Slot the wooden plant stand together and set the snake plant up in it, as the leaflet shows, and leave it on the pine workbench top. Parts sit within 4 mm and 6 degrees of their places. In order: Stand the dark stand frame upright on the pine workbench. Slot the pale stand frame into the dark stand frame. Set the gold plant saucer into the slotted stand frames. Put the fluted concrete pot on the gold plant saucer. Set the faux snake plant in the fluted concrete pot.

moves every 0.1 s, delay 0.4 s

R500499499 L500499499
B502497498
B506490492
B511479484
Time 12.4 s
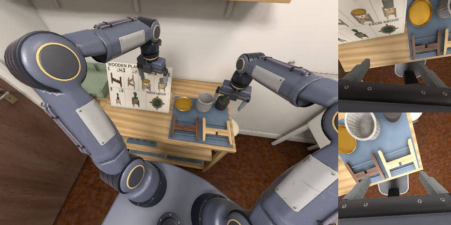C555 R571627348500600500591500459110e580545273 L483609371500600500591500459110e446536303

B517468477
B521459471
B525452465
B528447460
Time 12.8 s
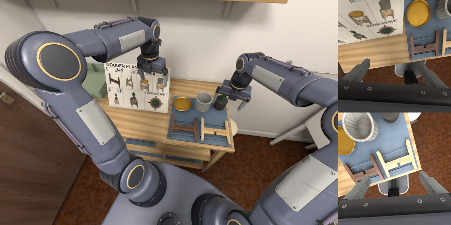C555 R571626348501600500591499459110e580545274 L483609371500600500591500459110e446537302

B530442457
B531438454
B530440456
B530441457
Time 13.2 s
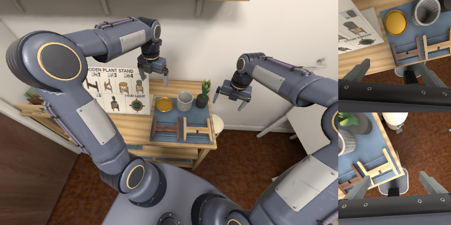C555 R571627348500600500591500459110e577545274 L483609371500600500591500459110e442537302

B528447461
B525452464
B521460470
B516469477
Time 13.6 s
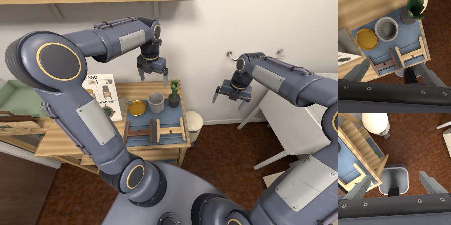C555 R570627348500600500591500459110e576545274 L482609371500600500591500459110e441537301

B511480485
B505491493
hold
hold
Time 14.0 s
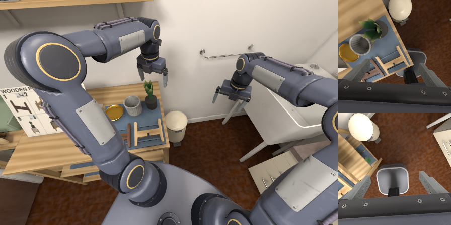C555 R570627348500600500591500459110e577545274 L482609370500600500591500459110e442536302

hold
hold
hold
hold
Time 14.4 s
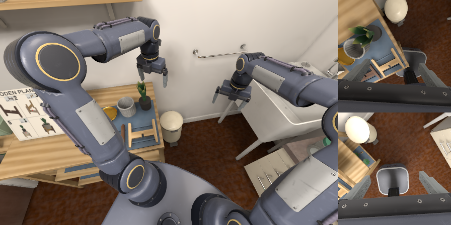C555 R570626348500600500591500459110e580545273 L482609370500600500591500459110e446536302

hold
L493507495499498500460
L486516492498495500460
L478524488497493500460
L473529486496491501500
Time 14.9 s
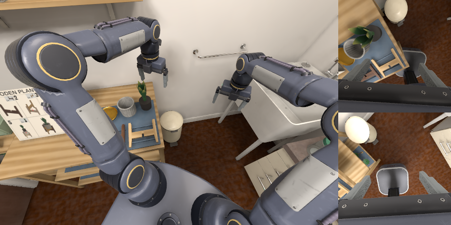C555 R570627348500600500591500459110e580545274 L483609371500600500591500459110e446537303

L470532484495490501500
L469534484495490501460
L468535483495489500460
L467537482494489500460
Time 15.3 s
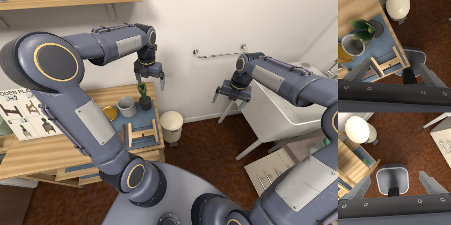C555 R570627348500600500591500459110e580545274 L477615368500600497594499465110e444536301

L467536482494489501472
L467536483495489501500
L468535483495489501500
L469534483495490501500
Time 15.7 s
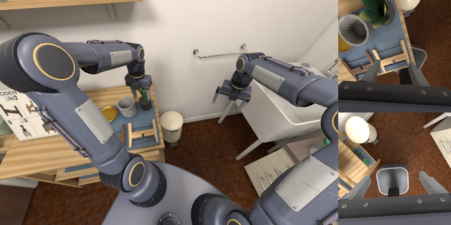C555 R571626348500600500591500459110e580545274 L464630362500599490598498479056e442537301

L469533483495490501500
L470532484496490501500
L471532484496490501500
L473531484496491501500
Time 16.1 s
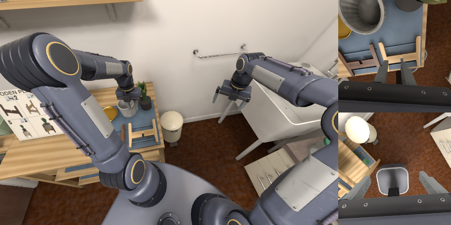C555 R571626348500600500591500459110e580545274 L450646355502598482600498496028e441539305

L477531485496493500500
L484529487498494500500
L491526489
L497520491500499501500
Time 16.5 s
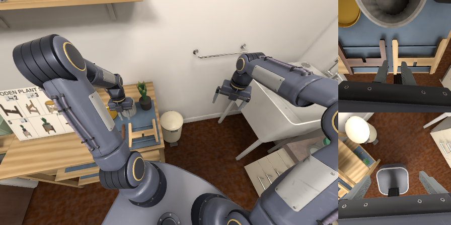C555 R571626348500600500591500459110e580545274 L438660349504597475599499510028e439543313

L500511495
L501503498500500500500
hold
hold
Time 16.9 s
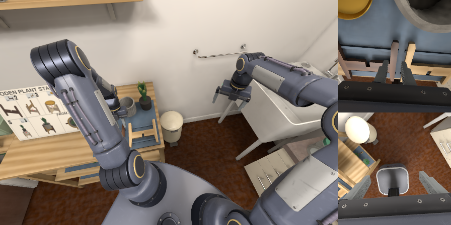C555 R571626348500600500591500459110e580545273 L430672344506596472598499519028e437549321

hold
hold
L501498499
L501498498
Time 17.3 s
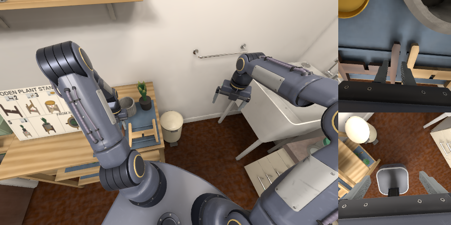C555 R571626348500600500591500459110e580545274 L430676343506596471598500519028e436551323

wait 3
L500504498
L500509497
L501513495
L501513495
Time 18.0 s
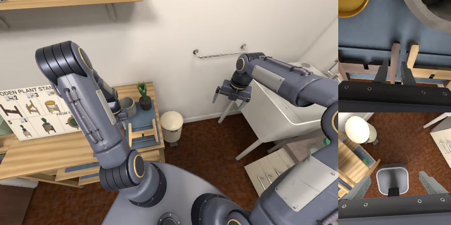C555 R571626348500600500591500459110e580545274 L430675343506596471598500519028e436550322

L501511495
L501509496500500500500
hold
L500501499
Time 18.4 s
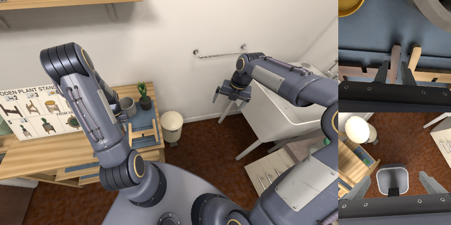C555 R571627348500600500591500459110e580545274 L430679342506596471598500519028e436552324

hold
L500499499500500500472
L501499499
hold
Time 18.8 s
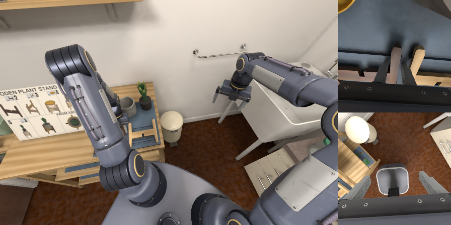C555 R571626348500600500591500459110e580545273 L431683341506596471598500519028e436555327

hold
hold
hold
L500495499
L500488499
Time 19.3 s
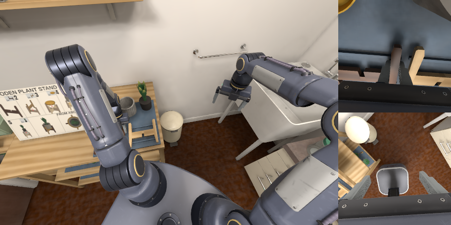C555 R571626348500600500591500459110e580545274 L431683341506595471598500519017e436555327

L500480499
L501474499
L501473499
L500477498
L500484498
hold
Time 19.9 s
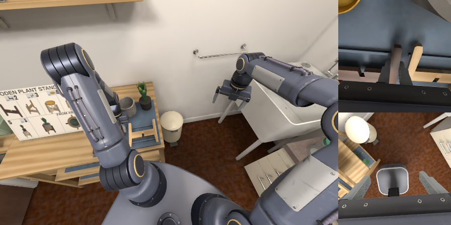C555 R571626348500600500591500459110e580545273 L430679341506596471598500519017e436552324

hold
hold
hold
L499489506503498502500
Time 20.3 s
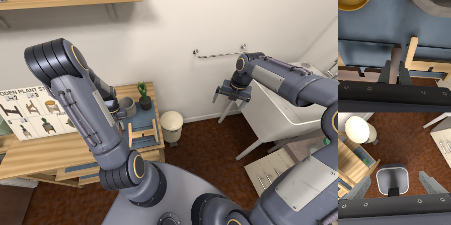C555 R571626348500600500591500459110e580545274 L431669341506596471598500519017e437547317

L498478514505497504500
L498468522508496506500
L498463528510495507500
L497459532512495508500
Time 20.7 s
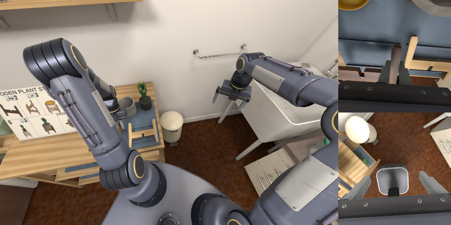C555 R571627348500600500591500459110e580545274 L431669341506596471598500519017e437547317

L497457535512495509500
L498457536512495509500
L499458538512494508500
L499458540513494508500
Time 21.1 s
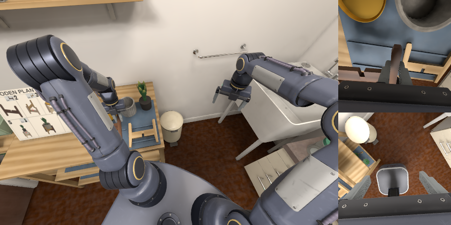C555 R571627348500600500591500459110e580545274 L430658349500598482597504525017e439541309

L500460539512494509500
L502460540513495509500
L503460541513495509500
L504462542513495509500
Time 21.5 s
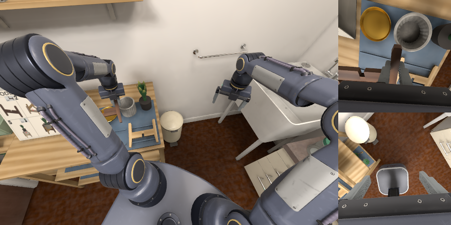C555 R571627348500600500591500459110e580545274 L429640365489599499593511534017e440537301

L506465542512494509500
L508467544512494508500
L510470544512495508500
L512475544512495508500
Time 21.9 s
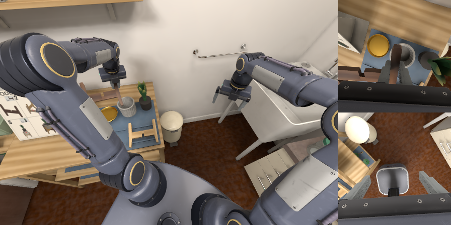C555 R571627348500600500591500459110e580545274 L429623382476596515589515544017e442537301

L515480545512495509500
L518488544512495509500
L522495545513495509500
L524506542513495508500
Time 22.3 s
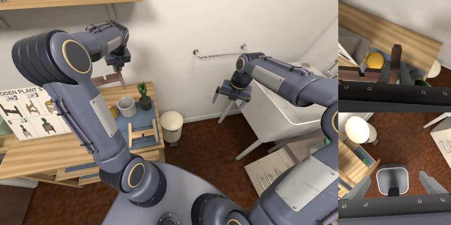C555 R571627348500600500591500459110e580545273 L432610401464589528583517553017e447538308

L525516536512495508500
L525526531512495509500
L524533526513495509500
L521538519512495508500
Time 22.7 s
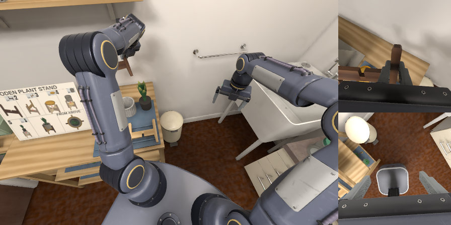C555 R570626348500600500591500459110e580545273 L440605420451578540576516563017e458544320

L519543514512495508500
L515545510512494509500e536538520
L513547507512495509500
L510547504512495508500
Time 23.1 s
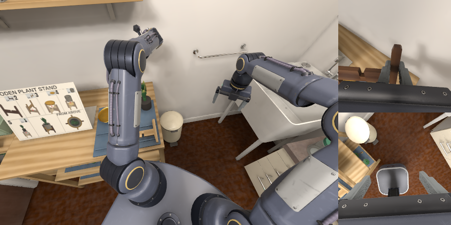C555 R570627348500600500591500459110e580545273 L450615434439563548569513571017e473554331

L508548503512495508500
L505544501510495507500
L502540500508496506500
L500530499505498503500
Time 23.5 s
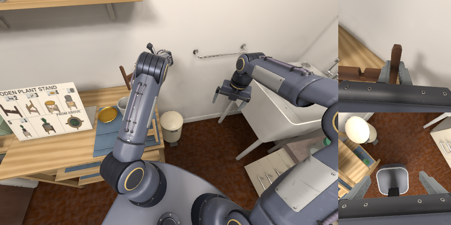C555 R570627348500600500591500459110e580545273 L457634439429547552562508578017e488569340

L500520499502499501500
L500509498501500501500
hold
L500499499500500500500
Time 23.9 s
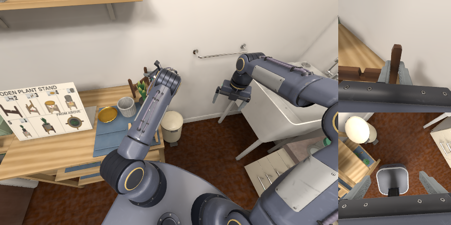C555 R570627348500600500591500459110e580545273 L459653441421531553556502583017e499589345

L500498499
hold
L501501498
L502503498499501499500
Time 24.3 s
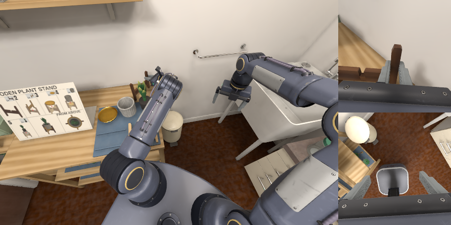C555 R570627348500600500591500459110e580545273 L459659440420529553556500583017e500595346

L501504498
L500502499500500500500
L500502499
L500502499
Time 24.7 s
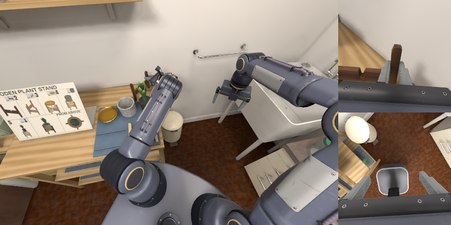C555 R570627348500600500591500459110e580545273 L459659441420529553556500583017e500595346

hold
L500499499
hold
hold
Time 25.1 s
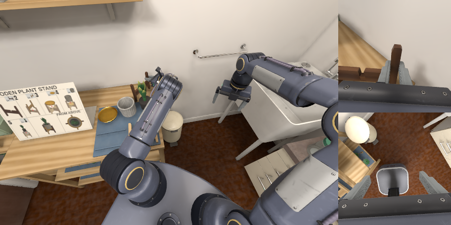C555 R570627348500600500591500459110e580545273 L460660440421530553556500583017e500596346

hold
hold
hold
L500499499500500500510
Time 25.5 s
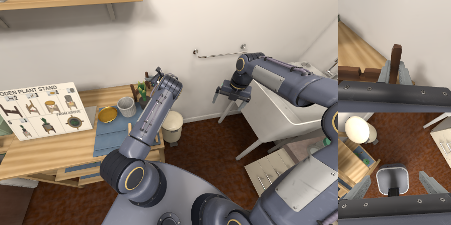C555 R570627348500600500591500459110e580545273 L460660440421530553556500583017e500596346

L500499499500500500509
hold
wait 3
L501497497
L505492495
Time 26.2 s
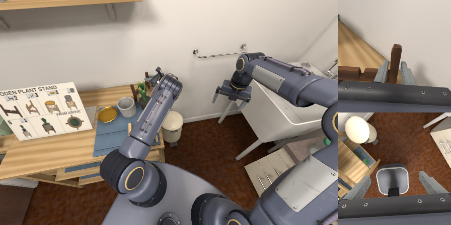C555 R570627348500600500591500459110e580545273 L460660440421530553556500583027e500596346

L510484492499501499500
L514477488497502497500
L515470484494503495500
L514466481491504494500
L509462478488505492500
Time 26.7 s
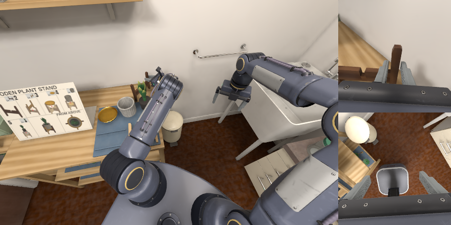C555 R570627348500600500591500459110e580545273 L461659440421530553556500583026e501594345

L502461475486506491500
L494460472486506490500
L487462470486506490500
L482465469485506490500
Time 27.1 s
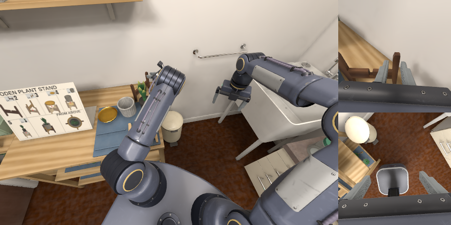C555 R570627348500600500591500459110e580545273 L466648434425539554560504580026e501578339

L477469467485507491500
L473474464485507491500
L472479461485506490500
L471485460485506490500
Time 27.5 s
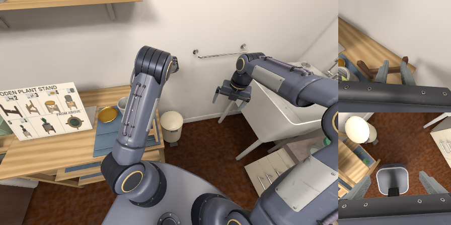C555 R570627348500600500591500459110e580545273 L465632423437558551568510573026e487555329

L472492458486506491500
L474500456486506491500
L476507454486506491500
L479513453485506490500
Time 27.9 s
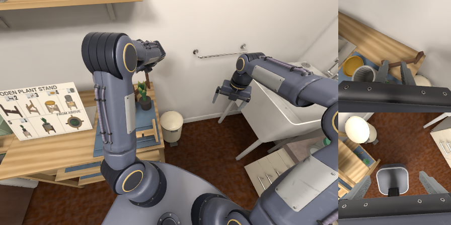C555 R570627348500600500591500459110e580545273 L455621409451576542576515563026e466541316

L483520453485506490500
L487525456486506491500
L491530457485506491500
L495534459485506491500
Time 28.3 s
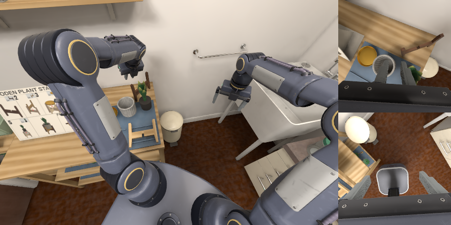C555 R570627348500600500591500459110e580545274 L444621391465589529584516552026e450536304

L498537462486506491500
L500539465486506490500
L501541467486506490500
L503542469486506491500
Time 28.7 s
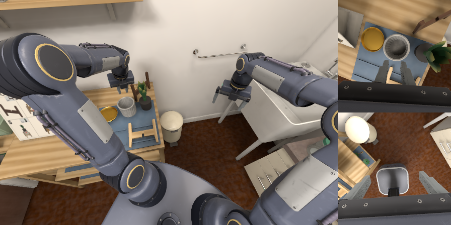C555 R571627348500600500591500459110e580545274 L438631373480597512590514540026e443536298

L504544471486506491500
L504544475487506491500
L504542479490505493500
L504537483493504495500
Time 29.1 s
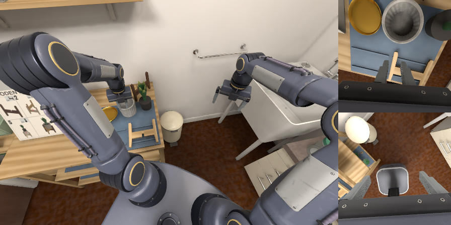C555 R571627348500600500591500459110e580545274 L438648359493600493595508530026e443538303

L503529488496502497500
L502519492
L501508496
hold
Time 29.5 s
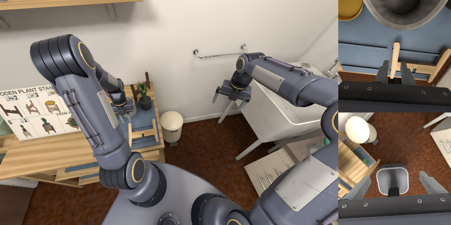C555 R571627348500600500591500459110e580545273 L439666348504597475598502521026e443545318

L500499499
hold
L500501499
L501506497
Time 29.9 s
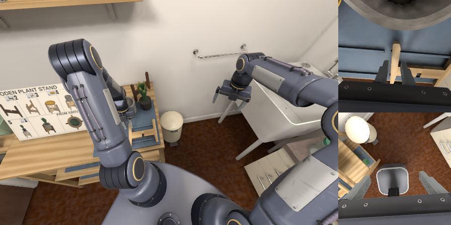C555 R571627348500600500591500459110e580545273 L440675345506595471598500519026e443550325

L502510496
L502513495
L502513495
L502512495
L501507497
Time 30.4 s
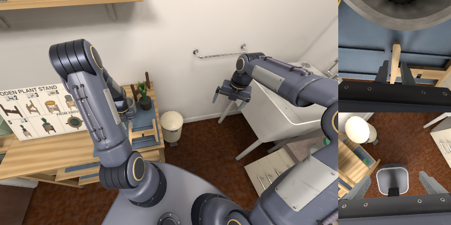C555 R571627348500600500591500459110e580545274 L440676345506596471598500519026e443551325

L500503498
hold
hold
L501499499500500500474
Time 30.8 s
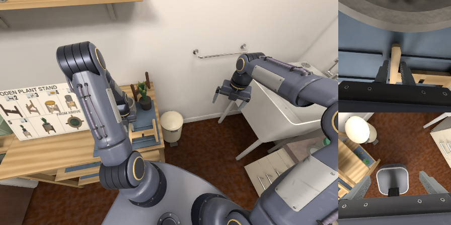C555 R571627348500600500591500459110e580545273 L441682343506596471598500519026e443554329

hold
L500499499
hold
hold
hold
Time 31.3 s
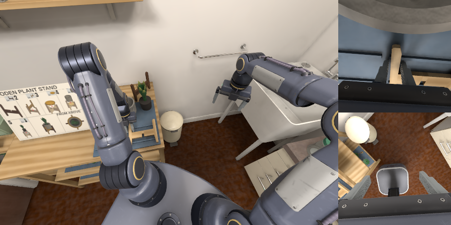C555 R571627348500600500591500459110e580545274 L441683343506596471598500519026e443554330

L501496499
L501489499
L500481499
L500474499
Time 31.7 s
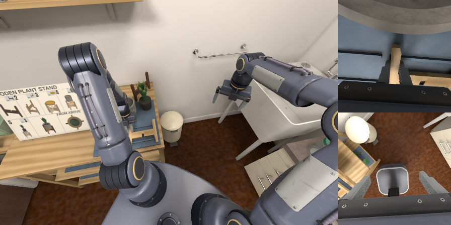C555 R571627348500600500591500459110e580545273 L441683343506596471598500519017e442554330

L501472499
L501475499
L500483499
hold
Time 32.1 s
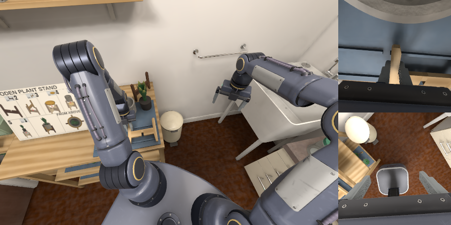C555 R571627348500600500591500459110e580545273 L441678343506596471598500519017e443552327

L500497499
hold
hold
L502487501
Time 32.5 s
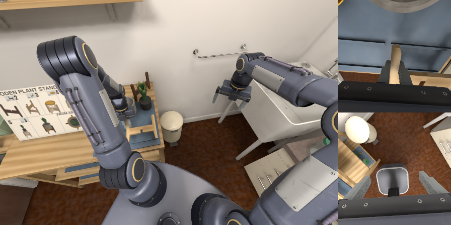C555 R571627348500600500591500459110e580545274 L441669343506596471598500519017e443546319

L504474505
L507462510
L509457513
L512455519502501500500
L514456524505502499500
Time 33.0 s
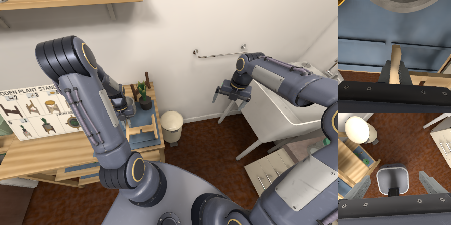C555 R571627348500600500591500459110e580545273 L441667343506596471598500519017e443545318

L515456529509503498500
L515458531513505497500
L515460534515506497500
L514462535517506497500
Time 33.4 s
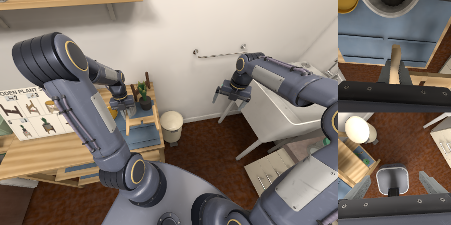C555 R571627348500600500591500459110e580545274 L444651349505596472598500518017e443540309

L513464537517506496500
L512464539518507496500
L511466540517507496500
L510466542518507497500
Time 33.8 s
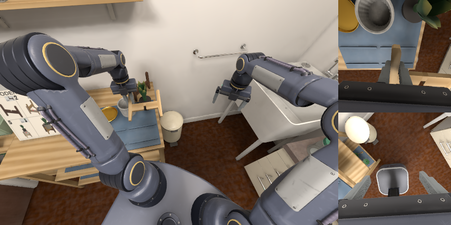C555 R571627348500600500591500459110e580545274 L451633362507599488599494511017e442537301

L508469543517506497500
L506470544517506496500
L502475544517506496500
L498477546518507497500
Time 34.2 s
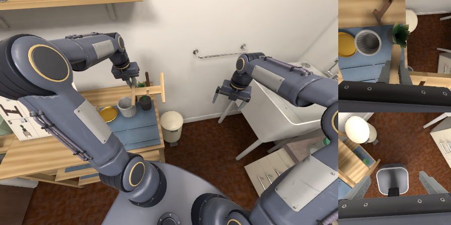C555 R571627348500600500591500459110e580545274 L456619379513599512599487499017e441536298

L494482547518507497500
L489489546517506497500
L484498545517506496500
L481507540517506496500
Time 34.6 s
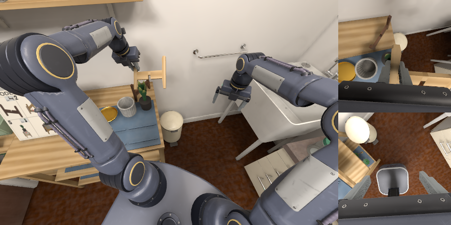C555 R571627348500600500591500459110e580545274 L458607397520592533598484487017e442537301

L477516534517506497500
L476523528517506497500
L476530522517506497500
L478535516517506496500
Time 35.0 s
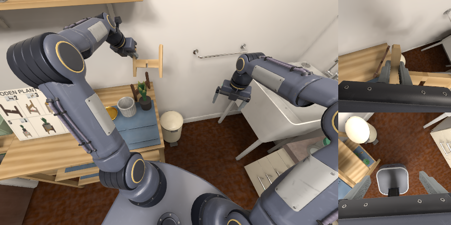C555 R571627348500600500591500459110e580545273 L454602417528581552595484473017e441541309

L481541512517507496500
L483544509518507496500
L488545505517507497500
L490546502517506497500
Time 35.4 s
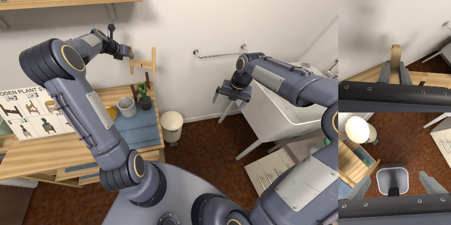C555 R571627348500600500591500459110e580545273 L445611430537565566592488462017e434548317

L495541501515505497500
L497537500512504497500
L499529499508503498500
L500520498504502499500
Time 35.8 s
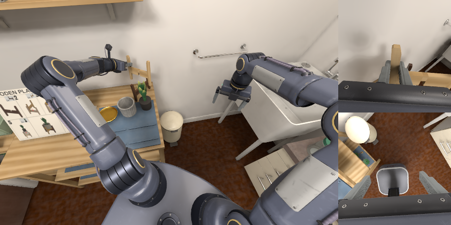C555 R571627348500600500591500459110e580545273 L438629435547546576587494450017e417563323

L501509498
hold
hold
hold
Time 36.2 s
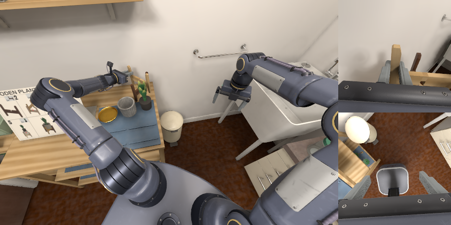C555 R571627348500600500591500459110e580545273 L437645436553530579583500445017e404582325

hold
L501500499
L502502498
L502504498500499500500
L501504498
L501505499
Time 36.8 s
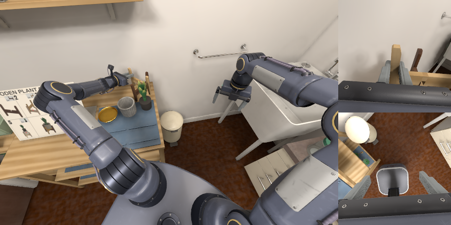C555 R571627348500600500591500459110e580545273 L436648436553529579583500444017e403585325

L501505499
L501504499
L500504498
L500504498
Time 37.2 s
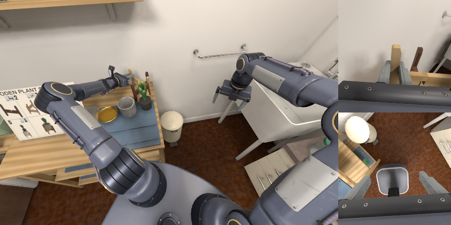C555 R571627348500600500591500459110e580545273 L437650436553529580583500445017e403586325

L500505499
L500504499
L501505498
L501504498
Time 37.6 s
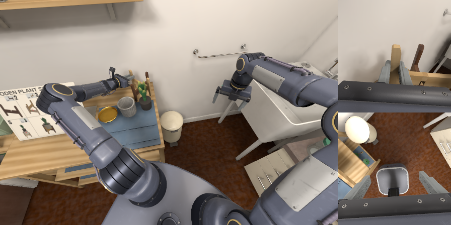C555 R571627348500600500591500459110e580545273 L437652436553529580583500445017e402588326

L501504499
L500504499
L500505499
L500505498
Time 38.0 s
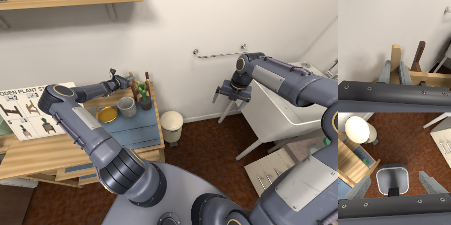C555 R571627348500600500591500459110e580545273 L437655436553529580583500445017e402590326

L501504498
L501504499
L501503499
L500502499
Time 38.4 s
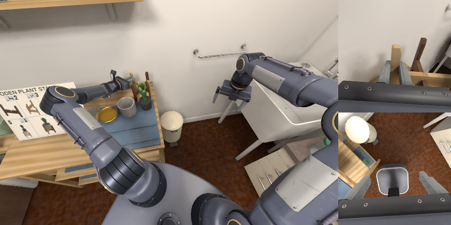C555 R571627348500600500591500459110e580545273 L437657436553529580583500445017e402592327

L500502498
hold
L501500499
hold
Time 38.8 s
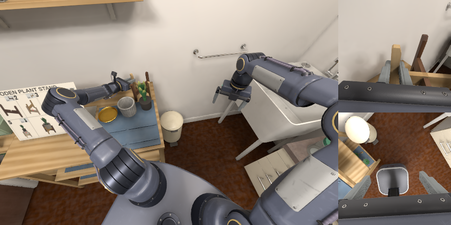C555 R571627348500600500591500459110e580545273 L437659436553529580583500445017e401594327

hold
L500499499
hold
hold
hold
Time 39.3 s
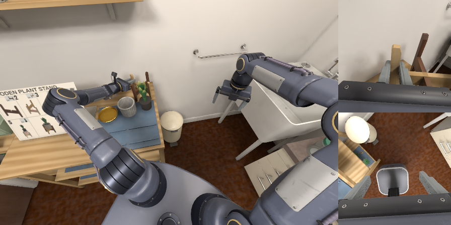C555 R571627348500600500591500459110e580545274 L437660436553529580583500445017e401594327

hold
hold
hold
hold
L501499499500500500510
L501499499500500500509
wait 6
L500497498
L498494495
L495490491
L489487485
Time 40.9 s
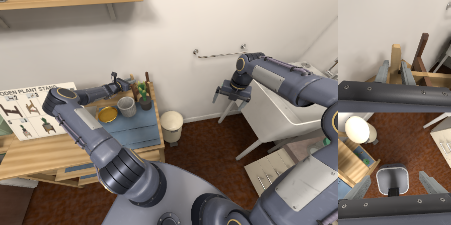C555 R571627348500600500591500459110e580545273 L437660436553530580583500445026e401594327

L484486479500499500500
L477489474497497498500
L475494472495494496486
L474499472492491494500
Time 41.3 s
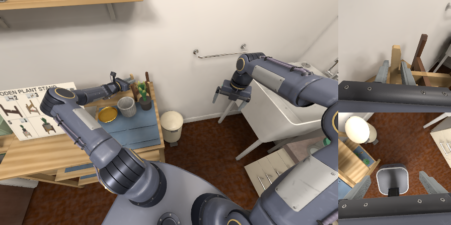C555 R571627348500600500591500459110e580545273 L436658434553529580583500445026e401592326

L477501475490489493500
L481502478489488493500
L482503478488487492500
L483503478488487492500
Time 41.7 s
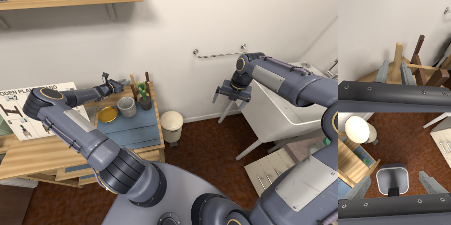C555 R571627348500600500591500459110e580545273 L427655425550531581586496449026e397585318

L483503478488487492500
L484503478489488493500
L485503478489488493500
L486504477489488492500
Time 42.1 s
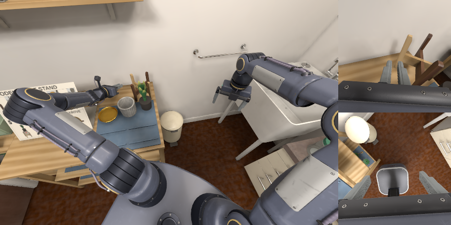C555 R571627348500600500591500459110e580545274 L418656416539539583592480466012e396578311

L486504476489487492500
L486504476489488493500
L487504476489488493500
L488505476489488493500
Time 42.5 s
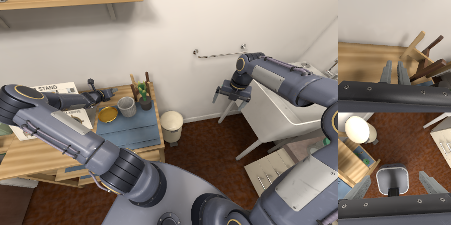C555 R571627348500600500591500459110e580545274 L411658407529550582593465488012e399570306

L489504476489488493500
L490504475489488492500
L489505473488487492500
L490506473488487492500
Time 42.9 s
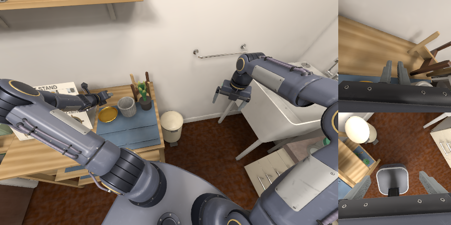C555 R571627348500600500591500459110e580545274 L405660397520560577589455512012e402563303

L491505473488487493500
L492505473489488492500
L493505474489488492500
L493506473489488492500
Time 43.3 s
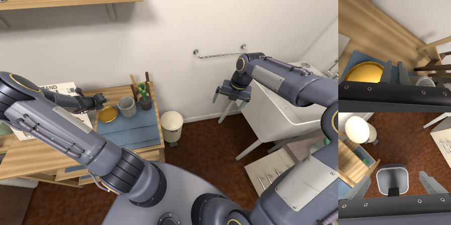C555 R571627348500600500591500459110e580545274 L400662387514570570579450535012e407557303

L494506473488488493500
L495505473488487493500
L496505474489488493500
L497506474490488493500
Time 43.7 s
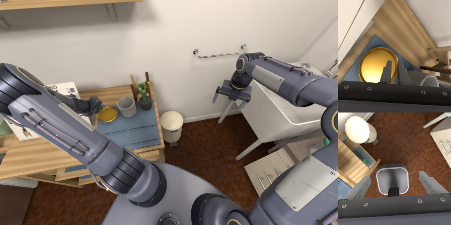C555 R571627348500600500591500459110e580545274 L396665377511580559565449556012e413553304

L498507474490489493500
L499509479491490494500
L501514486493492495500
L502517495495495497500
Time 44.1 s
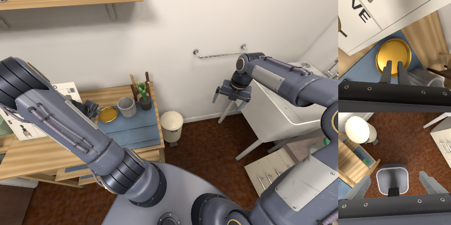C555 R571627348500600500591500459110e580545274 L393667366510588547548454575012e417551305

L503517500
L502511502
hold
hold
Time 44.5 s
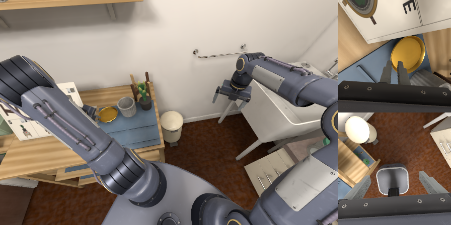C555 R571627348500600500591500459110e580545274 L393672358512592537533461586012e417552308

hold
hold
L501502500500500499500
L501506501
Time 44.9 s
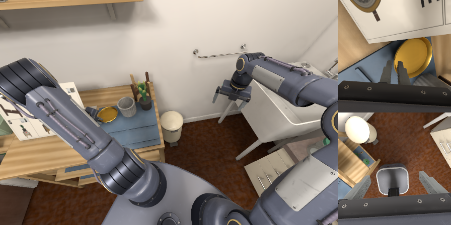C555 R571627348500600500591500459110e580545274 L393677358512593535531463587012e416555311

L501509503
L501509503500499500500
L501508502
L501506502
hold
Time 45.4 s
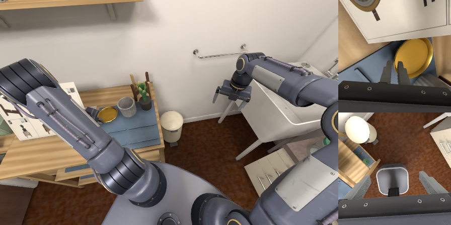C555 R571627348500600500591500459110e580545274 L393678359513593535531462587012e415556311

hold
L501499499
L501499499501500500488
hold
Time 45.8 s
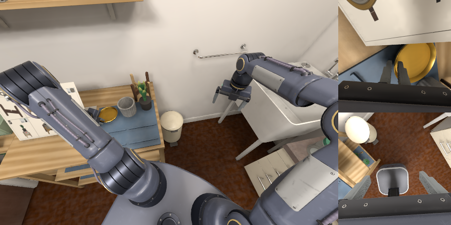C555 R571627348500600500591500459110e580545274 L394682360513593535530463588012e413559313

L500499498500500500500
hold
hold
hold
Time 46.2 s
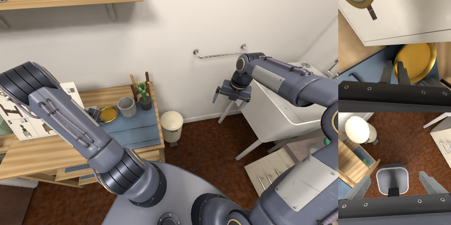C555 R571627348500600500591500459110e580545274 L394682360513592536530462588012e413559313

L500495499
L500488499
L501480499
L501474499
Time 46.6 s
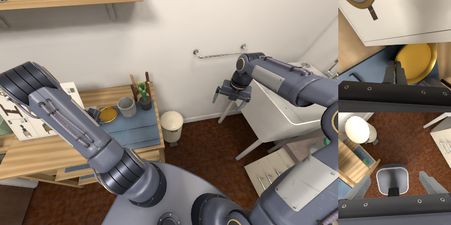C555 R571627348500600500591500459110e580545274 L394682360513593535530462588003e413559313

L500473499
L500476499
L500483499
hold
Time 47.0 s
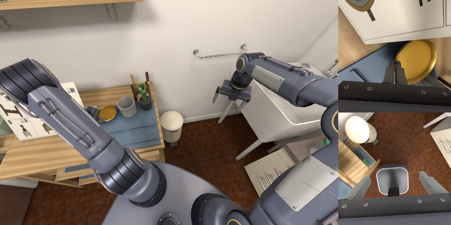C555 R571627348500600500591500459110e580545274 L394677360512593535530462588003e415556312

hold
L500499499
hold
L500493502
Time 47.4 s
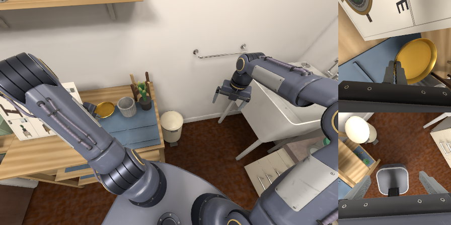C555 R571627348500600500591500459110e580545274 L394669360513593535530462588003e420550309

L499483507501501500500
L499473515501504500500
L499466523500508500500
L501465529500512500500
L504465534500515500500
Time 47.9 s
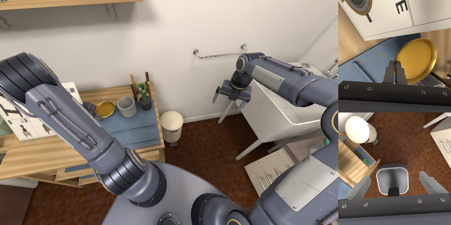C555 R571627348500600500591500459110e580545274 L393668360513593535530462588003e420550309

L508468536500516500500
L512471537500517500500
L516474537501518500500
L520477537501517500500
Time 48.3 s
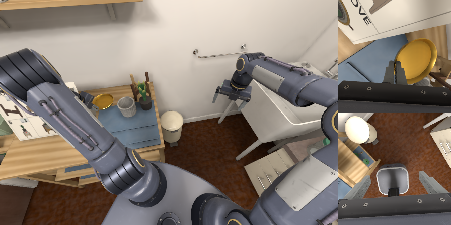C555 R571627348500600500591500459110e580545274 L393656370516593534539462584003e424548309

L524480537501517501500
L528483537500518501500
L531487535500518500500
L533490534500517500500
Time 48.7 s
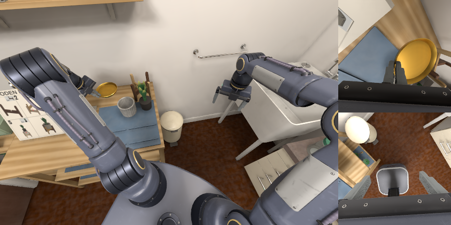C555 R571627348500600500591500459110e580545274 L397644385524593528558463572003e425550314

L535493531501516500500
L537495529501517500500
L539499527500517500500
L539502525500516500500
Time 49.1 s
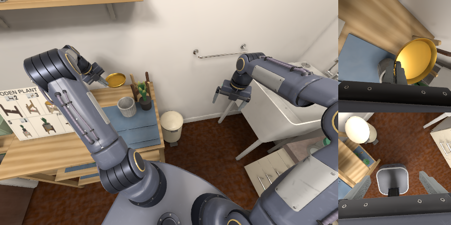C555 R571627348500600500591500459110e580545273 L409637401529593521575464555003e427556323

L537506521500515500500
L529509515501512500500
L519511509501508500500
L511512504
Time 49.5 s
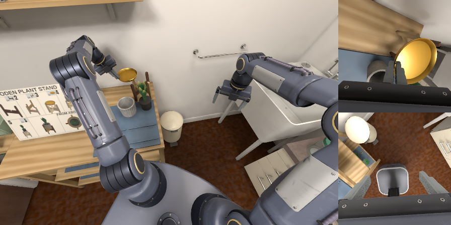C555 R571627348500600500591500459110e580545273 L424636413533593513586464535003e431564333

L504509500500501500500
L502504499
hold
hold
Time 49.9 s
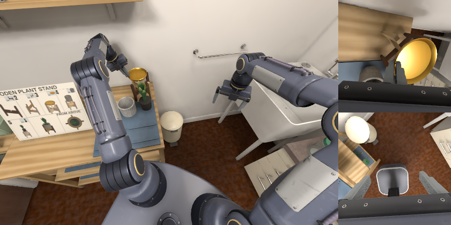C555 R571627348500600500591500459110e580545273 L436640421535593507592464519003e435572341

L500498498
L500500498
L500503498
L500508499500501499500
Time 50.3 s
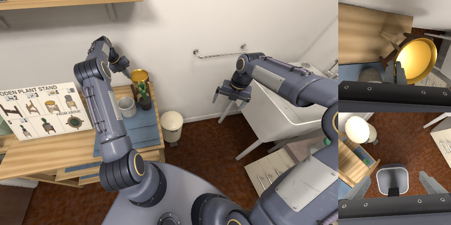C555 R571627348500600500591500459110e580545273 L437643421535594507592465518003e436574342

L500514499
L500518499
L501521498
L501521498
L501521498
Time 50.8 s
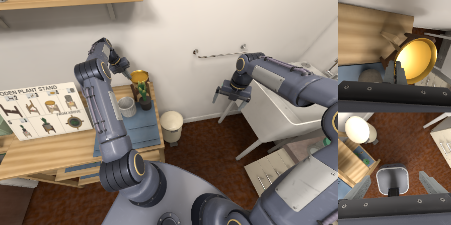C555 R571627348500600500591500459110e580545273 L437645421535593506592464517003e435575342

L501519499
L501516499
L501512498
L500507498
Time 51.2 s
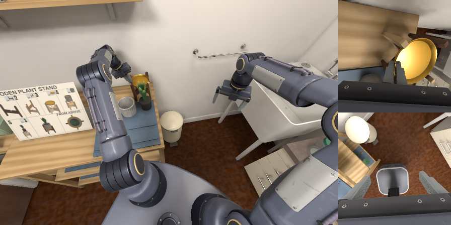C555 R571627348500600500591500459110e580545273 L437654421536593506592464517003e435578344

L500504499
hold
hold
hold
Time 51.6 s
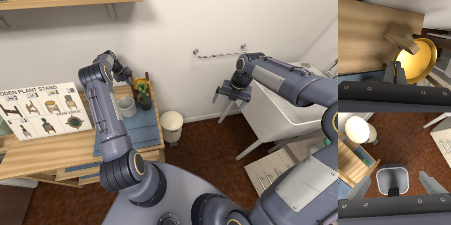C555 R571627348500600500591500459110e580545273 L437661421536593506592464517003e434581345

hold
L501499498500500500510
L501499498500500500509
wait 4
L500497499
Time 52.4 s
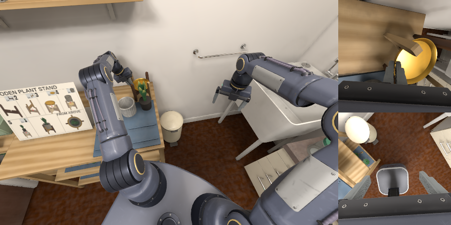C555 R571627348500600500591500459110e580545273 L437662421536593506592464517003e434581345

L498492498
L495486497501500500500
L493479495502501501500
L492475493503502501500
L492473488507504501500
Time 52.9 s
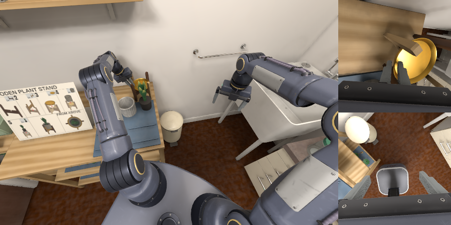C555 R571627348500600500591500459110e580545273 L437662421536593506592464517012e434581345

L491474482510506502540
L492476476512508503540
L493480472513510504540
L494484468514510504540
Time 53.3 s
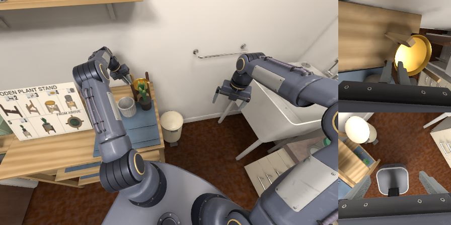C555 R571627348500600500591500459110e580545273 L434653419535593509592464514012e433576342

L493487466514510503540
L494492464514510503540
L494498464515511503540
L495503462516511504539
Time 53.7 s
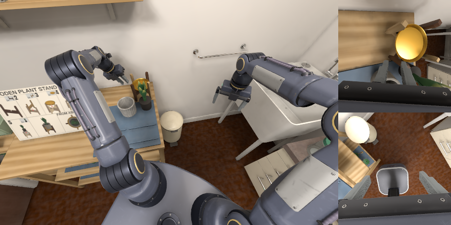C555 R571627348500600500591500459110e580545273 L430645410533592521594467496034e430561330

L496508462516511504500
L498513464515511504500
L498517467515511504500
L498520470515511503500
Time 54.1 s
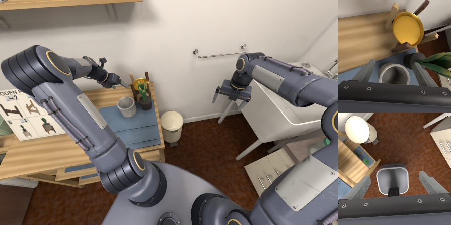C555 R571627348500600500591500459110e580545274 L428643395533587536594474476092e426549313

L499522472514511503500
L502523479512509503500
L504523486511508503500
L505520494508506502500
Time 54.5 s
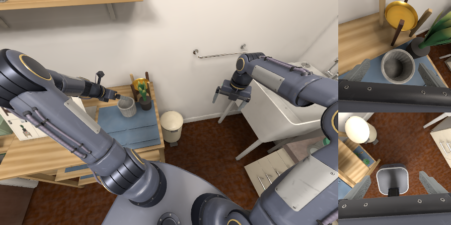C555 R571627348500600500591500459110e580545274 L426649381535579550590487458109e423545302

L505515500504503501500
L504508501
L502502500
hold
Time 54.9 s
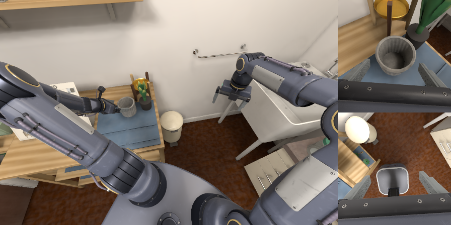C555 R571627348500600500591500459110e580545274 L427659374539572558584498446109e415549299

hold
L502503502501500501500
L504506506
L506509508500501500500
L506510510
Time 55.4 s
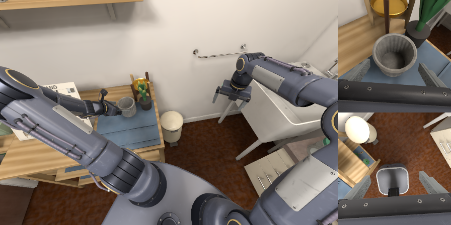C555 R571627348500600500591500459110e580545274 L428662375540571559583499444109e411553300

L507511509
L507510509
L506509507
L506509507
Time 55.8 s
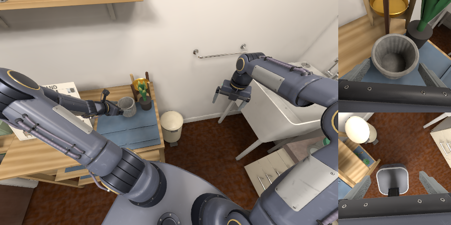C555 R571627348500600500591500459110e580545274 L429665377540571559583500444109e409556302

L505507506
L504505504
L502502502
hold
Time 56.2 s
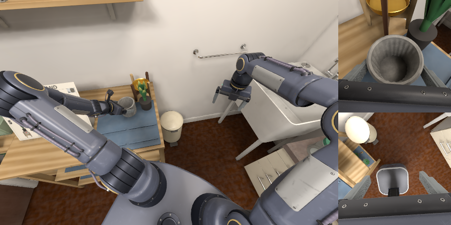C555 R571627348500600500591500459110e580545274 L432669381540571558582500443109e406561306

hold
L500499498501500500460
L500499498501500500460
L500499498500500500460
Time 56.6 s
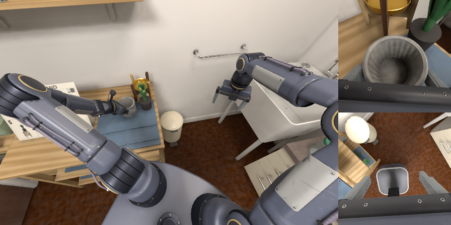C555 R571627348500600500591500459110e580545274 L433672383540571558583500443109e405564308

L501499499
L501499499500500501460
L501499499500500500490
L500498499500500500490
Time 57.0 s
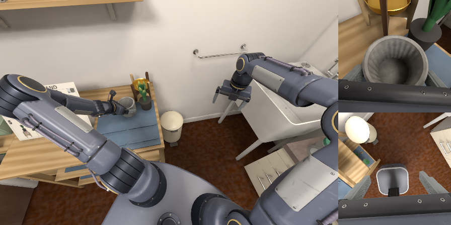C555 R571627348500600500591500459110e580545274 L433672383540570559582500443109e404564308

L501492499500500500490
L501483499
L501474499
L501469499
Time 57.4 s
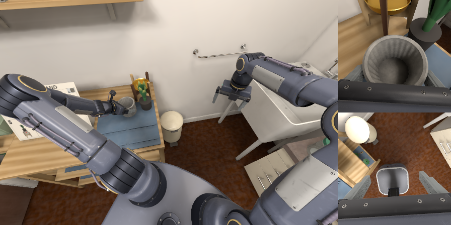C555 R571627348500600500591500459110e580545274 L433672383540571559582500443105e404564308

L500472498
L501477499
L500487499
hold
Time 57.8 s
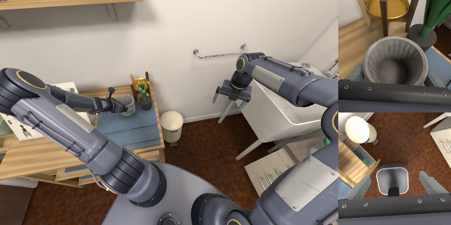C555 R571626348500600500591500459110e580545273 L433665383540571558583500444105e408559307

hold
L498486501
L495475504501501500500
L492465509501504500500
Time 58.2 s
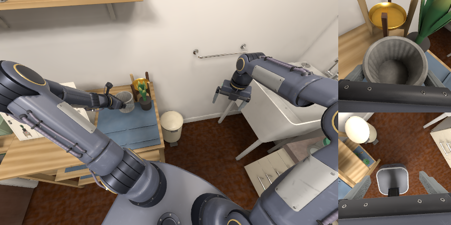C555 R571627348500600500591500459110e580545273 L433658383540571558582500443105e414553304

L490462512501506500500
L490459517502509499500
L491462520502510499500
L493463525502512499500
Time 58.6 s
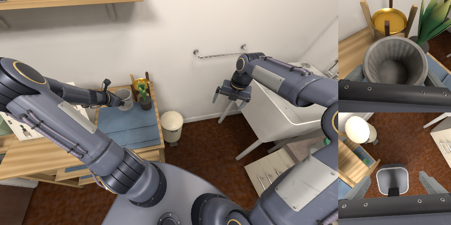C555 R571627348500600500591500459110e580545273 L432653385541571558582500443105e416550303

L498465528502512499500
L504469531502512498500
L510471534502513498500
L517478534502513499500
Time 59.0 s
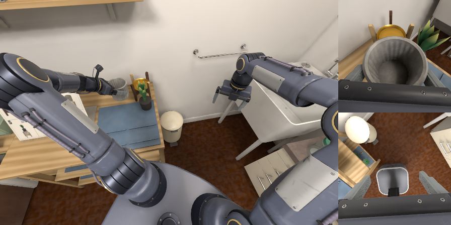C555 R571627348500600500591500459110e580545273 L428637393549569553573500432105e420547303

L523484532502512499500
L530489531502513499500
L534495528502513498500
L535502524502512498500
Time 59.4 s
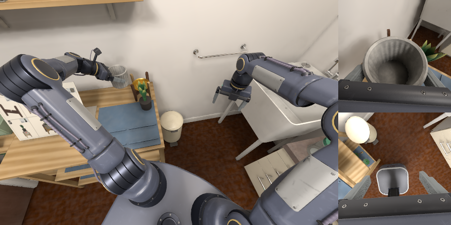C555 R571627348500600500591500459110e580545273 L430625406560568543559500419105e418553311

L533507519502511498500
L526511513502509499500
L518514507501506499500
L510514503
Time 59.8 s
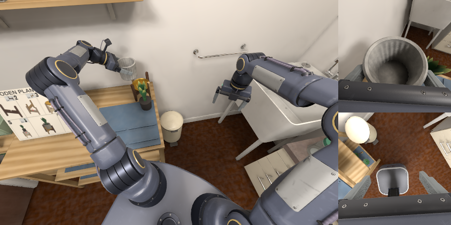C555 R571627348500600500591500459110e580545273 L443623419568566532543500410105e419563324

L505511500501501500500
L501506498
hold
hold
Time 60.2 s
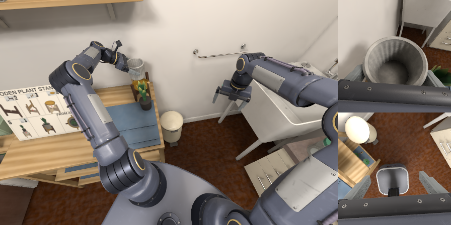C555 R571627348500600500591500459110e580545273 L453629424572565525532501405105e422572333

hold
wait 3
L500496498
hold
hold
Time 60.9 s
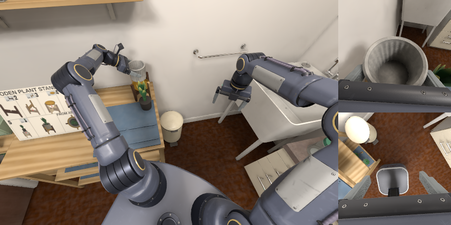C555 R571627348500600500591500459110e580545273 L453632424572565525531501405105e422573334

hold
L501501498500500499500
L502504498500500498500
L502509498500500497500
L502513499
L501519498
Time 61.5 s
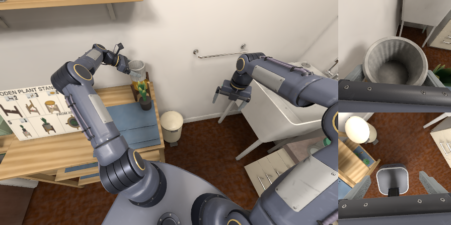C555 R571627348500600500591500459110e580545273 L453632424572565525531501405105e422573334

L501520498500500499500
L501520498
L501518499
L500515499
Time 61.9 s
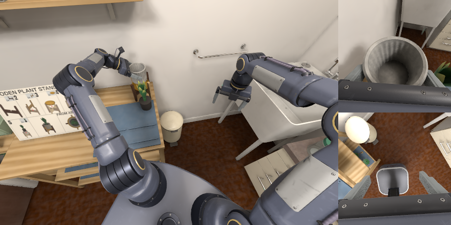C555 R571627348500600500591500459110e580545273 L454638424574563525531500405105e421576335

L500511498
L500506498
L501504498
hold
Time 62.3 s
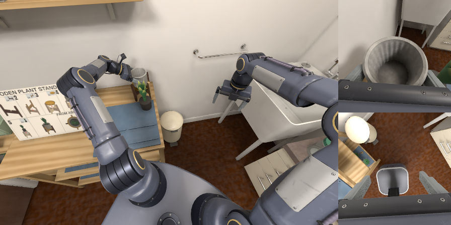C555 R571627348500600500591500459110e580545273 L454647424574562524531500405105e420581337

L500499498
hold
hold
L500498499500500500500
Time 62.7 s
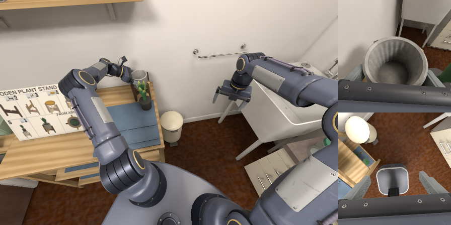C555 R571627348500600500591500459110e580545273 L454650425574562525531500405105e419583338

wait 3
L501499499500500500510
hold
hold
L501499498
L499497497
L493494496
L487490494
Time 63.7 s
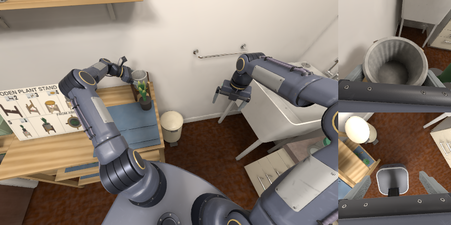C555 R571627348500600500591500459110e580545273 L454650425574562525531500405110e419583338

L483485492
L480482489
L478482484
L477485477500500500460
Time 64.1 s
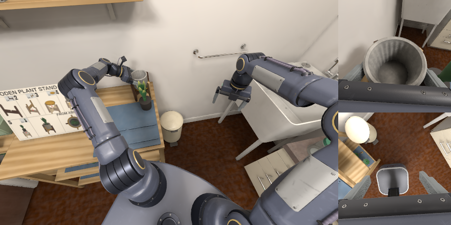C555 R571627348500600500591500459110e580545273 L453650424574562525531500405110e419583338

L478488468501500499460
L482494462501499497460
L487500456502498494500
L494507454503497492460
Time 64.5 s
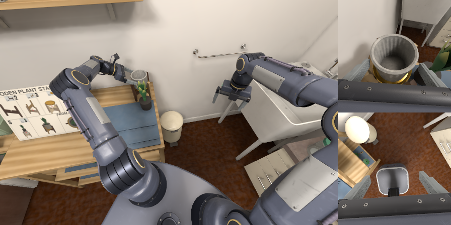C555 R571627348500600500591500459110e580545273 L445644420574562525531500405110e416579334

L503514456504496491460
L512520459504495491471
L521523468503496491500
L528525477503496491500
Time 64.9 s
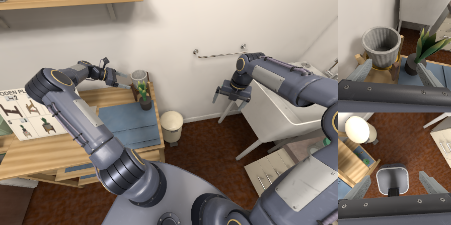C555 R571627348500600500591500459110e580545273 L437641406577558527533501406093e410571322

L533524490503497492500
L532519499502498495500
L527514505501499497500
L519508505501499499500
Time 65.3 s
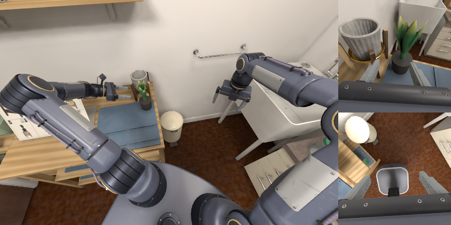C555 R571627348500600500591500459110e580545274 L440649390581546535540501408059e404568312

L509503502
hold
hold
hold
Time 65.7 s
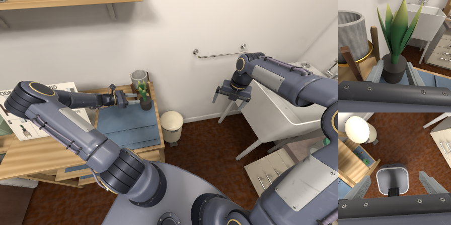C555 R571627348500600500591500459110e580545274 L453658388584538539543500410050e400576314

hold
hold
L500500499
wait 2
L501499499
hold
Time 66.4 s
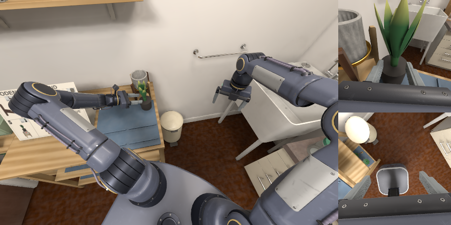C555 R571627348500600500591500459110e580545274 L455659389583538540543500410050e400577315

hold
L504499500
L508500502500500499500
L512502504
L514504506
L515504507
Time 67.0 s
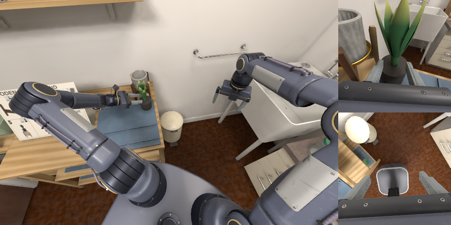C555 R571627348500600500591500459110e580545274 L455659389583538540543500410050e400577315

L515504506
L512504504
L510503503
L506501502
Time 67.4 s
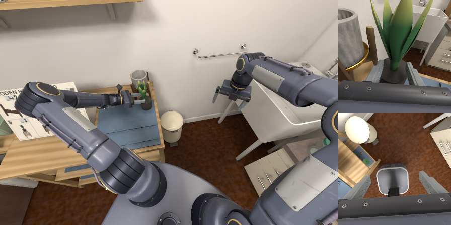C555 R571627348500600500591500459110e580545274 L460660392584537540543500410050e400579317

hold
hold
L500499498500499500460
L501499498500500500460
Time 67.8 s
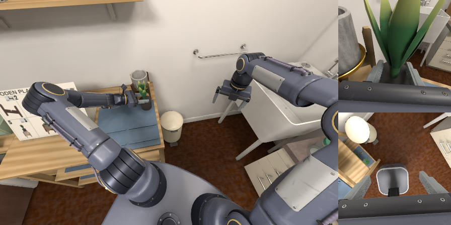C555 R571627348500600500591500459110e580545273 L465662394584537540543500410050e401581320

L501499499500500500460
hold
L500499499500500500460
L500499498500500500469
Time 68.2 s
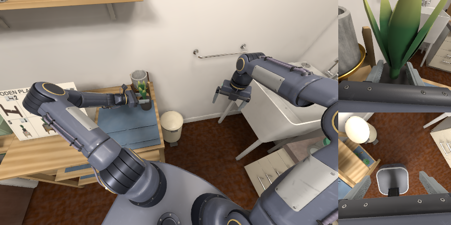C555 R571627348500600500591500459110e580545273 L465662394584537540544500410050e401582321

hold
hold
hold
L500493499
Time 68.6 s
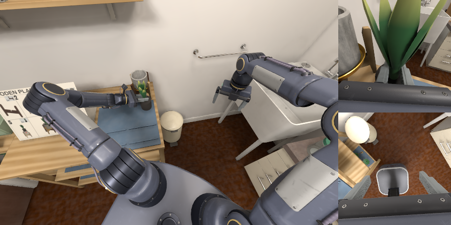C555 R571627348500600500591500459110e580545273 L465662394584537540543499410022e401582321

L500485499
L501477499
L501472499
L501473499
L501477499
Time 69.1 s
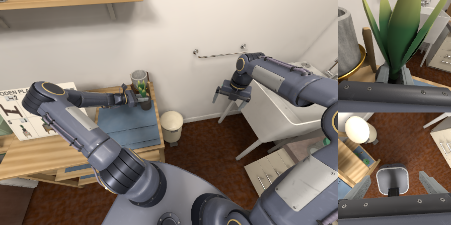C555 R571627348500600500591500459110e580545273 L465661394584537540544499410021e401581320

L501486499
hold
hold
hold
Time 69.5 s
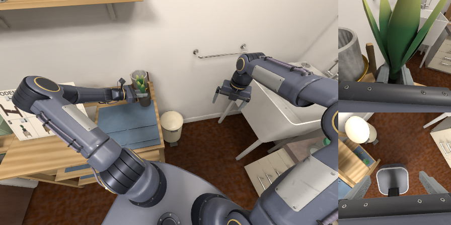C555 R571627348500600500591500459110e580545273 L465651394584538540544499410021e404573317

L500487499
L500474499
L499461499
L499455500
L498452502
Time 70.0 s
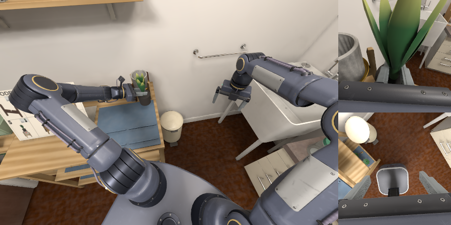C555 R571627348500600500591500459110e580545273 L465649394584537540543499410021e404571316

L497452504501500500500
L495454508
L494457513
L492465520500500500500
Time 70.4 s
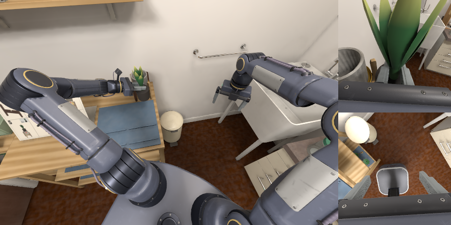C555 R571627348500600500591500459110e580545273 L465635395583538540544499410021e409562312

L490474526
L490483531
L490490535
L491496537501500501500
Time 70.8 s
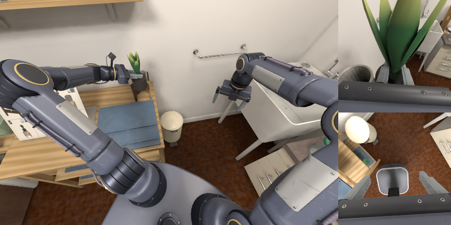C555 R571627348500600500591500459110e580545274 L463616398583537540544500410021e414554307

L493501535
L495506530
L497509522500499500500
L498511512
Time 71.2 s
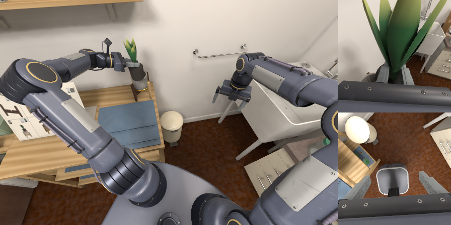C555 R571627348500600500591500459110e580545274 L458609411583538540543500410021e415558314

L500510504
L501506500
hold
hold
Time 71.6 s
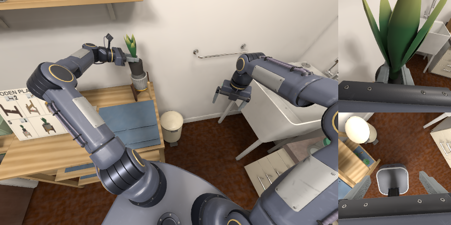C555 R571627348500600500591500459110e580545273 L456611424583539540543500410021e415568325

hold
hold
L500502498
L500507499
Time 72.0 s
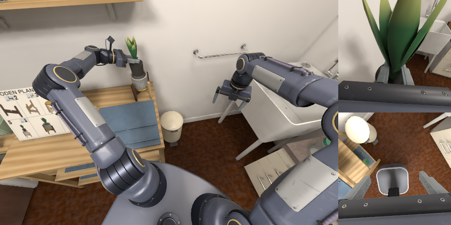C555 R571627348500600500591500459110e580545273 L456614426583539541544500410021e415570327

L500515499500500499500
L500520499
L500524498
L501527498
L501528498
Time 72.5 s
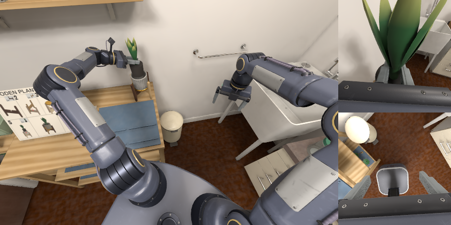C555 R571627348500600500591500459110e580545273 L456617426583538541544500410021e414571327

L501526499
L500522499
L500517499
L500512498
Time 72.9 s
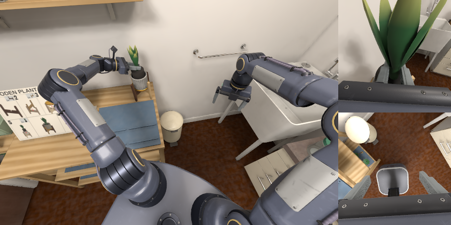C555 R571627348500600500591500459110e580545273 L456628426583538541544500410021e412576329

L501507498
hold
hold
L500498499
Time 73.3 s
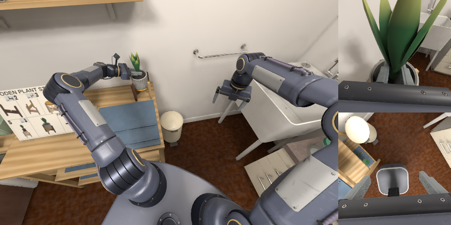C555 R571627348500600500591500459110e580545273 L456637426583538541544500410021e411581331

hold
L500499499500500500523
hold
hold
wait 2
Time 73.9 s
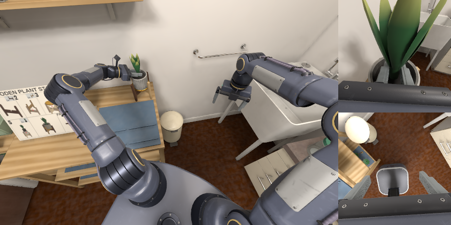C555 R571627348500600500591500459110e580545273 L456639426583538541544500410021e411582331

hold
L500498498
L494496495
L488493492
L481489488
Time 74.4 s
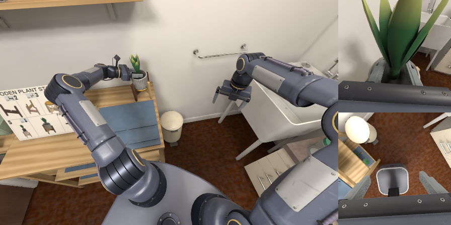C555 R571627348500600500591500459110e580545273 L456639426583538541544500410044e411582331

L477487487
L474483485
L473481485
L473477485
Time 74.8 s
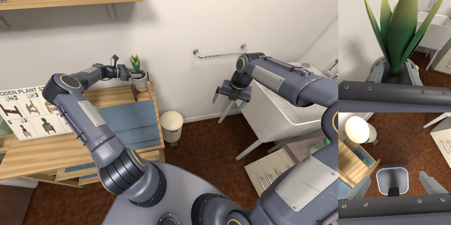C555 R571627348500600500591500459110e580545273 L453637425583538541544500410044e410581330

L474475485
L477476487
L483481489
L491489494
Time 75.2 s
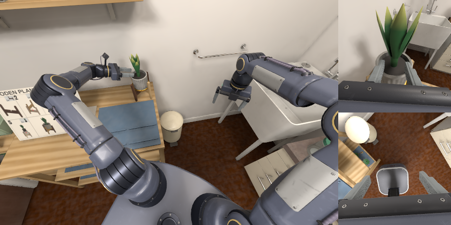C555 R571627348500600500591500459110e580545273 L442631419583538541544500410044e407577325

hold
hold
hold
hold
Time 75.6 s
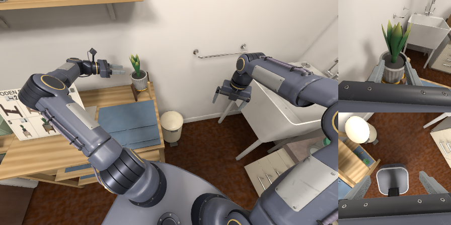C555 R571627348500600500591500459110e580545273 L433622415583538541544500410044e406573320

hold
hold
hold
hold
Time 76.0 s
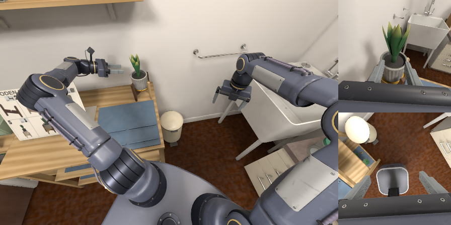C555 R571627348500600500591500459110e580545273 L432621414583538541544500410044e405573320

hold
hold
hold
hold
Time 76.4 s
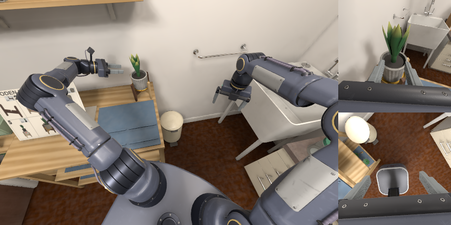C555 R571627348500600500591500459110e580545273 L432621414583538541544500410044e405573320

done
